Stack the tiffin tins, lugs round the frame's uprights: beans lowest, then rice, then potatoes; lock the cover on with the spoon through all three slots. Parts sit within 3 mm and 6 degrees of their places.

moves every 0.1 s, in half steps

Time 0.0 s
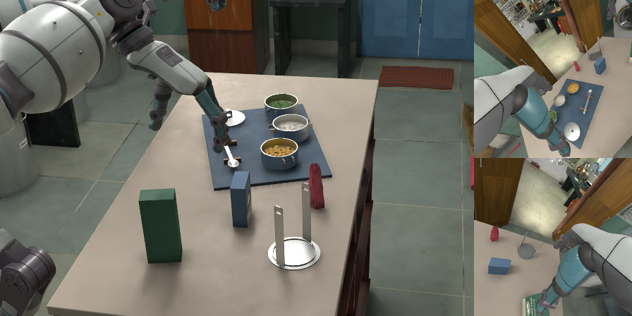C531 R469665548500600500585500447119t521486652i530630654m506630655e379626470 L466647668500600500414500552119t521514652i530370654m506370654e408668757

hold
R495500492 L506506502t500497501i500503501m500504500
R488500481 L516518503t500493501i500507501m500507500
R477500464 L533536506t500490501i500510501m500510500
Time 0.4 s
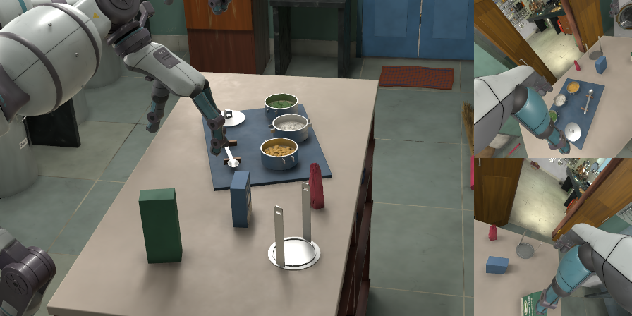C531 R468665547500600500585500447119t521486652i530630654m506630655e378627468 L467649668500600500414500552116t522510653i530374655m506374654e407669757

R466500444 L547554510t500494500i500504500m500505500
R458500429e430504451 L559568513500502500500t500495500i500503500m500505500
R452500419e418506446 L565574515m500501500
R450500420e416508450 L569576517t500488502i500508501m500505500
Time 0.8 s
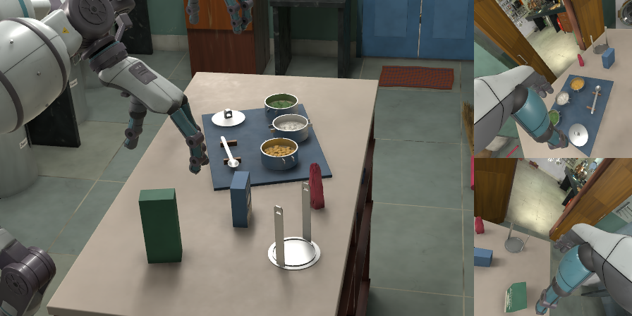C531 R458665531500600500585500447119t521486652i530630654m506630655e364628459 L481664671499600500415499553100t522502653i530381655m506381654e403674758

R454500425e421506458 L569578517500502498500t500499500i500501500m500503500
R463498439 L571576515t500496500i500501500m500502500
R475500456 L569578517t500491500i500504500m500503500
R486502475 L569580517t500502500i500498500m500501500
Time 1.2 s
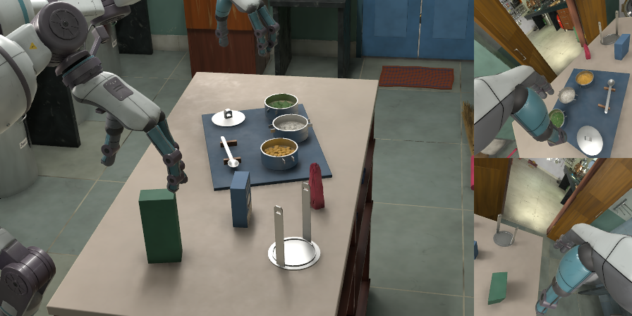C531 R451665520500600500585500447119t521486652i530630654m506630655e350630451 L493678674499600500415499553091t522495654i530385655m506384654e401676758

L571580517t500506499i500499499m500499500
L571578517502502498500
L567578515
L557582512t500501500e504492502
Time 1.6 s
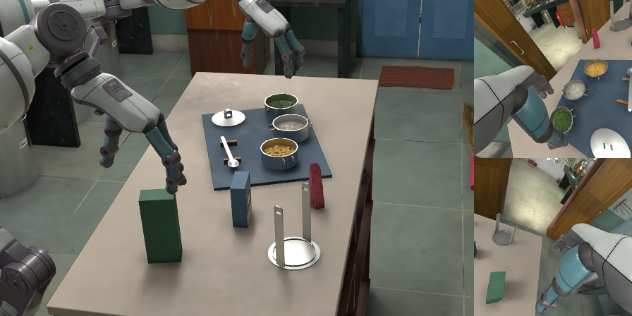C531 R451665519500600500585500447119t521486652i530630654m506630655e349630451 L509696678499600500416499554097t521501653i530384654m506383654e403675758

L543584511
L527572508
L512554503
L504532500
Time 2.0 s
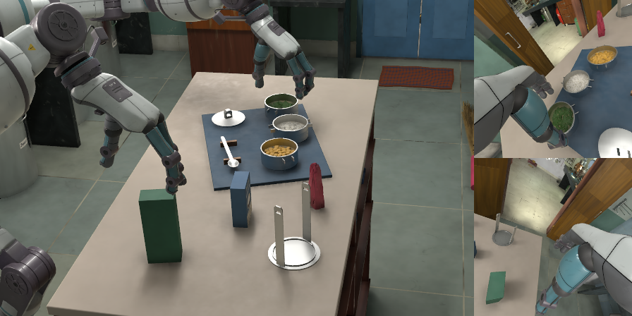C531 R451665519500600500585500447119t521486652i530630654m506630655e349630451 L514710679499600500416499554097t521501653i530384654m506383654e403675758

hold
L500502500
hold
hold
L498508500
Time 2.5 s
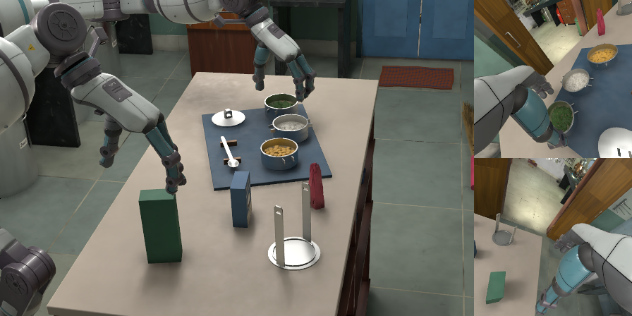C531 R451665519500600500585500447119t521486652i530630654m506630655e349630451 L514711679500600500416500554097t521501653i530384654m506383654e402676758

L498522504i500502500
L498536504500502498500t500496500i500505500m500504500
L500542502t500492500i500508500m500507500
L500540502500500500500t500490500m500510500
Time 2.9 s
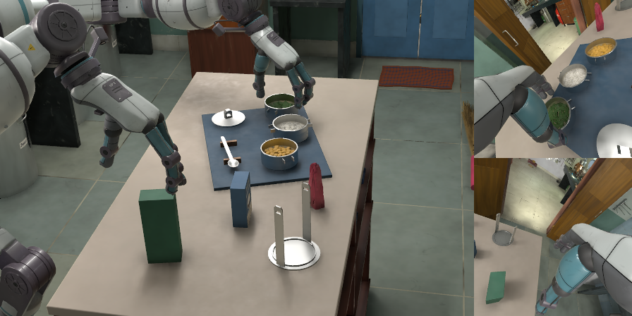C531 R451665519500600500585500447119t521486652i530630654m506630655e349630451 L514717679500600500416500555089t522497653i530389654m506387654e401678758

L500528502t500490500i500506500m500510500
L500516500t500501500i500506500m500505500
Lt499500500i500502500m499500500
Lt500492501i500505501m500501500
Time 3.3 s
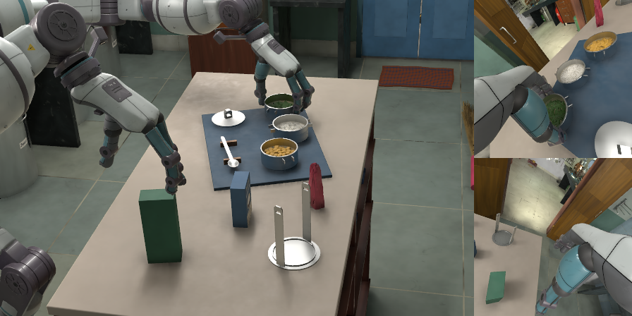C531 R451665519500600500585500447119t521486652i530630654m506630655e349630451 L514721679500600500416500555080t521494653i530394654m506394654e400678758

Lt501483500i500508501m500504500
Lt501480499i500511500m500505499
L500490500m500506499
L500472500i500512499
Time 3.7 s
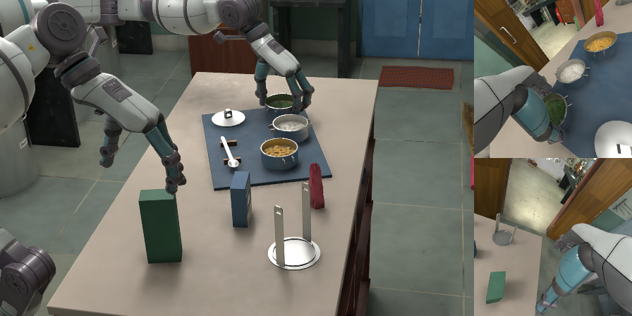C531 R451665519500600500585500447119t521486652i530630654m506630655e349630451 L514721680500600500416500555077t521490653i530394655m505393654e400679758

L501446488
L500422468e528468500
L497420438e542450499
L497442410500502500500
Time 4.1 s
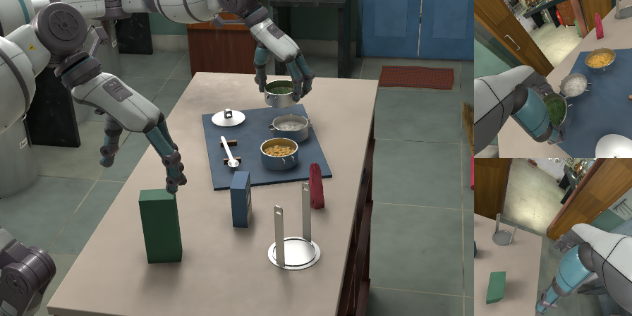C531 R451665519500600500585500447119t521486652i530630654m506630655e349630451 L514708673500600500416500555076t521491653i530394655m505394654e405673757

L498462394
L499472388500502500500
L499474388
L497474388498502500500
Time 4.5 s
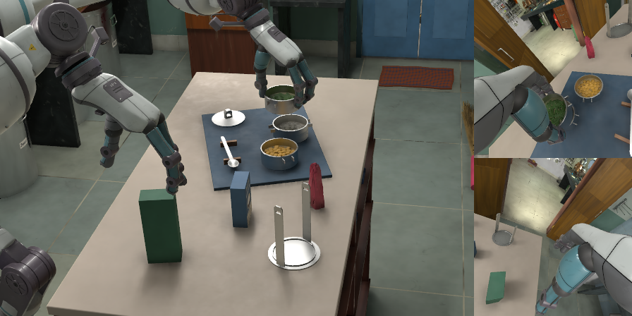C531 R451665519500600500585500447119t521486652i530630654m506630655e349630451 L514702650500600500417500556076t521491653i530394655m505394654e421654753

L497472388498502500500
L497472386498504498500
L497472386e573374428
L497474386e570386416
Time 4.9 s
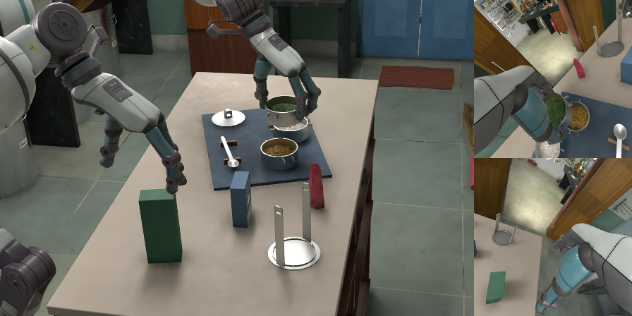C531 R451665519500600500585500447119t521486652i530630654m506630655e349630451 L513697626500600500418500557076t521491653i530394655m505394654e437625741

L499474386500502500500e567398409
L499472386t502482499
L497472386498502500500
L497472386498502498500
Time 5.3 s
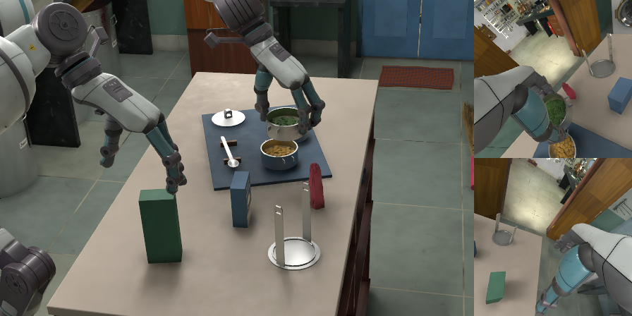C531 R451665519500600500585500447119t521486652i530630654m506630655e349630451 L513693606500600501419499558076t522491653i530394655m505394654e451606721

L497474386498502498500
L499474388
L499472388498502500500
L497472388
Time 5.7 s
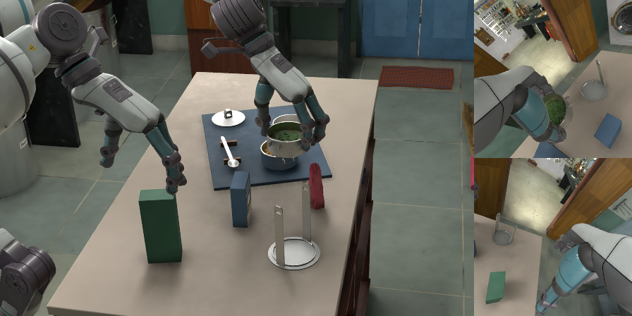C531 R451665519500600500585500447119t521486652i530630654m506630655e349630451 L513687579500600500419500559076t522491653i530394655m505394654e459594698

L497472388500504498500
L497474386
L497476388e527504408
L496482392498502498500e536544425
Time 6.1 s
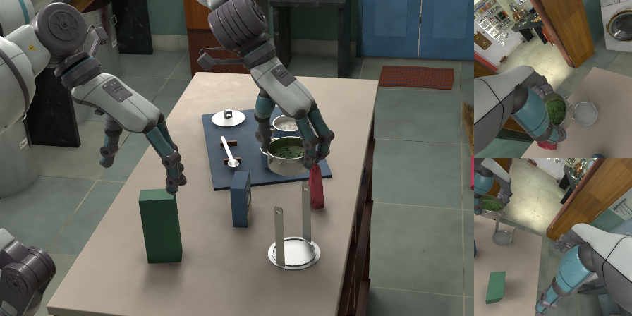C531 R451665519500600500585500447119t521486652i530630654m506630655e349630451 L513682554500600501421500561076t522491653i530394655m505394654e464589676

L500502418e532550445
L500524452498502500500e521536462
L501528482e511518481
L500516496
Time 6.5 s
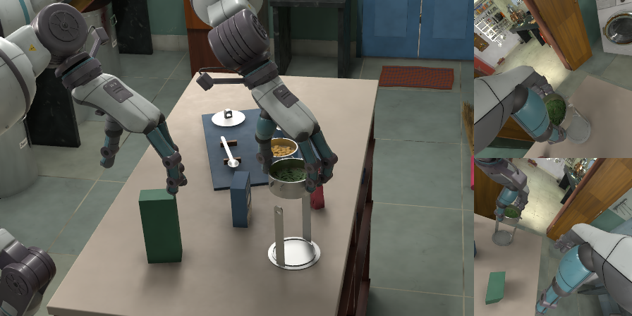C531 R451665518500600500585500447119t521486652i530630654m506630655e349630451 L513686542499600500421499562076t522491653i530394655m506394654e469597667

hold
R498500500
hold
hold
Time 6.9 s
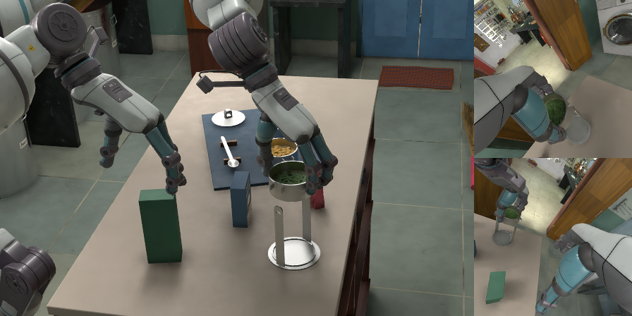C531 R451665519500600500585500447119t521486652i530630654m506630655e349630451 L513687542500600500421500562076t522491653i530394655m506394654e470597667

L498500502
L498508504e506520506
L498522504502498498500e513540509
L500546504e514542501
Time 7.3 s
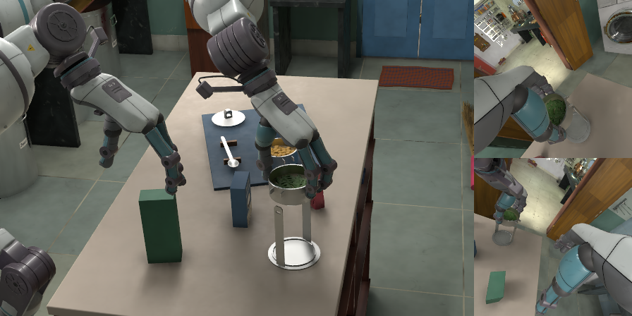C531 R451665519500600500585500447119t521486652i530630654m506630655e349630451 L513689543500600500421500561076t522491653i530394655m506394654e471601668

L500566500e513538491
L500576498
L498582500
L498582500
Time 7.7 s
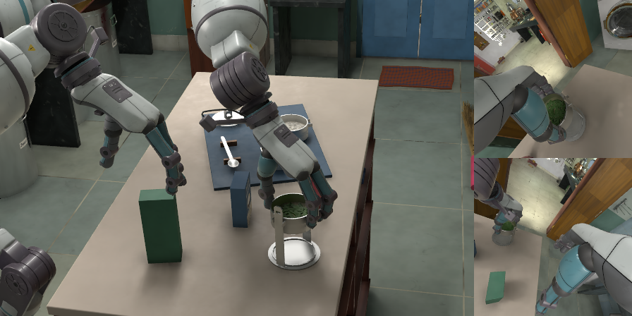C531 R451665518500600500585500447119t521486652i530630654m506630655e349630451 L513705543501600501421500561076t522491653i530394655m506394654e474609665

L500580500
L500566500
L500550502
L498532500
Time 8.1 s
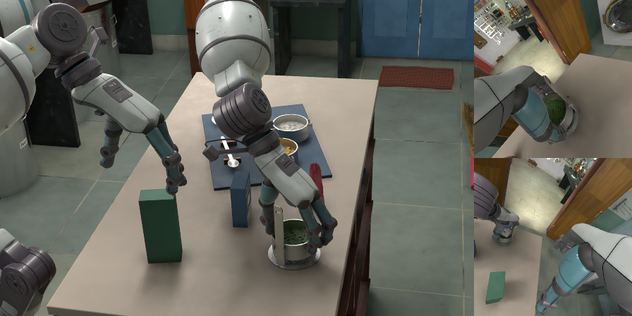C531 R451665519500600500585500447119t521486652i530630654m506630655e349630451 L513721543501600501421500561076t522491653i530394655m506394654e476616662

L498520500t500487500i499509500m501504500
L498510500t500496500i500503500m500502500
L500504500t500501500i500499500m500499500
hold
Li500499500m500499500
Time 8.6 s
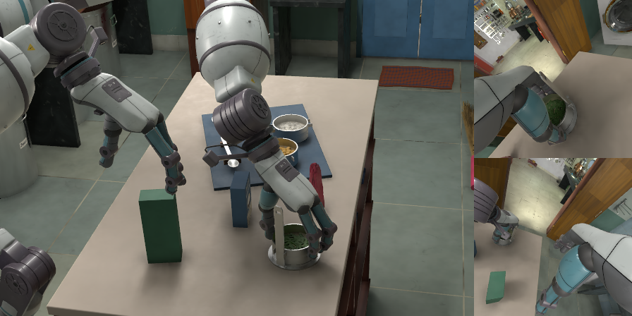C531 R451665519500600500585500447119t521486652i530630654m506630655e349630451 L513723543501600501421500561080t522492653i530392655m506392654e476618661

Lt500501500i500499500m500499500
Lt500503500i500497500m500497500
Lt500507500i500493500m500494500
Lm500494500
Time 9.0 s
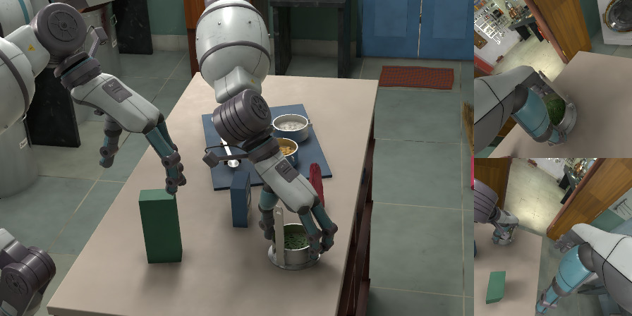C531 R451665519500600500585500447119t521486652i530630654m506630655e349630451 L513723543501600501421500561086t522496653i530389655m506389655e476618661

Lt499504500
L500492500m500498500
L500476500t499502500i499498500m500497500
L500452500e495482514
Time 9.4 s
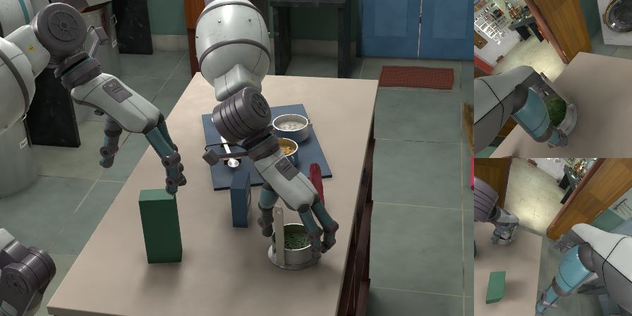C531 R451665519500600500585500447119t521486652i530630654m506630655e349630451 L513721543501600501421500561095t521500653i530385655m506385655e476617662

L500426500t500501500
L500406504
L501394512500502502500
L500398528500506502500
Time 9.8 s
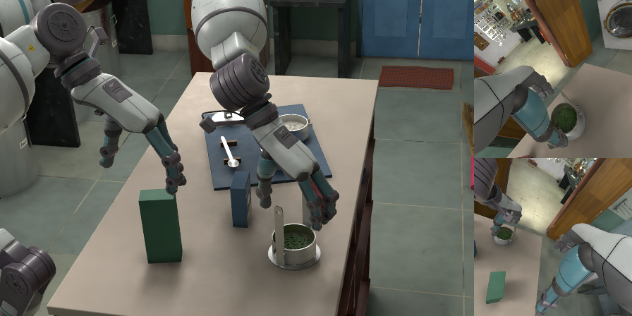C531 R451665519500600500585500447119t521486652i530630654m506630655e349630451 L513703544501600500421500561098t521501653i530383655m506383654e473608667

L502408552500510500500
L504428576500514500500e477488592
L507452594500518502500
L508476606500520502500
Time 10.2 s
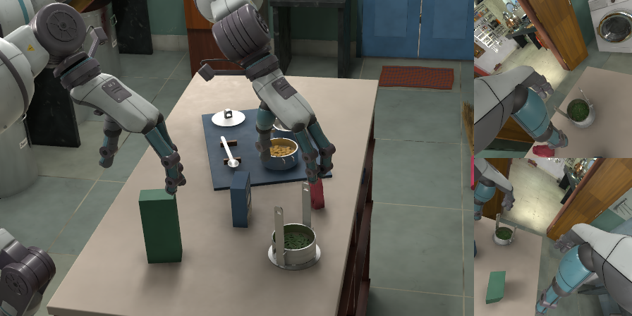C531 R451665519500600500585500447119t521486652i530630654m506630655e349630451 L513687558501600500427501569098t521501653i529383655m506383654e468604685

L509490612500522502500
L507502612502522502500
L507510612502520502500e462542603
L507516610500520502500e460552599
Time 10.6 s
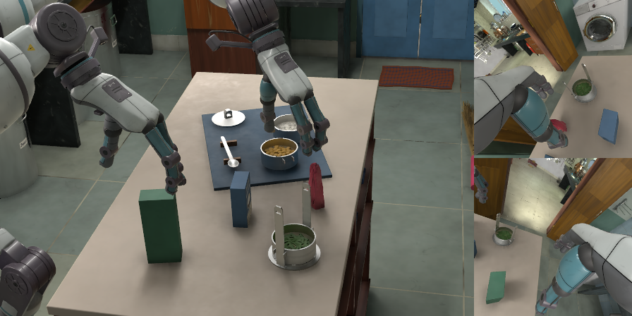C531 R451665519500600500585500447119t521486652i530630654m506630655e349630451 L515686581501600500439501579098t521501653i529383655m506383654e460610708

L507520610500520502500e457556594
L507524610500520502500
L507524610500520502500
L508524608502520502500
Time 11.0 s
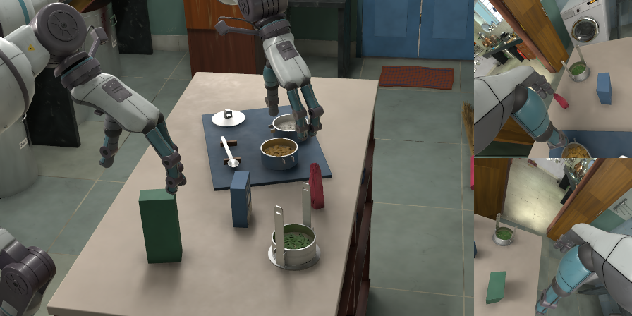C531 R451665519500600500585500447119t521486652i530630654m506630655e349630451 L516691604501600499451501587098t521501653i529383655m506383654e450622727

L506524608502520502500
L506524608502522502500
L508524608500522502500
L508524608500520502500
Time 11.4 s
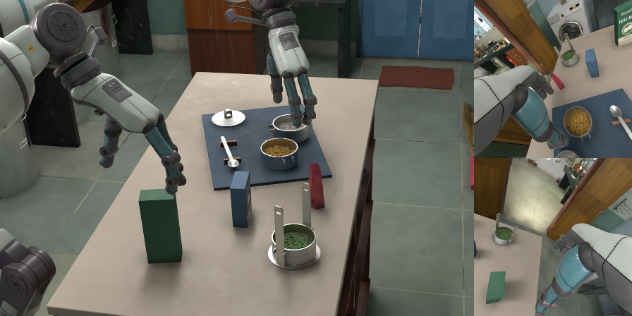C531 R451665519500600500585500447119t521486652i530630654m506630655e349630451 L517695624500600500464501593098t521501653i529383655m506383654e440631739

L507526610502520500500
L506534602502518500500
L507550586502516502500
L505558560502512502500
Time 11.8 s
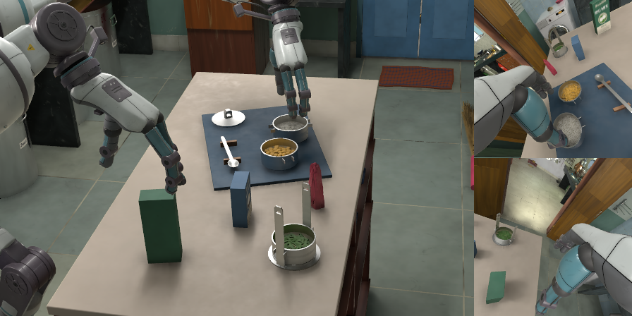C531 R451665519500600500585500447119t521486652i530630654m506630655e349630451 L518703648500600499478501598098t521501653i529383655m506383654e432639747

L502554530
L501538510
L500516502
hold
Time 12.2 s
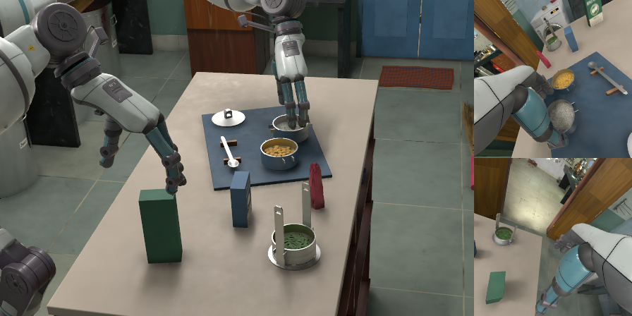C531 R451665519500600500585500447119t521486652i530630654m506630655e349630451 L518711652500600500481500598098t521501653i529383655m506383654e431640747

hold
L500514500
L500530498t500499500i500502500m500502500
L498540498t500496500i500505500m500505500
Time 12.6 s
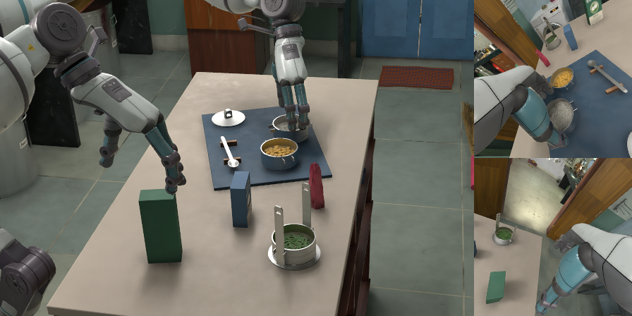C531 R451665519500600500585500447119t521486652i530630654m506630655e349630451 L518714652500600500481500598097t521501653i529384655m506383654e431640747

L500542500t500492500i500508500m500508500
L500534502t500490500i500510500m500510500
L500522500t500490500i500505500m500505500
L500510500t500497500i501500500m500505500
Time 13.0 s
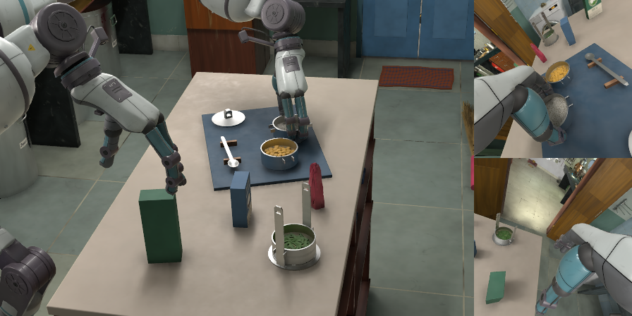C531 R451665519500600500585500447119t521486652i530630654m506630655e349630451 L518721652500600500481500598080t522493653i529392655m506392654e432640746

Li500502500m500501500
Lt500492500i500508500m500503500
Lt500485500i500512500m500505500
L500500500t501483499i500512500m500506499
L500484500t501481499i500513499m500507499
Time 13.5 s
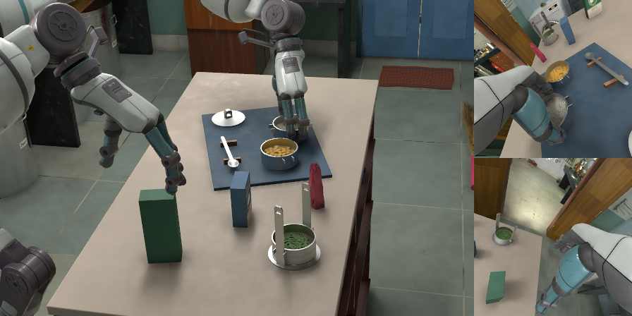C531 R451665519500600500585500447119t521486652i530630654m506630655e349630451 L518721652500600500481500598077t521491653i530394655m506394655e432640746

L500464498
L499430486
L498406472498496500500
L496412442500490500500
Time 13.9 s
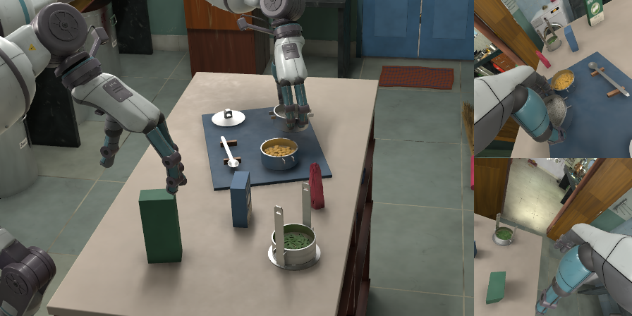C531 R451665519500600500585500447119t521486652i530630654m506630655e349630451 L518709650500600499480501598076t522491653i530396654m505394654e432639747

L495434414500484500500
L496454394500480500500e542470467
L495468390500478500500e547472458
L491474388500480498500e548462450
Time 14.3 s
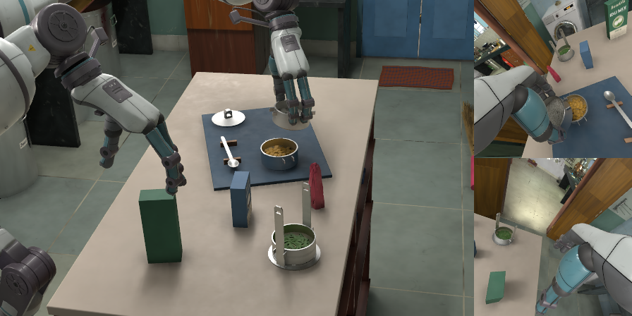C531 R451665518500600500585500447119t521486652i530630654m506630655e349630451 L517699630499600500467499594075t522490653i530396654m505394654e439633740

L493470386498480498500e550452444
L493470388498478498500e550454440
L493472386500478498500
L493472386500480498500
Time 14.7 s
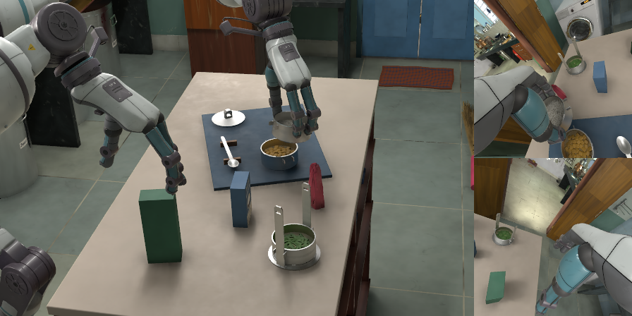C531 R451665519500600500585500447119t521486652i530630654m506630655e349630451 L516694609499600500454500589075t522490653i530396654m505394654e450623727

L493472388498480498500
L493472388498480498500i499510500m501508499
L493470388500478498500e543450406
L493470388500478498500
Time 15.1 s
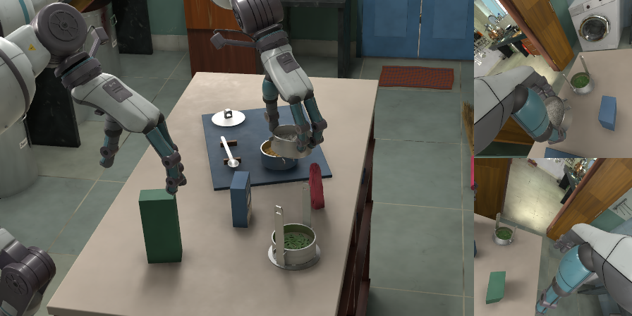C531 R451665519500600500585500447119t521486652i530630654m506630655e349630451 L515689582500600500440500580075t522490653i530396655m505394655e460611708

L493472388500478498500
L493472388498480498500
L493472388498480498500
L494476392500480500500e521468388
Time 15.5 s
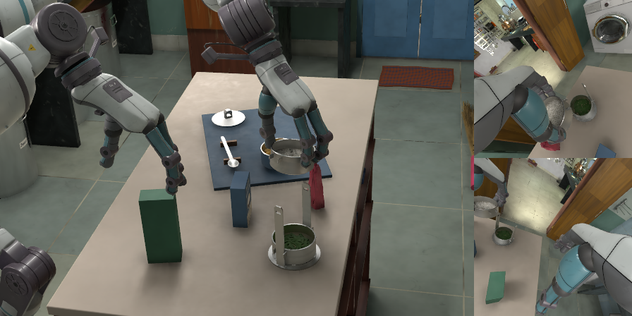C531 R451665519500600500585500447119t521486652i530630654m506630655e349630451 L514683559500600500428500569075t522490653i530396655m505394655e467601685

L494486398500480500500
L497510430500486498500
L499526464
L499526492500498498500
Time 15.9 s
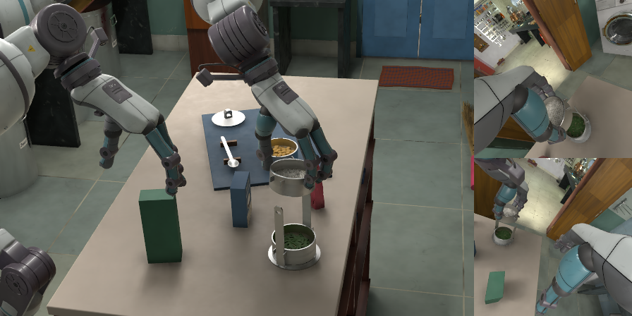C531 R451665518500600500585500447119t521486652i530630654m506630655e349630451 L513685543500600500421500562075t522490653i530396655m505394655e470599668

L500510500
hold
hold
hold
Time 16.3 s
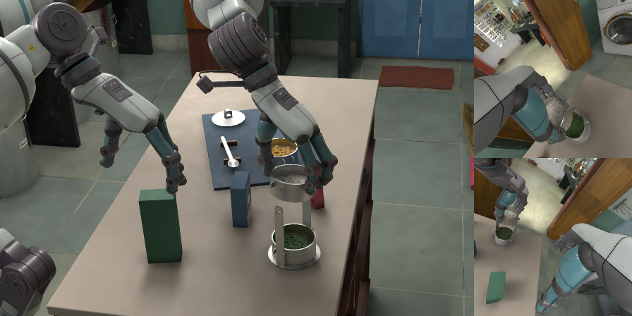C531 R451665519500600500585500447119t521486652i530630654m506630655e349630451 L513687543500600500421500562075t522490653i530396655m505394655e470599668

hold
L498496498506496494500
L493496492513494489500e504500472
L491506487517494487500e509514465
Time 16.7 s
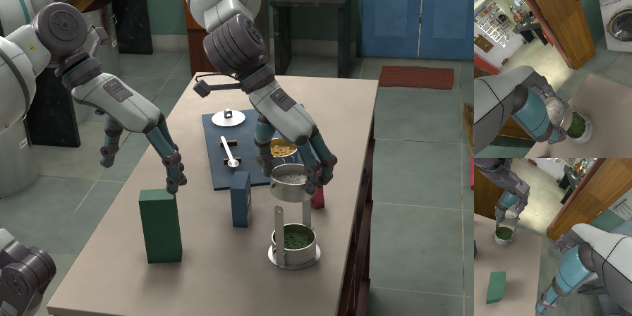C531 R451665519500600500585500447119t521486652i530630654m506630655e349630451 L513686542504600504420501560075t522490653i530396655m505394655e470599665

L493526490515494489500e516536469
L496552494510496493500e518550479
L498570500e517552485
L500578502
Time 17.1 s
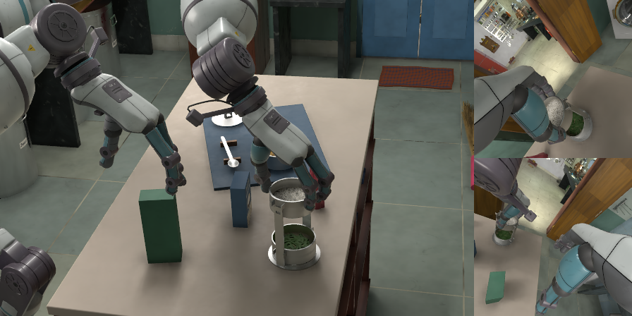C531 R451665518500600500585500447119t521486652i530630654m506630655e349630451 L512694541509599512418501557075t522490653i530396655m505394655e474608660

L500574500
L498558498e512548493
L498542500e512556503
L500530502
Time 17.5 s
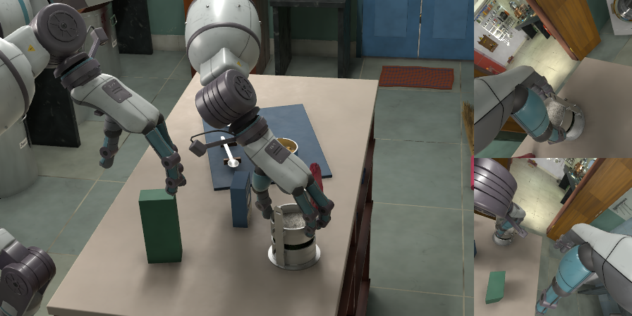C531 R451665518500600500585500447119t521486652i530630654m506630655e349630451 L512710541509599512418500557075t522490653i530396655m505394655e476618659

L500520500t500487500i499507500m501506500
L498514500t500495500i500502500m500502500
Lt500501500i500499500m500499500
hold
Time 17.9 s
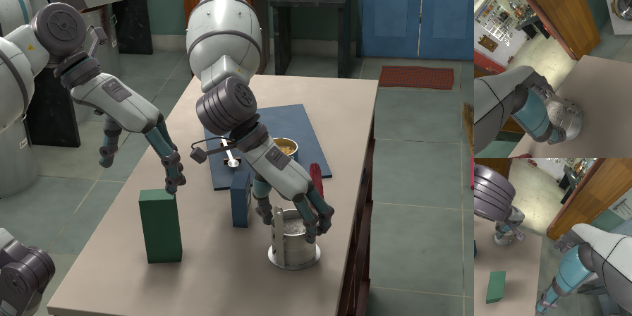C531 R451665519500600500585500447119t521486652i530630654m506630655e349629451 L512712541509599511418501558076t522491653i530396655m505393655e477620659

Li500499500m500499500
Lt500501500i500499500m500499500
Lt500503500i500497500m500497500
Lt500507500i500492500m500494500
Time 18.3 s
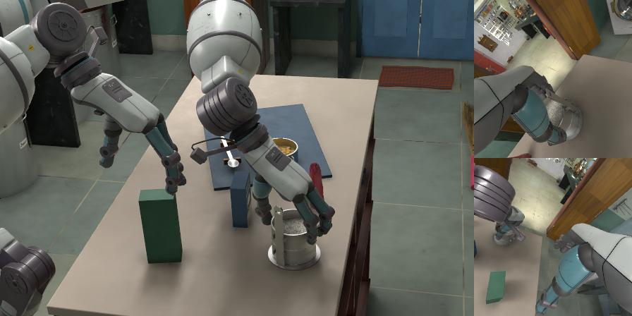C531 R451665519500600500585500447119t521486652i530630654m506630655e349629451 L512713541509599512418501558082t522494653i530393655m505390655e477620659

Li500491500m500494500
hold
Lt500501500
L500490500t500502500i499498500m501497500
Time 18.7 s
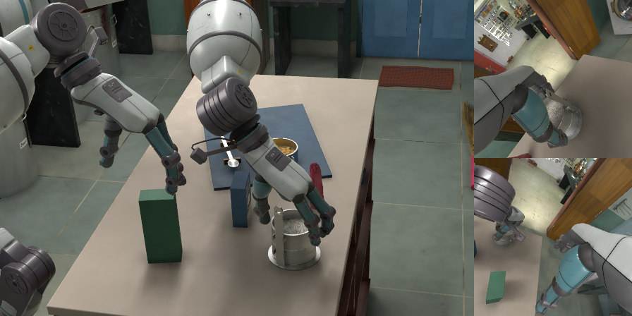C531 R451665519500600500585500447119t521486652i530630654m506630655e349629451 L512713541509599512418501558094t522499653i530385655m505385655e477620659

L500474500
L500448502m500498500
L498422504500498500500
L497408518498492502500e488456529
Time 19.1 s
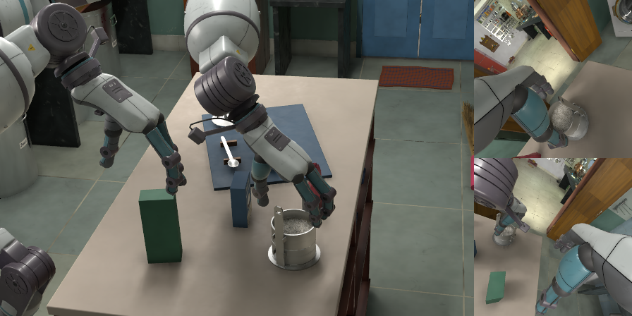C531 R451665519500600500585500447119t521486652i530630654m506630655e349629451 L512700542509599511418501557097t522501653i529383655m506383655e475615661

L499404538498486502500e487462541
L501420566498478502500
L501446588496470502500
L500478604496464504500
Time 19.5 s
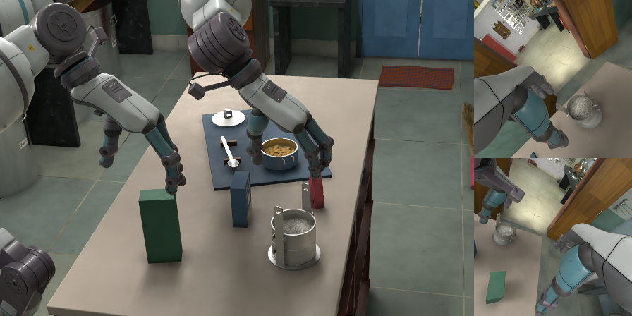C531 R451665519500600500585500447119t521486652i530630654m506630655e349629451 L512686557506599509409501541098t522501653i529383655m506383655e472608673

L500496608496462504500e484508579
L500510608496462502500
L500522608496462502500
L500528608496462502500
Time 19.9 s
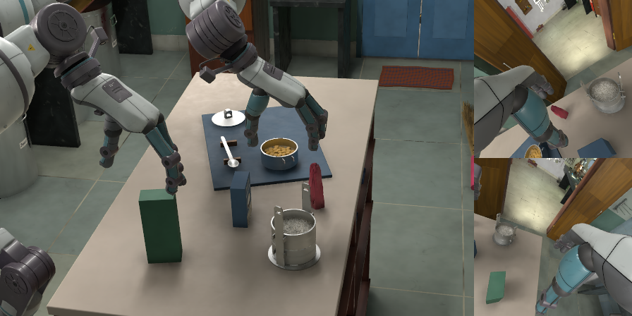C531 R451665519500600500585500447119t521486652i530630654m506630655e348629451 L511687576502600507402501518098t522501653i529383655m506383655e468610690

L501532610496462502500e478528574
L499532610496460500500e476532574
L499534610498460500500e474532574
L501534610498462500500
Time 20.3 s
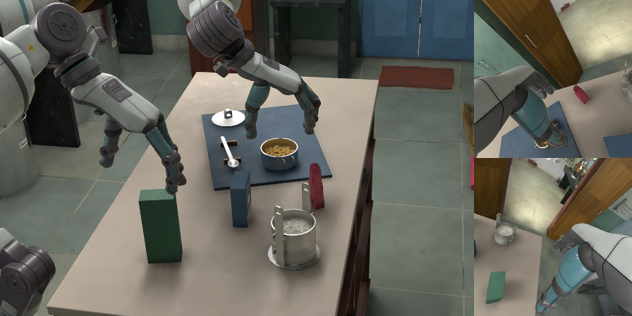C531 R451665519500600500585500447119t521486652i530630654m506630655e349629451 L511694602500600503401500487098t522501653i529383655m506383655e463616706

L501536610496462500500
L500544600496466500500
L498558582498472500500
L500562556500480498500
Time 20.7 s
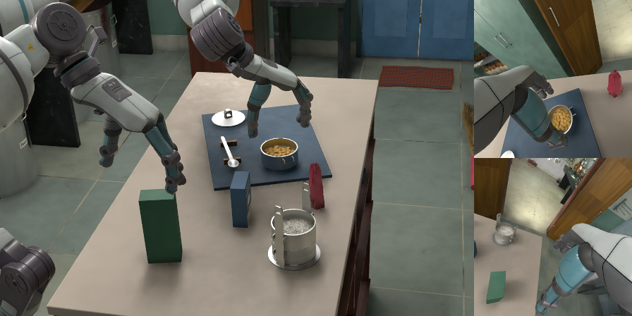C531 R451665519500600500585500447119t521486652i530630654m506630655e348629451 L511705621500600499407500464098t522501653i529383655m506383655e456623719

L500556528500488500500
L499536508
L498518500
L500504500e502508498
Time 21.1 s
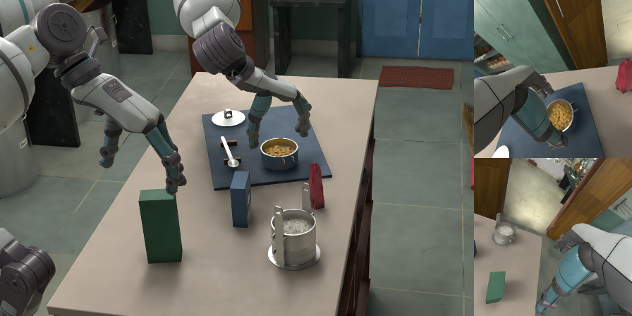C531 R451665519500600500585500447119t521486652i530630654m506630655e349629451 L510711623500600499408500461098t522501653i529383655m506383655e456625720

hold
hold
hold
hold
L500514500
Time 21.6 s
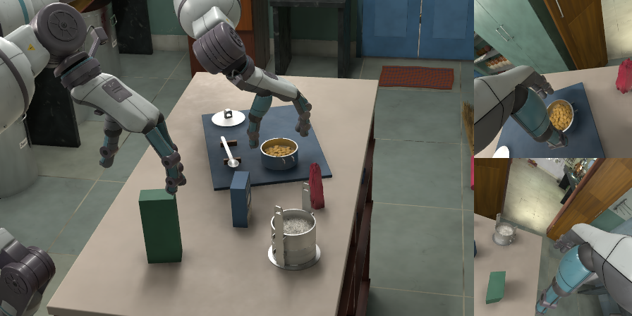C531 R451665519500600500585500447119t521486652i530630654m506630655e349629451 L511711624500600500408500461098t522501653i529383655m506383655e456626720

L500530500t500499500i500501500m500501500
L500542500t500495500i500505500m500505500
L500542500t500492500i500508500m500508500
L500534500t500490500i500510500m500510500
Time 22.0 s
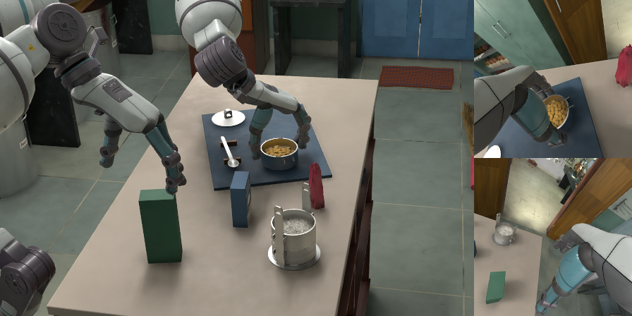C531 R451665519500600500585500447119t521486652i530630654m506630655e349629451 L511719624500600500408499461085t522495653i529390655m506389655e457628719

L500522500t500498500i501500500m500500499
L500512500t500496500i500502500m500501500
Lt500490500i500506500m500502500
Lt500482500i500513500m500507500
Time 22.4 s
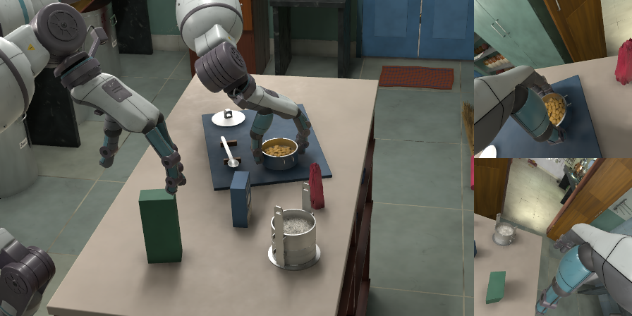C531 R451665519500600500585500447119t521486652i530630654m506630655e349629451 L511722623500600500408500461078t522490653i530393655m506392654e458628718

hold
L500496502t501483499i500513499m500507499
L500482500
L500462498500502498500
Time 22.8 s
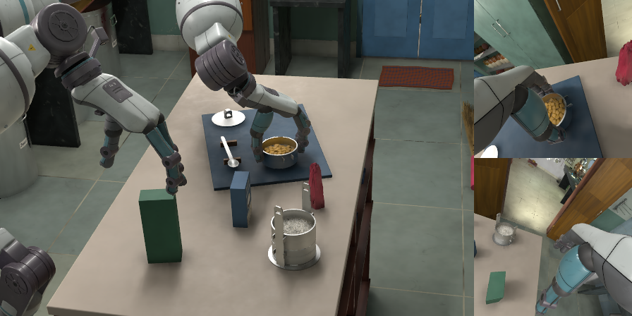C531 R451665519500600500585500447119t521486652i530630654m506630655e349629451 L511720624500600499408499461076t521490654i530394654m506393654e458628718

L499432482500506498500t501482499
L499412464500514500500e500476494
L501416434500524500500e510474479
L503436411500532500500
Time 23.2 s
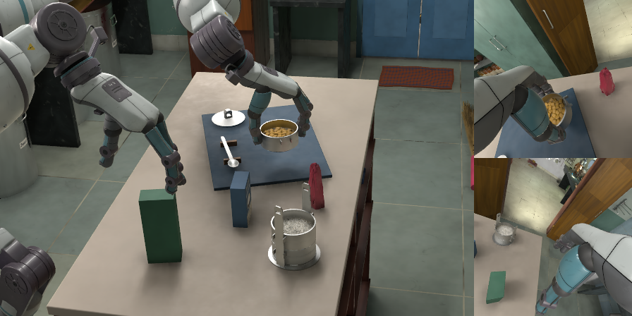C531 R451665519500600500585500447119t521486652i530630654m506630655e349630451 L511704614500600499404500473076t521490654i530394654m505393654e458624717

L502450398502538500500
L504452395500540500500
L502452394498540500500
L502454396498540500500e522476446
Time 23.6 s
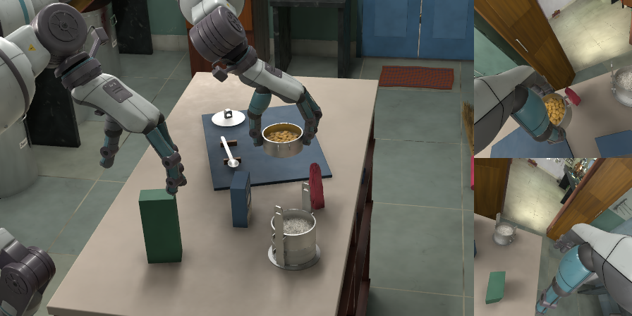C531 R451665519500600500585500447119t521486652i530630654m506630655e349629451 L512695592500600500400500502076t521490654i530394654m505393654e463616705

L500454396500540500500e522480444
L502456396498538500500
L502454396498538498500
L502454396498540498500
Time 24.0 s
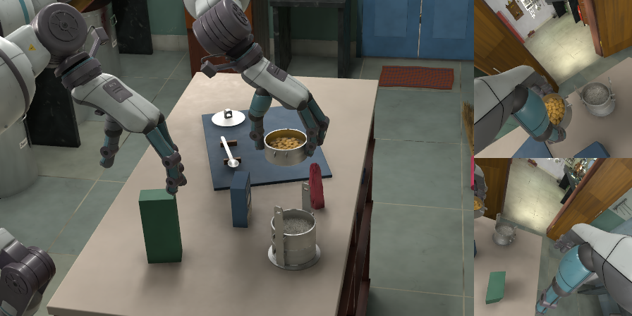C531 R451665519500600500585500447119t521486652i530630654m506630655e349630451 L512686570500600500405500530076t521490654i530394654m505393654e468611692

L502454396498540500500
L502458396498538500500e515486437
L502476400498538500500e517500434
L503500409498534500500
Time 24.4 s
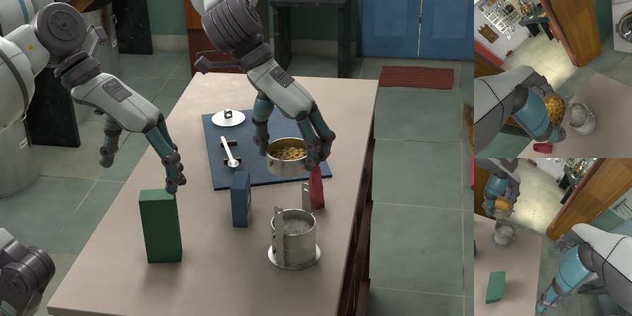C531 R451665519500600500585500447119t521486652i530630654m506630655e349629451 L513680548499600501417499556076t522490654i530394654m505393654e471608677

L503524442498522500500
L502536474498510498500
L502528496
L500512502
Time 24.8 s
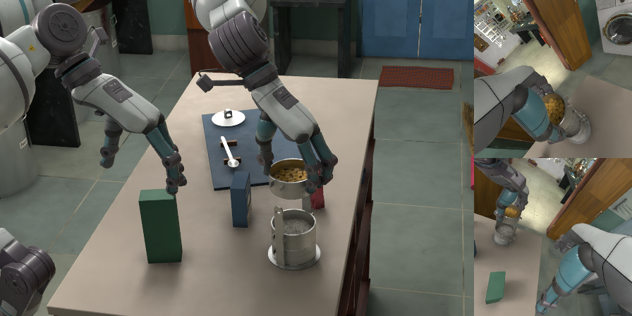C531 R451665519500600500585500447119t521486652i530630654m506630655e349629451 L513686543500600500421500562076t521490654i530394654m505393654e473610671

hold
hold
hold
L498510500502498500500
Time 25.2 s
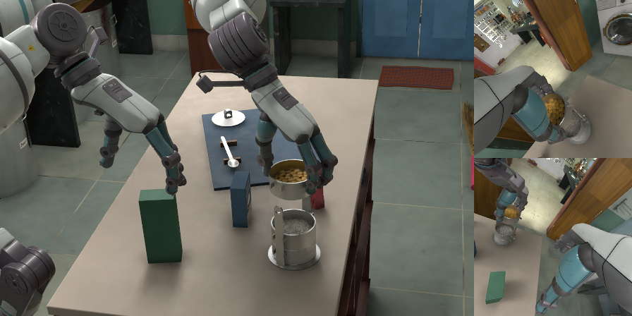C531 R451665518500600500585500447119t521486652i530630654m506630655e348629451 L513687543500600500421500561076t521490654i530394654m505393654e473611671

L498526500
L498548500
L500564500502500500500e508530493
L500566500t502482499i499512500
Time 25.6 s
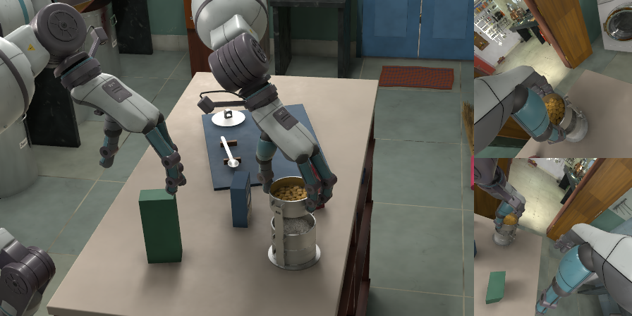C531 R451665519500600500585500447119t521486652i530630654m506630655e349630451 L513698543500600501421499561076t522490654i530394654m505393654e474614669

L500558500
L500534500
L498526502t501486500i499509500m500504500
L500510500t500495500i500503500m500501500
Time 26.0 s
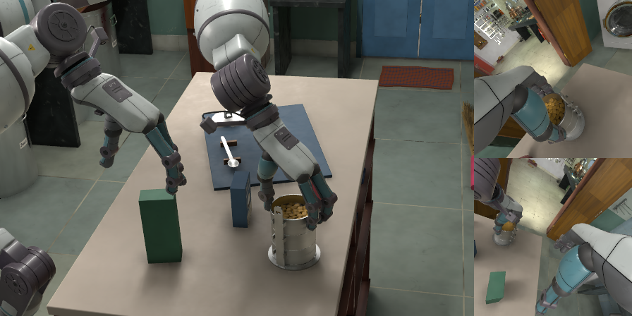C531 R451665519500600500585500447119t521486652i530630654m506630655e349630451 L513706543500600501421499561077t522490654i530394655m505393654e475618668

L500504500t500501500i501500500m500499500
Li500499500
Lt500501500i500499500m500499500
Li500499500m500499500
Lt500503500i500497500m500497500
Lt500507500i500493500m500494500
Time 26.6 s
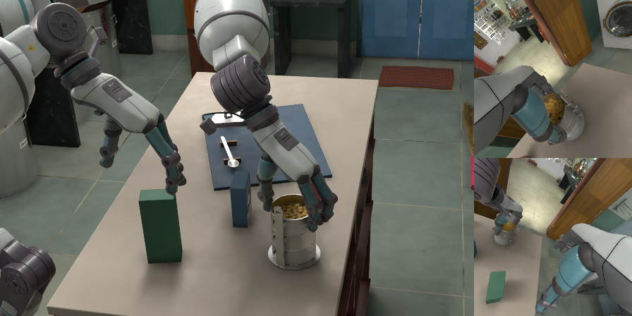C531 R451665519500600500585500447119t521486652i530630654m506630655e349630451 L513706543500600501421499561081t522493654i530391655m505391654e475619668

Lt499506500
hold
L500494500t499502500m501498500
L500484500t500502500i500498500m501497500
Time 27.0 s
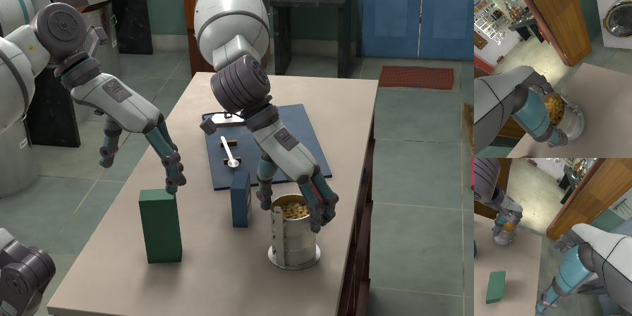C531 R451665519500600500585500447119t521486652i530630654m506630655e349630451 L513706543500600501421499561094t521499654i530385655m505386654e475618668

L500466500
L500446500e495478508
L498432500e495478508
L500430500
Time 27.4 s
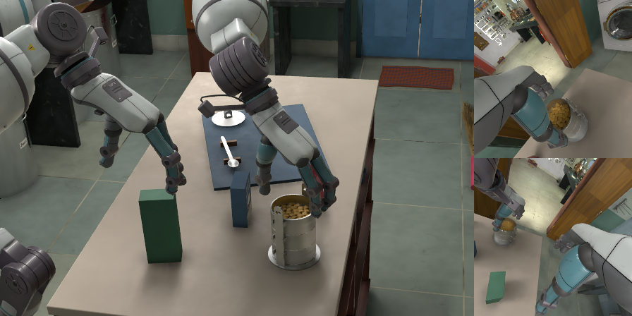C531 R451665519500600500585500447119t521486652i530630654m506630655e349629451 L513696543500600501421499561097t521501654i530383655m506383654e474614669

L500442500
L500458500
L500476500
hold
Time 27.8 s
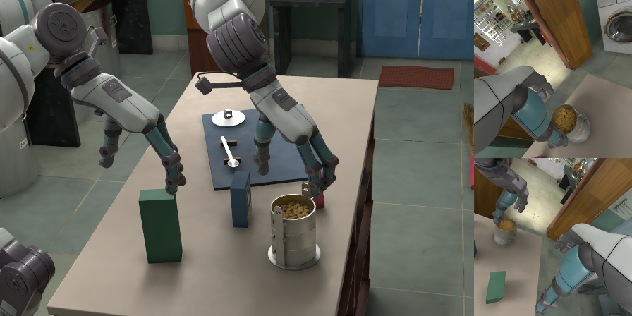C531 R451665519500600500585500447119t521486652i530630654m506630655e348629451 L513686543500600501421499561097t521501654i530383655m506383654e473610670

hold
hold
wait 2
Lt500501500i499498500m500505499
Lt500505500i497494500m500527492
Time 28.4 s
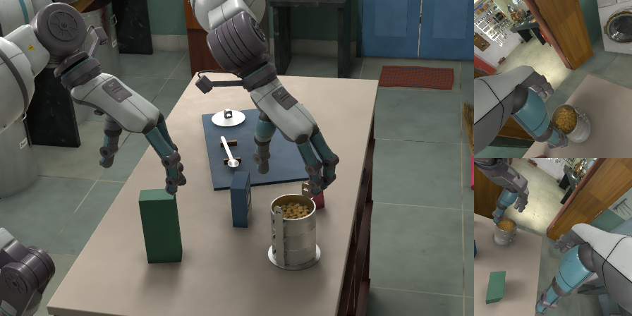C531 R451665519500600500585500447119t521486652i530630654m506630655e348629451 L513686543500600501421499561097t521501654i530383655m506383654e473610670

Lt500509499i494490499m501554467
Lt500511498i493494499m502552448
Li495494498m502530455
Lm501509477
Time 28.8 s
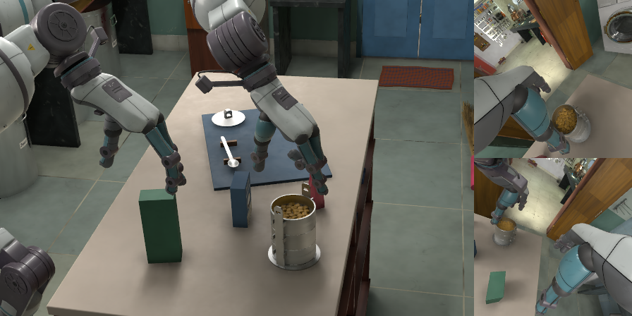C531 R451665519500600500585500447119t521486652i530630654m506630655e348629451 L513686543500600501421499561083t521511652i523374654m507441611e473610670

Lt500502500m501503491
Lm500501494
Lm500500495
hold
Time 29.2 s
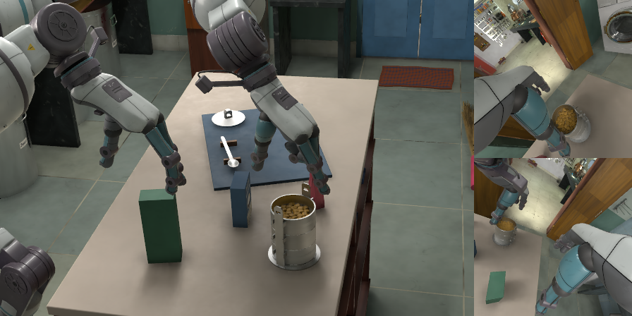C531 R451665519500600500585500447119t521486652i530630654m506630655e348629451 L513686543500600501421499561086t521514652i522371653m508446595e473610670

L500500504t500493501i499509502e501512508
L495502518500508500500t500490501i499513502e498514526
L491504539500516502500t500488501i500514502
L487500561498526500500t500489500i500512500
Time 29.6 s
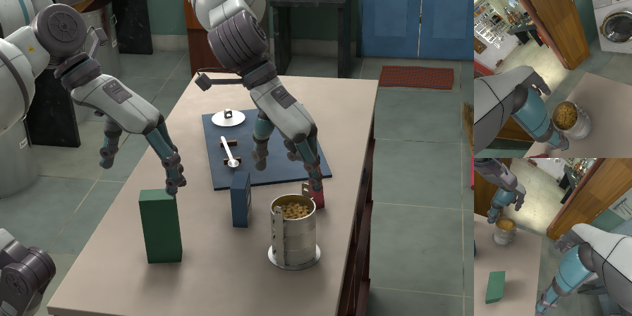C531 R451665518500600500585500447119t521486652i530630654m506630655e349630451 L512686546500600501424499565069t522504653i521383655m508445593e473612675

L482508580500534500500t500490500i500511500
L481510588500538502500t500490500i500510500
L481510588500540502500t500489500i500510500
L481510588500540502500t500489500i500511500e469536595
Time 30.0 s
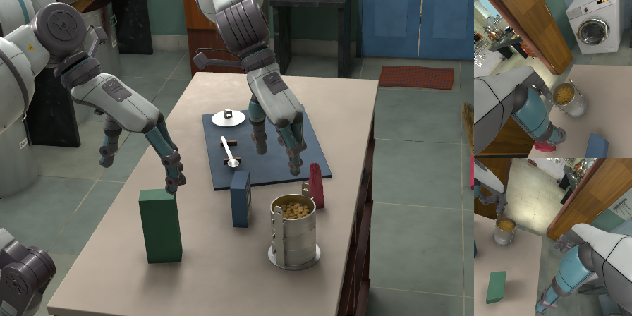C531 R451665519500600500585500447119t521486652i530630654m506630655e349630451 L508688564501600501444500583049t522491653i521397655m508445593e468616695

L479508588500540502500t500489500i501511500
L479510590500538502500t500489500i501511500
L481508590500538502500t500490500i501511500
L481510590500540504500t500491500i500505500
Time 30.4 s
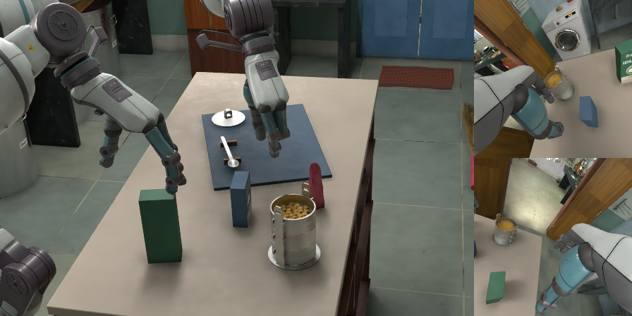C531 R451665519500600500585500447119t521486652i530630654m506630655e349630451 L503690582502600501469500595029t522477653i522411655m508446593e460623714

L481510588500540504500t500501500i500501500
L481510588500540502500t500497499i500506499m500500499
L481508588500540502500t499500500i500502500m501500500
L479508588500540502500t500496500m500500501
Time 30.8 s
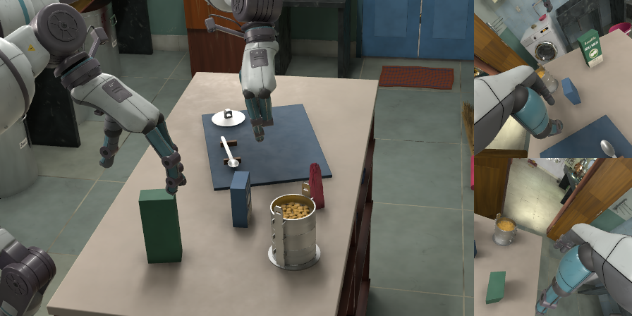C531 R451665519500600500585500447119t521486652i530630654m506630655e349630451 L500692599502600500494500600024t522474653i523415654m508446592e451629727

L479510588502538502500t500496500m500500501
L481510590502538504500t500497500i500503500
L481508590502540504500t500492499i501510498m500500497
L481510588502540502500t500499500i500499500m500500499
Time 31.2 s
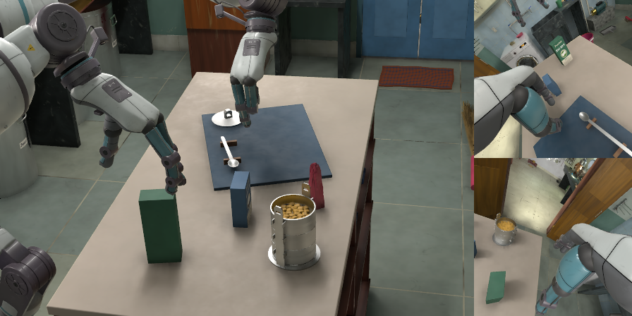C531 R451665519500600500585500447119t521486652i530630654m506630655e349630451 L495694619501600499525500597017t521469653i523418654m509446593e443634736

L481510588502540502500i499496500
L481510590502540502500m500500502
L481508590502540502500m500500501
L481510588502540502500
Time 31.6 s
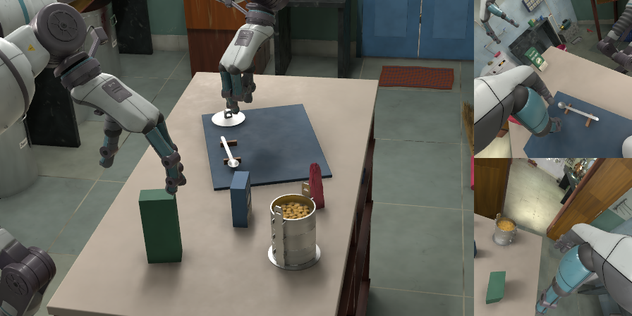C531 R451665519500600500585500447119t521486652i530630654m506630655e349630451 L490696638501600499551500586019t521469653i522415654m509446593e436637743

L479510588502540504500
L479508590504540502500
L481508590504538502500
L481508590504538502500
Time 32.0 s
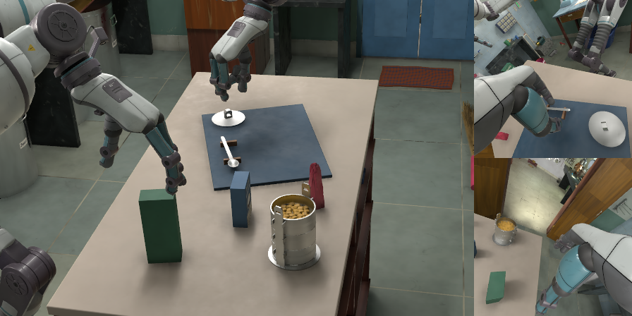C531 R451665519500600500585500447119t521486652i530630654m506630655e349630451 L486697656501600499573500568019t521469653i522414654m509446593e430640748

L483514588502540502500
L482528584502538502500
L483542571504532502500
L490550547504520502500
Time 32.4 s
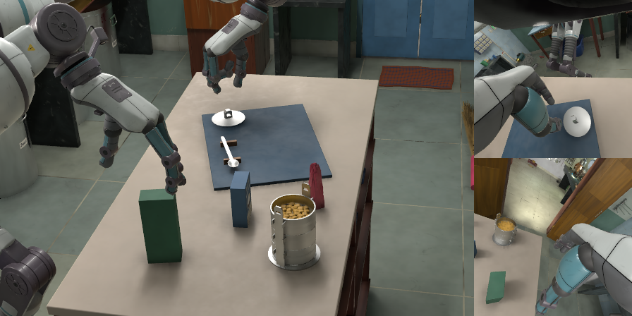C531 R451665519500600500585500447119t521486652i530630654m506630655e349630451 L482703673500600499588500547019t521469653i522414654m509446593e424643752

L496546520504510502500
L500530506
hold
L500502500
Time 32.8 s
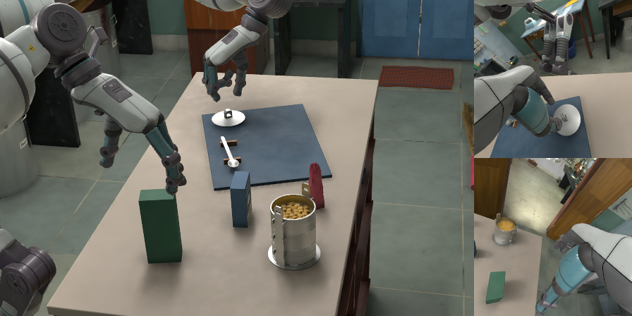C531 R451665519500600500585500447119t521486652i530630654m506630655e349630451 L481709676500600500590500543019t521469653i522414654m509446593e425644752

hold
hold
hold
L500516500498500500500e500496502
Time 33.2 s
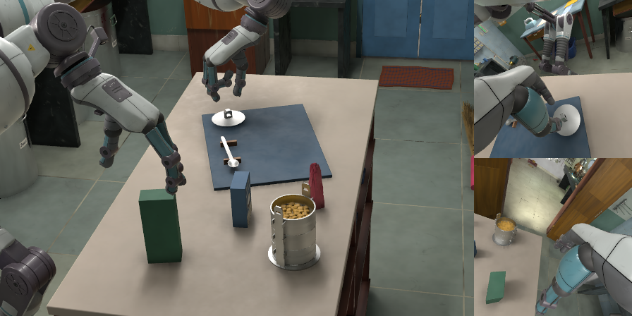C531 R451665519500600500585500447119t521486652i530630654m506630655e349630451 L481710676500600500590500543019t521469653i522414654m509446593e425644752

L500534502t500499500e500496502
L498548502t500496500i500504500e504498500
L500550500
L500540500t500496500
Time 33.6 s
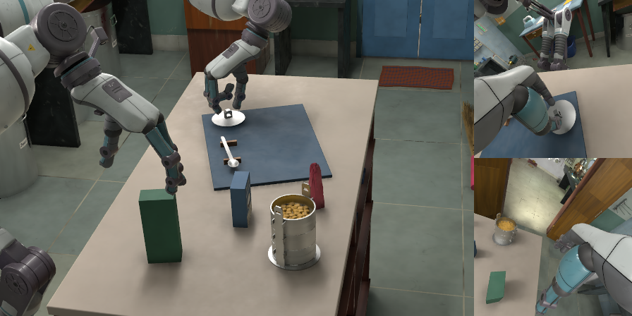C531 R451665519500600500585500447119t521486652i530630654m506630655e349630451 L481719676499600500590501543014t521466653i523418655m509446593e425643751

L500526500t500497500i501504500
L500512500500500498500t500497500
L500504500t500497500i501504500
Lt500497500i500504500
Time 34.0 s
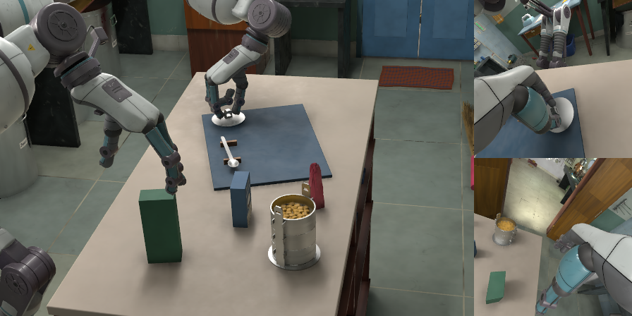C531 R451665519500600500585500447119t521486652i530630654m506630655e349630451 L481722676500600500590500543009t522462653i524422655m509446593e426643751

Lt500497500
Lt500497500i500504500
Lt499497500i500504500
Lt499500500i500501500
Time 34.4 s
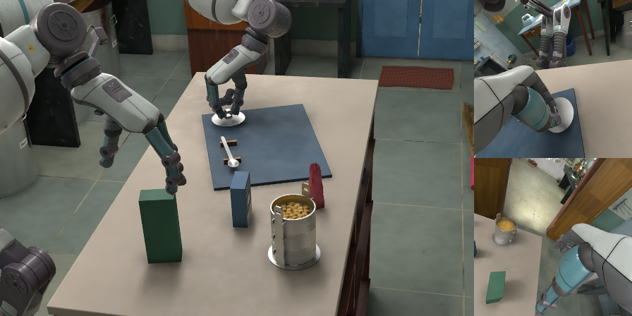C531 R451665519500600500585500447119t521486652i530630654m506630655e349630451 L481722676500600500590500543005t521461653i524425655m509446593e426643751

Lt500496499i500503499m500500498
Lt501493498i501506498m500501496
Lt501491497i501508497
Lt501491498i501508498m500500496
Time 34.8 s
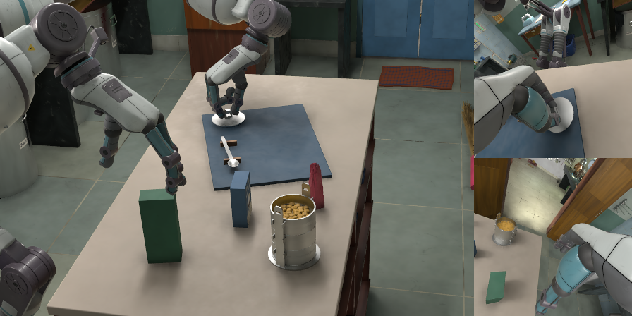C531 R451665519500600500585500447119t521486652i530630654m506630655e349630451 L481722676500600499590500543003t521460653i524426654m509446590e426643751

Lm500500496
Li501508498m500500496
L500496500m500500496
L500482500
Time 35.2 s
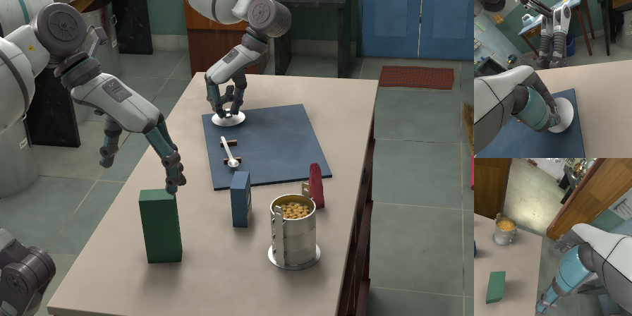C531 R451665519500600500585500447119t521486652i530630654m506630655e349630451 L481722676500600500590500543003t521459653i524426655m509446585e426643751

L500464498m500500496
L503442484500494500500
L507428465500484500500m500500497
L516436443500474500500m500499498
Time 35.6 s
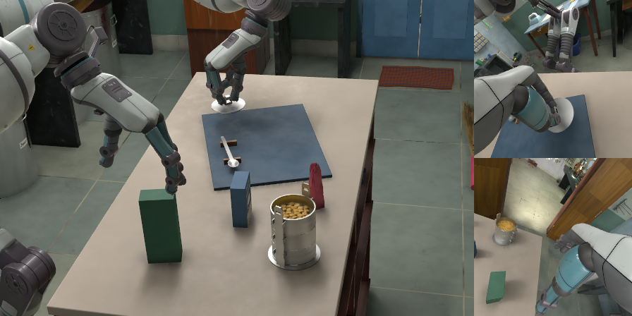C531 R451665519500600500585500447119t521486652i530630654m506630655e349630451 L482709672501600499587500550003t521459653i524425655m509446580e425643751

L518458422500466500500
L519474414500464502500t502492498m500498498
L521480412498462500500
L521482414498462500500
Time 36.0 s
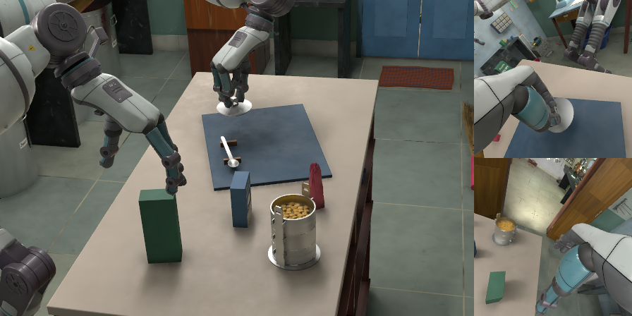C531 R451665519500600500585500447119t521486652i530630654m506630655e349630451 L487703654500600500571500571004t522459653i524426655m509444578e431640747

L519482412498462500500
Re500500502 L519484412498462498500e526494478
L521484412498460498500e524496478
L521484414498460500500e526492476
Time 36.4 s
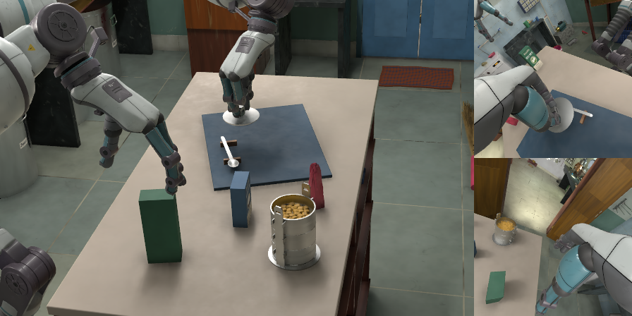C531 R451665519500600500585500447119t521486652i530630654m506630655e349630451 L491699636499600501548500588004t522459653i524426655m509444578e438637742

L521480414498462498500e528486474
L519482412498462498500e528486472
L519482412498460498500e530486470
L521482412498460498500e532486467
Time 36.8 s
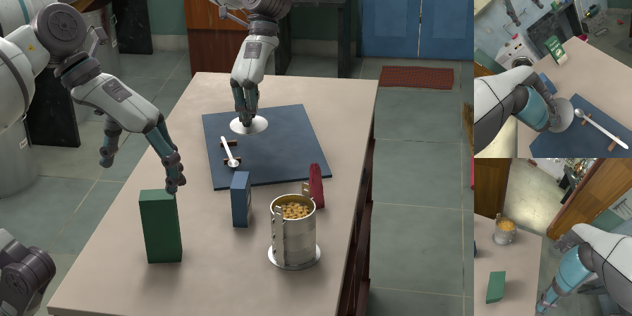C531 R451665519500600500585500447119t521486652i530630654m506630655e349630451 L496695617499600501522499598004t522459653i524426655m509444578e444634735

L521482412498462498500
L519482412498462498500
L519482412498462498500
L521482412498462498500
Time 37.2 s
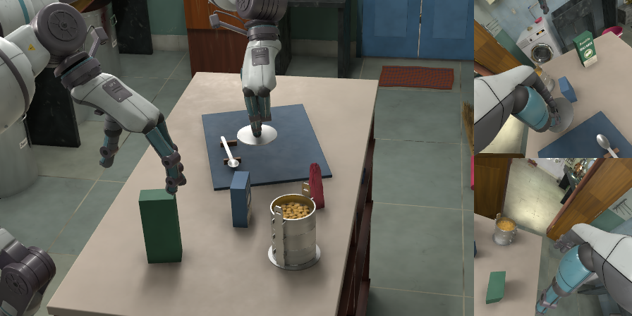C531 R451665519500600500585500447119t521486652i530630654m506630655e349630451 L500691599499600500495500600004t522459653i524426655m509444578e452629726

L521482412500462496500
L521482412500460498500e536470443
L521482412498460498500e535474439
L521482414498462498500
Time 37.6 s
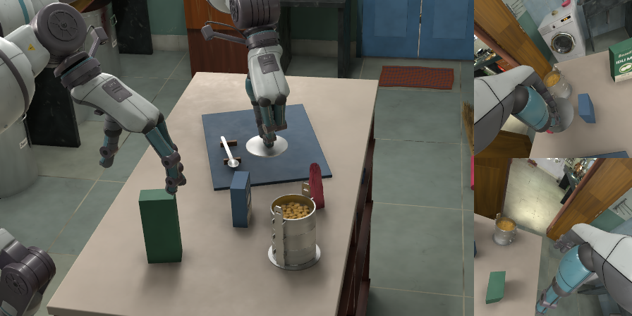C531 R451665519500600500585500447119t521486652i530630654m506630655e349630451 L504688581499600500467500594004t522459653i524426655m509444578e460623714

L521482412500462496500
L521482412500462496500
L519482412500462498500
L521482412500462498500
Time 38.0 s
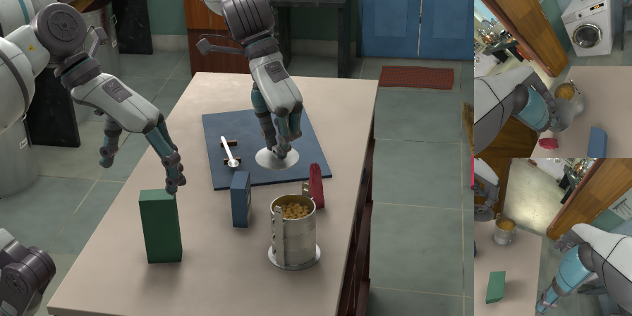C531 R451665519500600500585500447119t521486652i530630654m506630655e349630451 L509683563499600500443499582004t522459653i524426655m509444578e467614697

L521482412500462498500e527472404
L521490414500462496500
L520500418500464496500
L513516441500474498500
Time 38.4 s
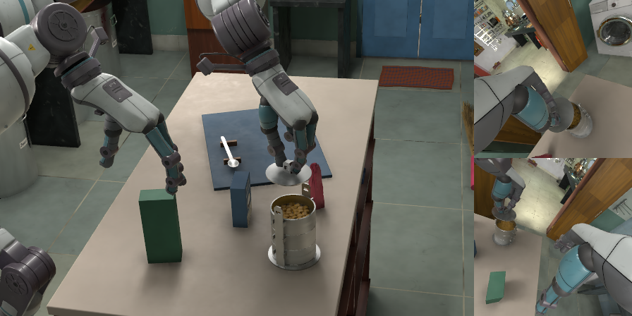C531 R451665519500600500585500447119t521486652i530630654m506630655e349630451 L513682545499600500423499564004t522459653i524425655m509444578e472609677

L508532469500486498500
L505528492
L502514500
hold
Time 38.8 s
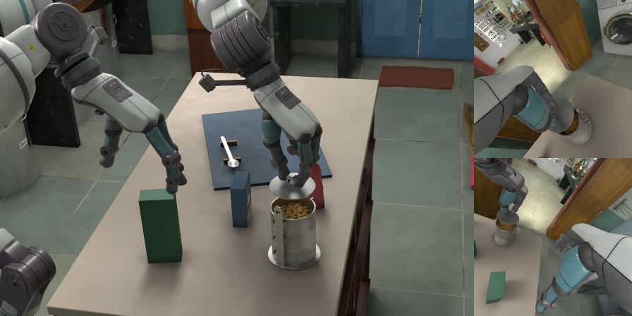C531 R451665519500600500585500447119t521486652i530630654m506630655e349630451 L514686543500600500421500561004t522459653i524426655m509444578e473609671

hold
hold
hold
L500512502498496500500
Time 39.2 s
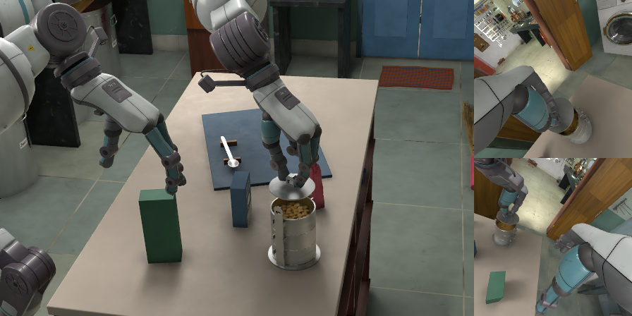C531 R451665519500600500585500447119t521486652i530630654m506630655e349630451 L514687543500600500421500561004t522459653i524426655m509444578e473609671

L500526504498492498500
L500542504
L500546500
L500540498e506522498
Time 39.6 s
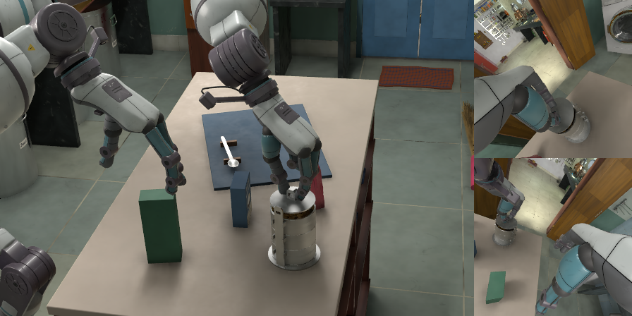C531 R451665519500600500585500447119t521486652i530630654m506630655e349630451 L514695544501600499419501559004t522459653i524426655m509444578e474612670

L500528500t501494498i501506498
L500514502t500498499i500502499
L500504500t500501500i500499500
L500502500
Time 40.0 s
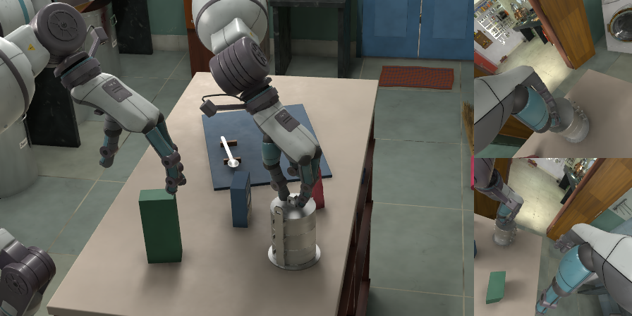C531 R451665519500600500585500447119t521486652i530630654m506630655e349630451 L514698544501600499419501559006t522461653i524424655m509444578e474614670

Lt500501500i500499500
Lt500501500i500499500
Lt500503500i499497500
Lt500506500i499493500m500502503
Lt500505500i499492500m500500505
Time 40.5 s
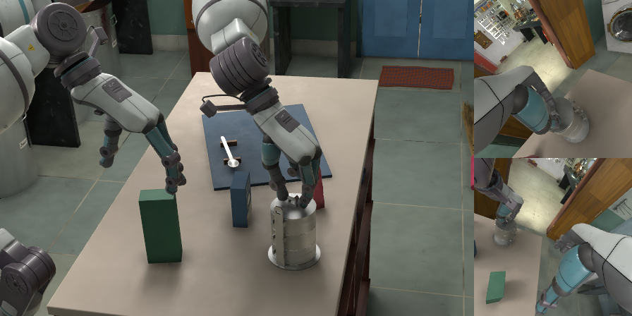C531 R451665519500600500585500447119t521486652i530630654m506630655e349630451 L514698544501600499419501559013t521465653i523419655m509445580e474614670

Li499495500m500503508
Rm500499500 Li500499500m500501509
Ri498500500m500485501 Li500502500m500499505
Ri495500500m500447484 Lm500498505
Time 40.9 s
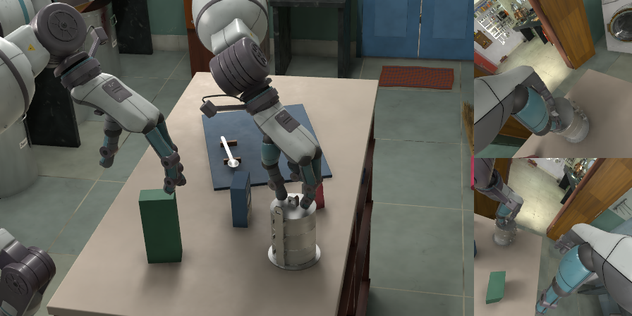C531 R451665519500600500585500447118t521486652i529630654m506620655e349630451 L514698544501600499419501559015t521467653i523417655m509445589e474614670

Ri493500499m502430455 Li500501500m500500503
Ri494500499m503447446 Lm500500503
Rm502478461
Lm500500501
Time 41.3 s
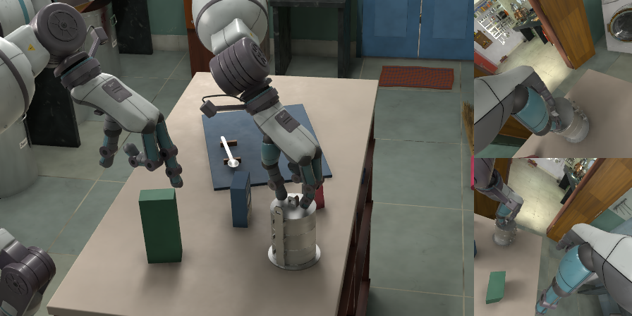C531 R451665519500600500585500447085t521486652i522629653m508554600e349630451 L514698544501600499419501559015t521467653i523417655m509445592e474614670

Rm500499492
Rm500500494
hold
hold
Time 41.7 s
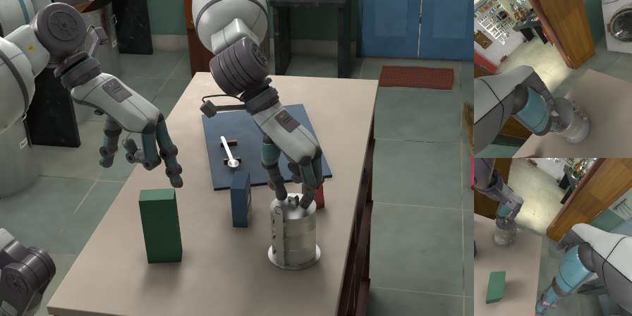C531 R451665519500600500585500447085t521486652i522629653m508554593e349630451 L514698544501600499419501559015t521467653i523417655m509445592e474614670

R505506516500498500500t500502500i500491502 L500482500
R511512535500494500500t500505501i500488502 L500460502t500502500i500498500
R517522563500488500500t500508501i500486501 L505430510t500506500i499494500
R522530583500486498500t500509501i500489500e558510528 L514414525t500509500i499491500e486470531
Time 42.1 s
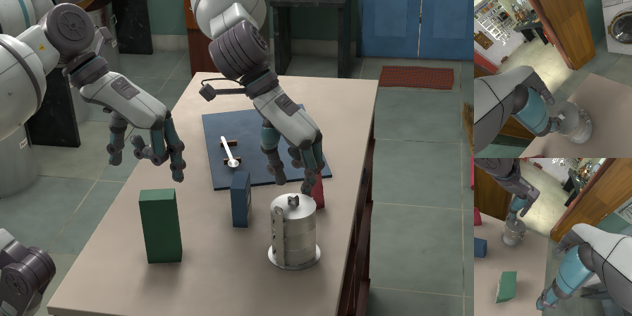C531 R454668528500600500588500452071t522493653i522615654m508554593e354631453 L515688545501600499419501559021t521470653i522414655m509445592e473611672

R528536598498484498500t500510500i500490500e571510535 L532422552t500510500i499489500e486482549
R530538604498482498500t500510500i500490500e575514540 L548448577t500511500i499489500e483496568
R530540606500482498500t500511500i500489500e574518544 L559474594t500511500i499489500e482510576
R530540602500482498500t500511500i500489500e572520547 L562492600t500512500i500489500
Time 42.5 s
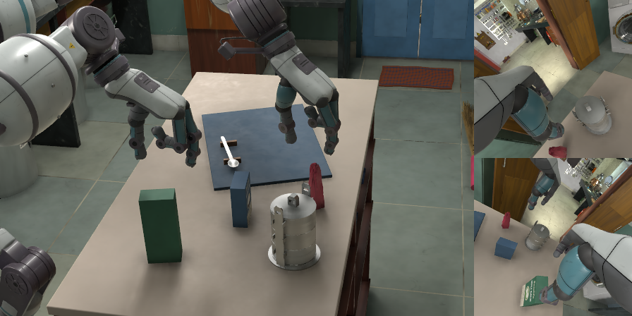C531 R460677549501600499593499464052t522506653i522601654m508554593e370634462 L525678561501600499419501559041t521484653i521399655m509445592e470609685

R530536602500482498500t500511500i500489500e570516549 L562496600t500511500i500489500
R530538602500482498500t500511500i500489500e570518555 L560496598t500511500i500490500
R528538604502482498500t500511500i501489500e569522559 L560496596t500511500i500490500
R530538602502482498500t500510500i501489500e565524559 L557498590t500510500i500491500
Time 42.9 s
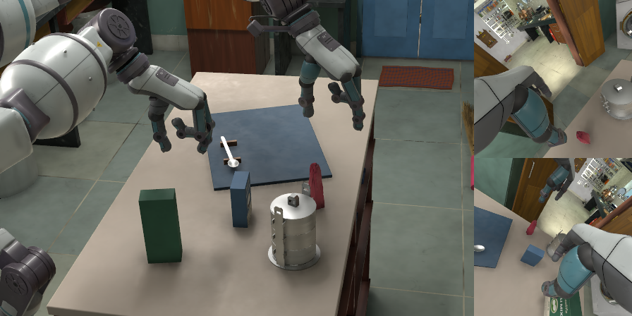C531 R465683568502600499597498475034t522518653i522590654m508554592e385638473 L536677579501600499419501559059t521496653i521388655m509445592e465613699

R530538602500480498500t500510500i501490500e563524563 L544500571
R530538602500480498500t500510500i500496500e559522564 L530498548
R528538602502482498500t500510500i500497500e555522566 L514498523
R528538600502482498500t500499500i500499500e554524570
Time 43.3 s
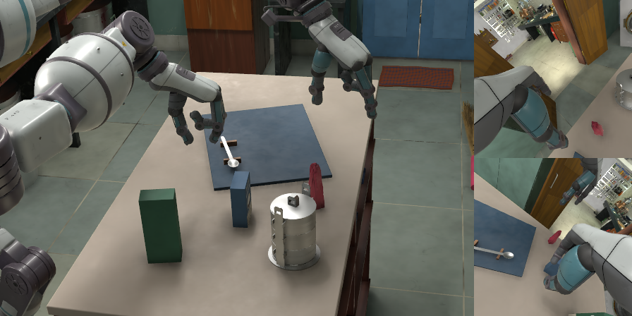C531 R472693593503600499599497490016t522531653i523581655m508554592e398642487 L542677591501600499419501559069t521503653i521382655m509445592e463616705

R530538602502482498500t500504499i501492499m500500499e549524568
R530538602502482498500t500501500i500499500m500500501e548526575
R530538602502482496500t500505500e544524575
R528540600502482496500e540526575
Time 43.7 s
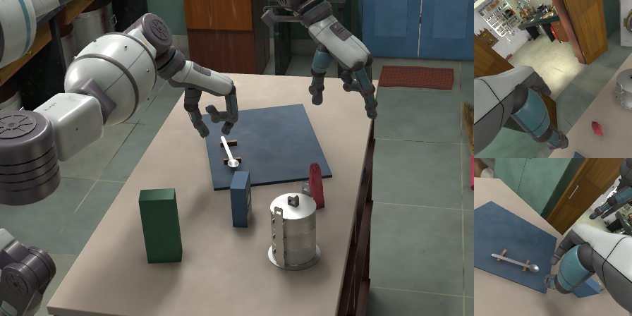C531 R479701615504600500600496503013t522533653i523579655m508554593e408647503 L542677591501600499419501559069t521503653i521382655m509445592e463616705

R525550590502484498500t500504499i500497499m500500499e531532568
R522562575502486498500t501511497i502488497m500500497e522540556
R516560545t500501500i500501500m500501500
R507552517500496498500t500503500i500499500m500500499e501552518
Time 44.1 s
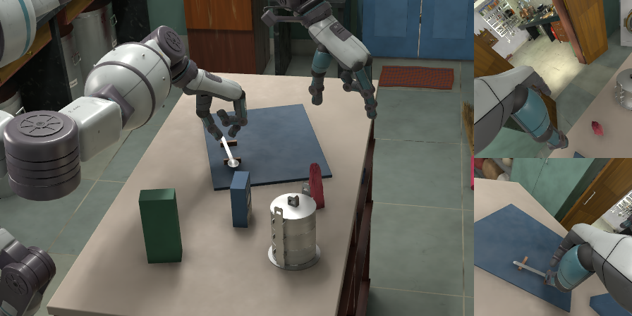C531 R482712628504600500599496511003t522540651i525572653m508554591e414654516 L542677591501600499419501559069t521503653i521382655m509445592e463616705

R502530502t499495502i499507502m500500502e494550504
R500514500t500499500i500501500m500500501e492542499
R500502498t499498501i499504501e494524496
R500502498e498510498
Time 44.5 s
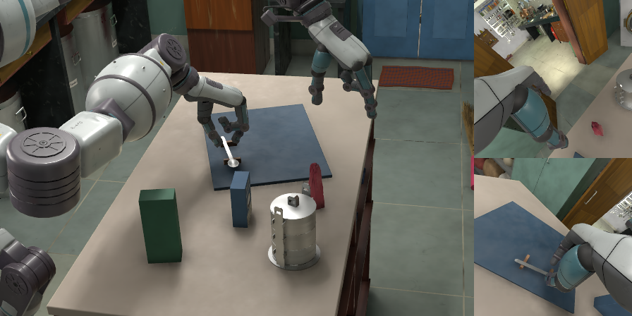C531 R483716628505600500599495512009t521537653i524578654m508555593e412662516 L542677590501600499419501559069t521503653i521382655m509445592e463616705

Re500502498
hold
R500502500
R502512500
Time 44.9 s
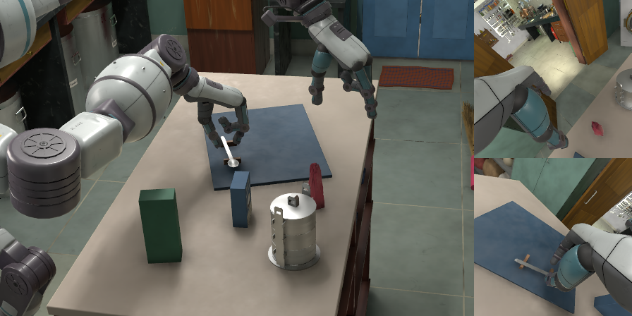C531 R483716628505600500599495512010t521537653i523579655m508555593e413662516 L542677591501600499419501559069t521503653i521382655m509445592e463616705

R504524500t500503500i500498500
R504534500t500506500i500495500
R502536500t500506500
R500530500t500506500i501495500
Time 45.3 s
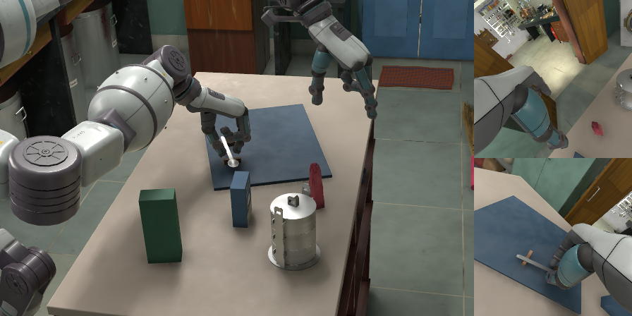C531 R483723628505600500599495512002t521542654i524575655m508555593e412666517 L542677591501600499419501559069t521503653i521382655m509445592e463616705

R500520500t500505500i501495500e492528501
R500510500t500505500i501495500
Rt500505500i500495500
Rt500502499i500498499
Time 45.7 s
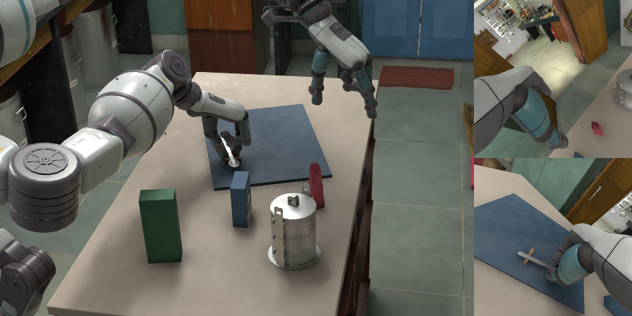C531 R483725628505600500599495512000t521546654i524571656m508555593e411670517 L542677591501600499419501559069t521503653i521382655m509445592e463616705

R500502500t501505498i501494498m500500498
Rt501509496i501491496m500499496
hold
Rt501510497i501491497m500500496
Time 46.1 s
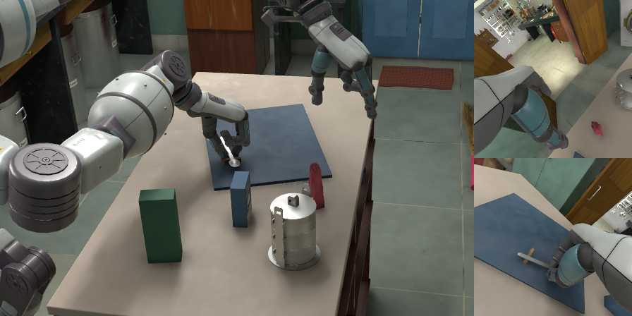C531 R483725628505600500599495512000t521546653i524570655m508554590e411670517 L542677591501600499419501559069t521503653i521382655m509445592e463616705

Rm500500496
Rm500500496
Rm500500496
hold
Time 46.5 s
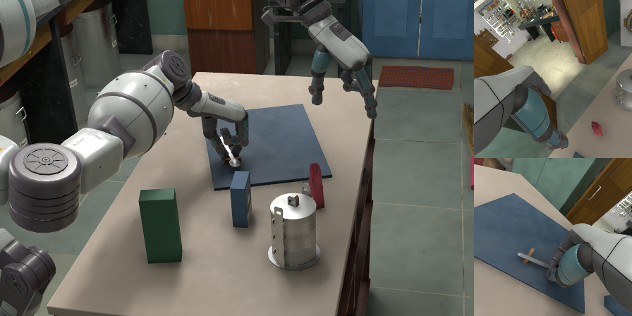C531 R483725628505600500599495512000t521547653i524570655m508554585e411670517 L542677591501600499419501559069t521503653i521382655m509445592e463616705

R500498500m501500496
R500482500
R500464498502502500500m500500496
R501438484502504500500e503468486
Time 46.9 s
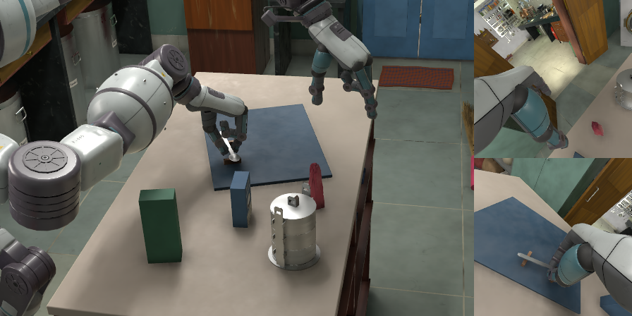C531 R483720628505600501599495511000t521547653i524570655m509554580e411669517 L542677591501600499419501559069t521503653i521382655m509445592e463616705

R501424462500508500500m500501498e498456472
R503426434498514500500e488458455
R501442412500518500500e480468443
R504454397500520502500e471474432
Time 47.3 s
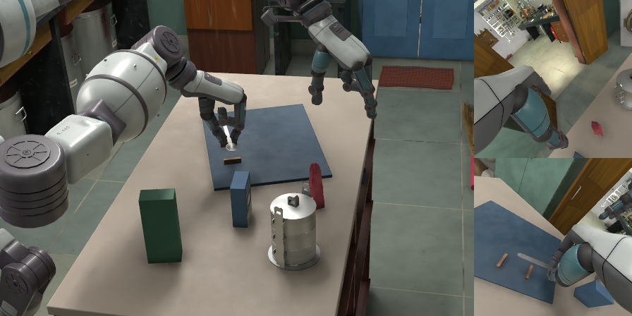C531 R484707615506600500600494502000t521547653i524570655m509555579e409661508 L542677591501600499419501559069t521503653i521382655m509445592e463616705

R504456395500522502500e469474436
R504456395498522500500e467474438
R504458397498522500500e467476442
R504462395498522502500e466476444
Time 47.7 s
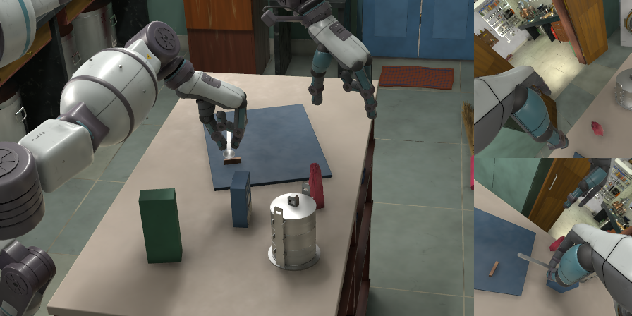C531 R485697590505600499599495484000t521547653i524570655m509555579e402656495 L542677591501600499419501559069t521503653i521382655m509445592e463616705

R504466393500522502500e462480445
R503474389500522500500e460484447
R503484389498524500500e458490447
R503492389498524500500e458494451
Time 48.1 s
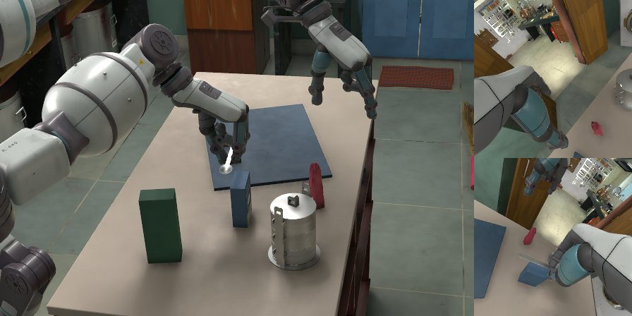C531 R485692570505600499595495470000t521547653i524570655m509555579e393653483 L542677591501600499419501559069t521503653i521382655m509445592e463616705

R505496389500524500500e456496453
R503506387500524500500e457500457
R503510387498522500500e455502457
R503514389498522500500e457504461
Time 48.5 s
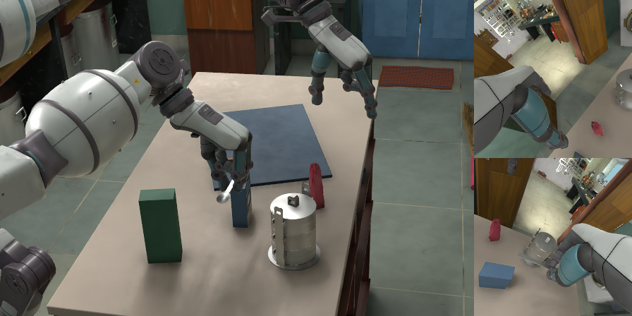C531 R486693543505600498588495453000t521547653i524570655m509555579e384653473 L542677591501600499419501559069t521503653i521382655m509445592e463616705

R505514389500524500500e459504465
R505514389500524500500e459504467
R505512389498524500500e462504471
R508512399498522500500e472502480
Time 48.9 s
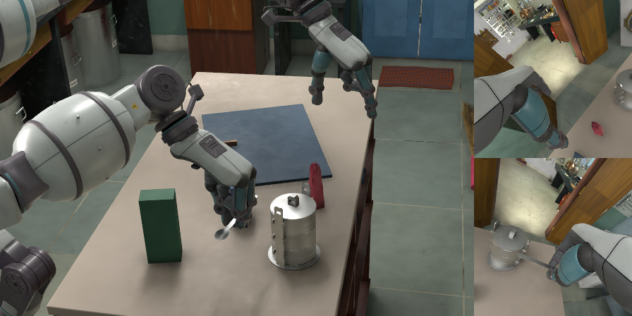C531 R487696520504600497578495438000t521547653i524570655m509555579e375654466 L542677590501600499419501559069t521503653i521382655m509445592e463616705

R516514417500520500500e483504489
R525514460500514500500
R530512502498508500500
R523508518
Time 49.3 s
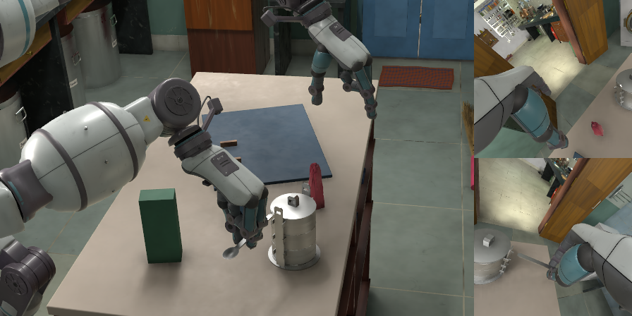C531 R492699513503600497573496431000t521547653i524571655m509555579e375655467 L542677590501600499419501559069t521503653i521382655m509445592e463616705

hold
R500500502500500498500
Rt503509498m500501500
hold
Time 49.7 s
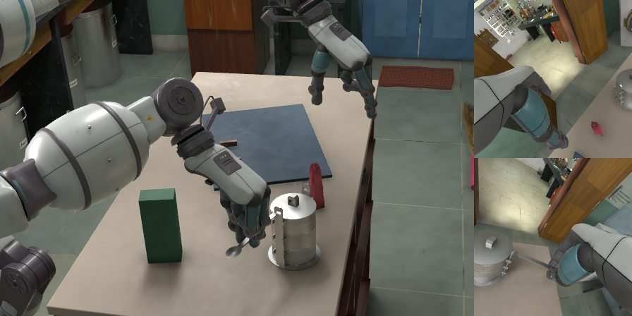C531 R492699514504600497572495431000t521547653i524570655m509555579e377655468 L542677590501600499419501559069t521503653i521382655m509445592e463616705

hold
hold
hold
R502502506500502502500
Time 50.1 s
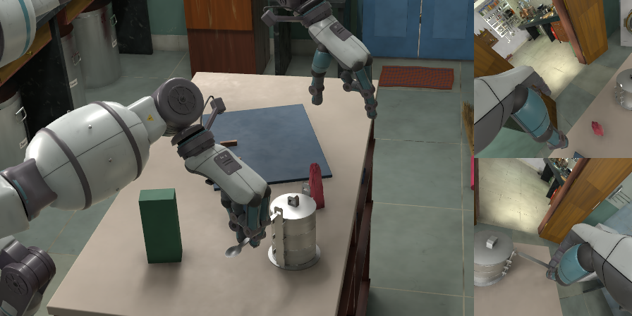C531 R493699514504600497573495431000t522547653i524571655m509556579e377655468 L542677591501600499419501559069t521503653i521382655m509445592e463616705

R505502514498504504500
R507502517
R509500515
R507500508
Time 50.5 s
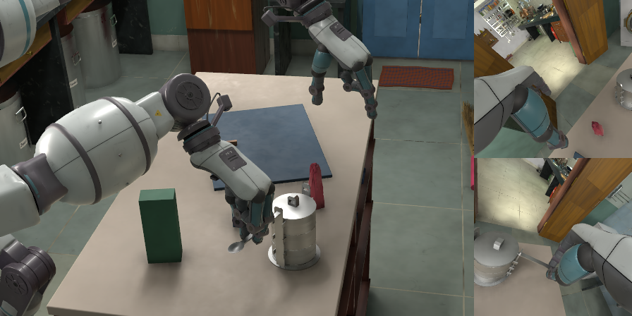C531 R494699517502600496571496430000t522547653i524571655m509556579e380655470 L542677591501600499419501559069t521503653i521382655m509445592e463616705

R502500502
hold
hold
R507500510
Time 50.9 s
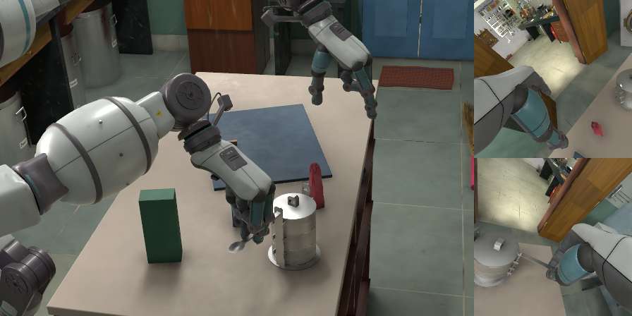C531 R494699517502600496571496430000t522547653i524571655m509556579e380655471 L542677590501600499419501559069t521503653i521382655m509445592e463616705

R516500521t501509497e517496513
R525500532e526496522
R531498542e532496530
R533496542500500498500e535496533
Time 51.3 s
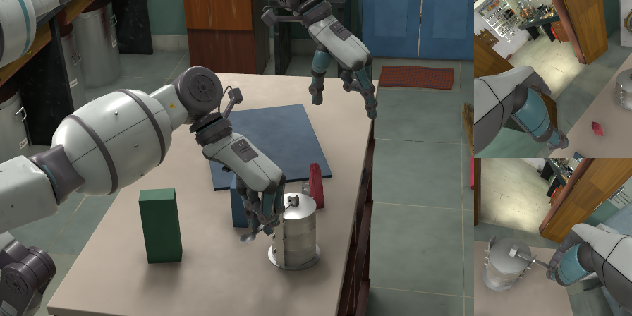C531 R500699524502600496571496430000t521547653i524571655m509556579e386655475 L542677590501600499419501559069t521503653i521382655m509445592e463616705

R531500540e533498532
R524500530
R516502523t501506498i501493498
R509500513t500502499i500497499
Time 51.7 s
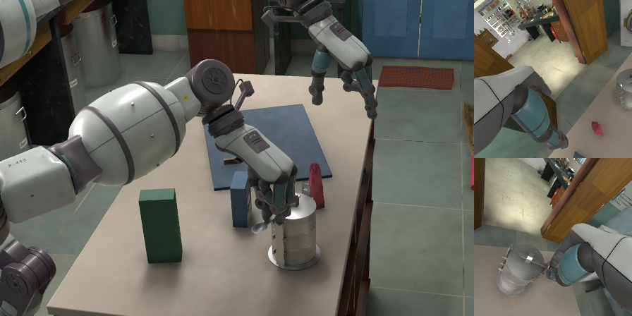C531 R504700530503600496571495430000t521547653i524571655m509556579e391654481 L542677591501600499419501559069t521503653i521382655m509445592e463616705

Rt500499500i500501500
R502500500
Ri500501500
Rt500499500i500501500
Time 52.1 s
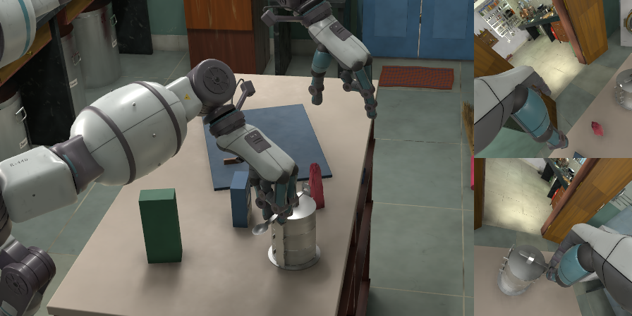C531 R505700530503600496571495430000t521545653i524573655m509556579e392655482 L542677590501600499419501559069t521503653i521382655m509445592e463616705

Rt500497500i499503500
Rt500492500i499507500m500498503
Rt501490500i499509500m500499504
Rt501489500i499510500m500499509
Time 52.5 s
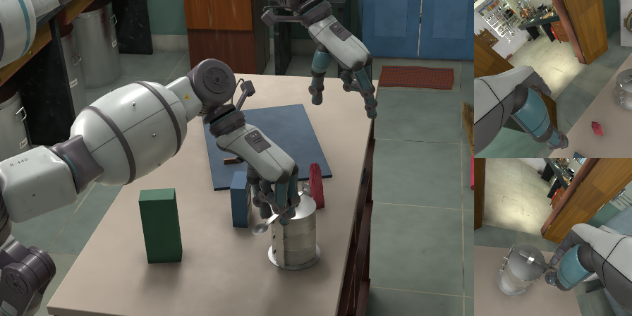C531 R505700530503600496571495430008t521538653i523579655m509555581e392655482 L542677591501600499419501559069t521503653i521382655m509445592e463616705

Rt500493500i499506500m499501506
Rm500500504
Rm500500503
R498500498502498500500m500500503
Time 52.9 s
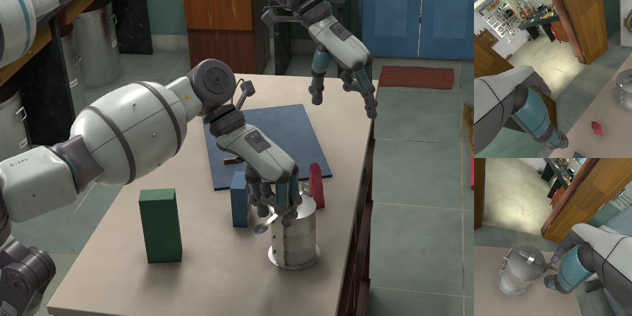C531 R505700530503600496572495430018t521532653i522585655m509555589e392655482 L542677591501600499419501559069t521503653i521382655m509445592e463616705

R489500489
R482498475502496498500m500500503
R475498466504494498500
R473498464504494498500e459502461
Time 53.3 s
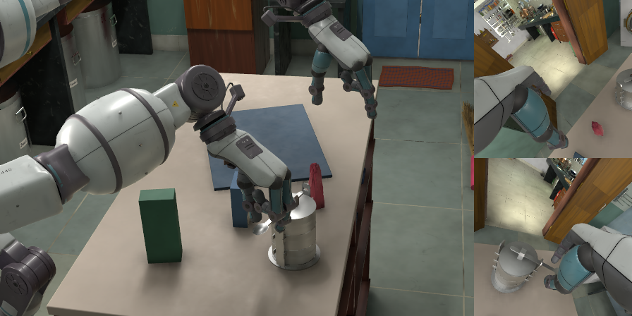C531 R501699525504600498574496433018t521532653i522585655m509554592e387656477 L542677591501600499419501559069t521503653i521382655m509445592e463616705

R478502470502496498500m500500501e465500469
R484502481502496498500e476500478
R493504490
R498504496
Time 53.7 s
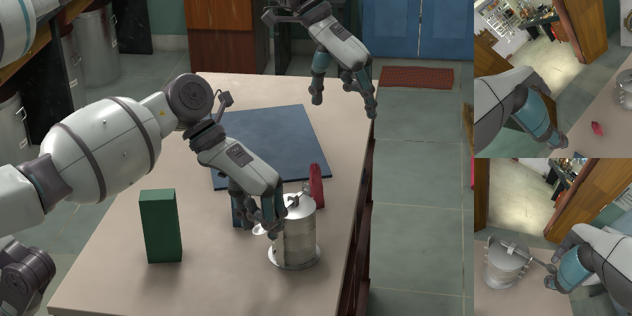C531 R498700522506600499575495434018t521532653i522585655m509554592e382656472 L542677591501600499419501559069t521503653i521382655m509445592e463616705

hold
Rt500503500i500496500
Rt500505500i501494500
Rt500505500i501494500
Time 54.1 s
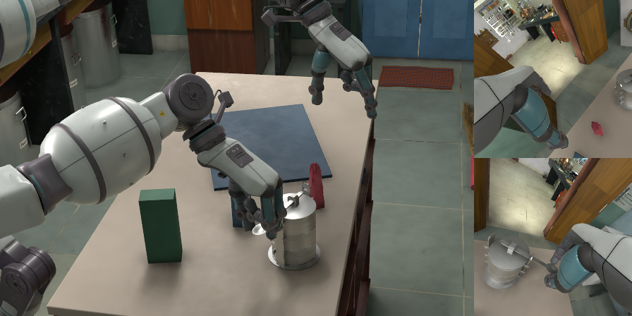C531 R498700522505600499575495434014t521534653i523582655m509554592e382656472 L542677591501600499419501559069t521503653i521382655m509445592e463616705

Rt500504500
Ri500497499m500500499
Ri500497499m500500498
R502500502t500502499i500496499m500500497
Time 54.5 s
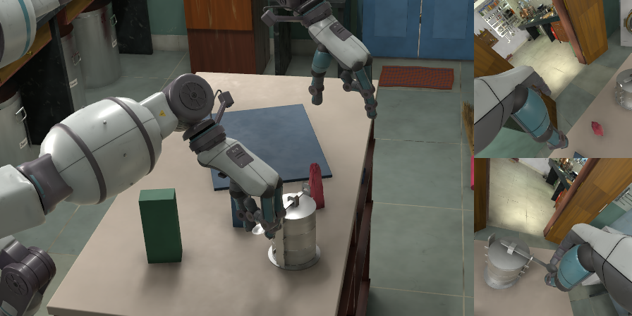C531 R498700522505600499575495434010t521536654i523578655m509555591e382656472 L542677591501600499419501559069t521503653i521382655m509445592e463616705

R504498506498500502500i500497500
R507496508494498504500m500500498
R507496510494498504500
R506496506494498502500
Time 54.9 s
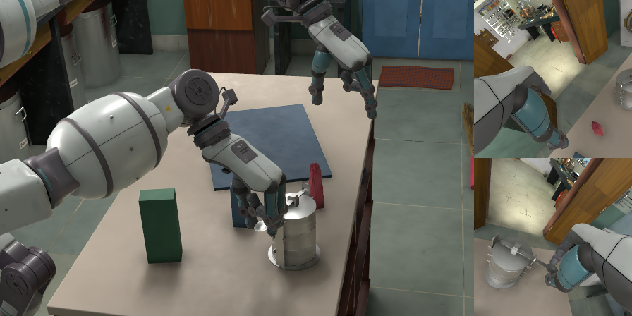C531 R499700523503600496576495435010t521536653i523578655m509555589e384655474 L542677591501600499419501559069t521503653i521382655m509445592e463616705

hold
hold
hold
R500500502
hold
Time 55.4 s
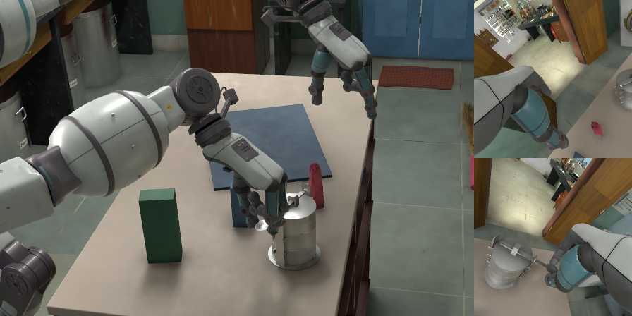C531 R499699523503600495576495436010t521536653i523578655m509555589e385654474 L542677590501600499419501559069t521503653i521382655m509445592e463616705

hold
hold
R500500502
hold
hold
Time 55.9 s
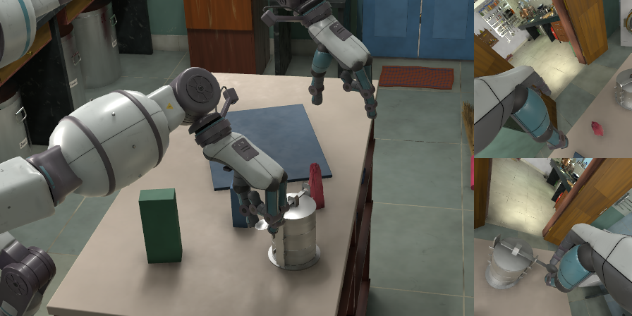C531 R500699524503600495576495436010t521536653i523578655m509555589e385654474 L542677591501600499419501559069t521503653i521382655m509445592e463616705

hold
R502502504500500498500
R505502508500500494500
R507502512
R509500511
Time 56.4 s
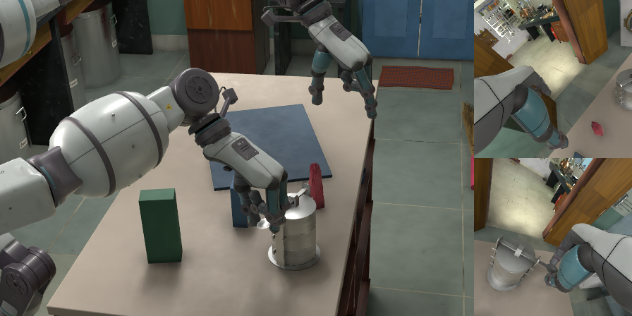C531 R500700525505600495576493436010t521536653i523578655m509555589e385655475 L542677590501600499419501559069t521503653i521382655m509445592e463616705

R513498513498500500500
R513498513498500502500t500502500
R509498509t500501500i500499500
R504500506t500499500i500501500
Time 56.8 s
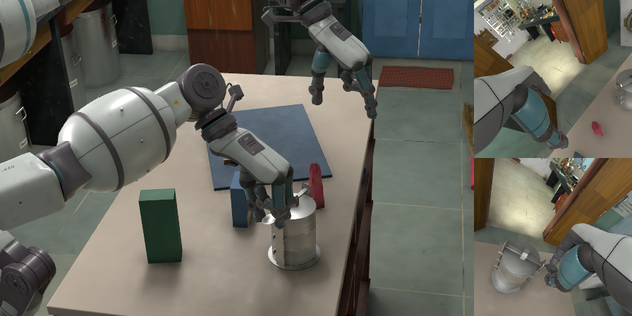C531 R503699528504600494576493436010t521536653i523578655m509555589e388655478 L542677591501600499419501559069t521503653i521382655m509445592e463616705

hold
Rt500499500i500501500
Rt500499500i500501500
Rt500497500i499503500
Rt500495500i499506500m500500501
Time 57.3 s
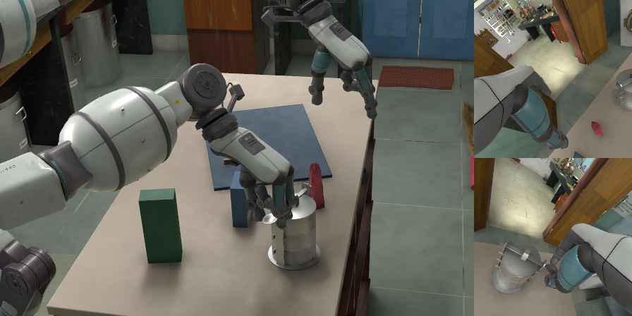C531 R503699528505600494576493436014t521533653i523581655m509555589e388655478 L542677591501600499419501559069t521503653i521382655m509445592e463616705

Rt500497500m500500502
R500500498m500500503
hold
R500500498m499500502
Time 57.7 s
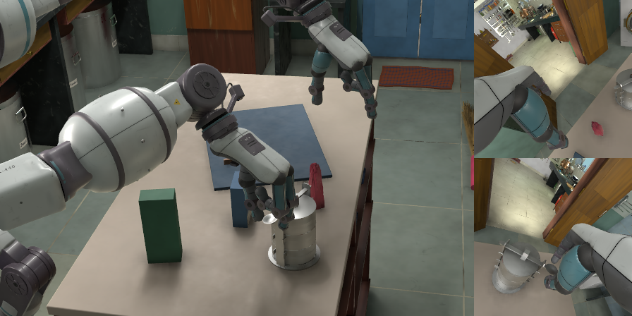C531 R503699528505600494576493436018t521531653i522585655m509555591e388655478 L542677591501600499419501559069t521503653i521382655m509445592e463616705

Ri500500499
hold
hold
R500482500t500497500i499503500e500484498
R498460498t500494500i499507500e500472496
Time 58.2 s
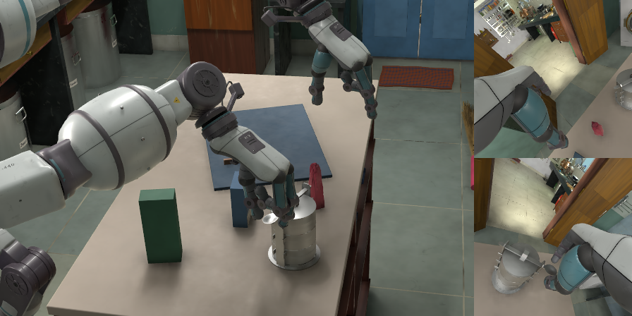C531 R503698527504600494576493436019t521531653i523585654m508555593e388654478 L542677591501600499419501559069t521503653i521382655m509445592e463616705

R489430487t501491500i499509500e493462488
R478418476t501499500i500501500e482460479
R467414458t500499500i500501500e467458466
R460428449t500496500i500503500e459466461
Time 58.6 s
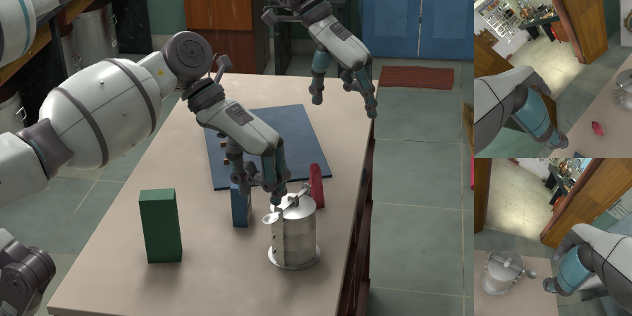C531 R499682523505600494576492436027t522525653i522591655m508555593e385646473 L542677591501600499419501559069t521503653i521382655m509445592e463616705

R466448454t500492500i499508500e463476467
R478468472t500489500i499510500
R491484487t500489500i499511500
Rt500489500i500511500
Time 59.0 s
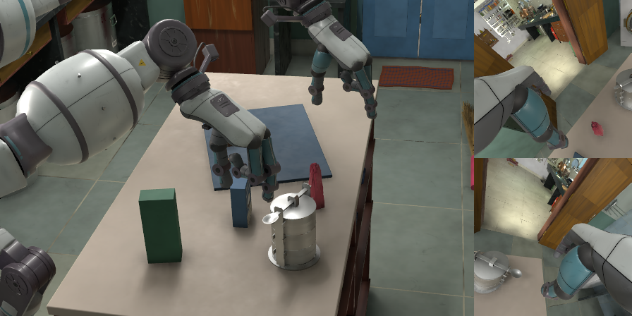C531 R494674516505600494576493436044t521514653i521602655m508555593e379642468 L542677590501600499419501559069t521503653i521382655m509445592e463616705

Rt500489500i500511500
Rt500489500i500511500
Rt500490500i500509500
hold
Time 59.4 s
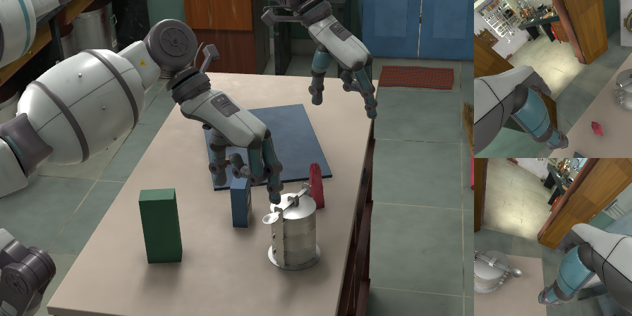C531 R494674516505600494576493436066t521499653i521617655m508555593e379642468 L542677590501600499419501559069t521503653i521382655m509445592e463616705

hold
hold
hold
hold
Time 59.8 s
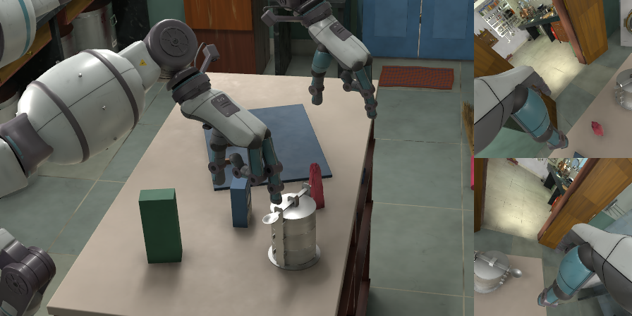C531 R494674516505600494576493436069t521498653i521618655m508555593e379642468 L542677591501600499419501559069t521503653i521382655m509445592e463616705

hold
hold
hold
hold
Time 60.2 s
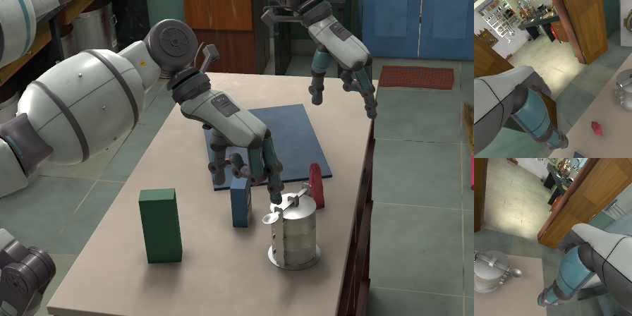C531 R494674516505600494576493436069t521498653i521618655m508555593e379642468 L542677591501600499419501559069t521503653i521382655m509445592e463616705

done
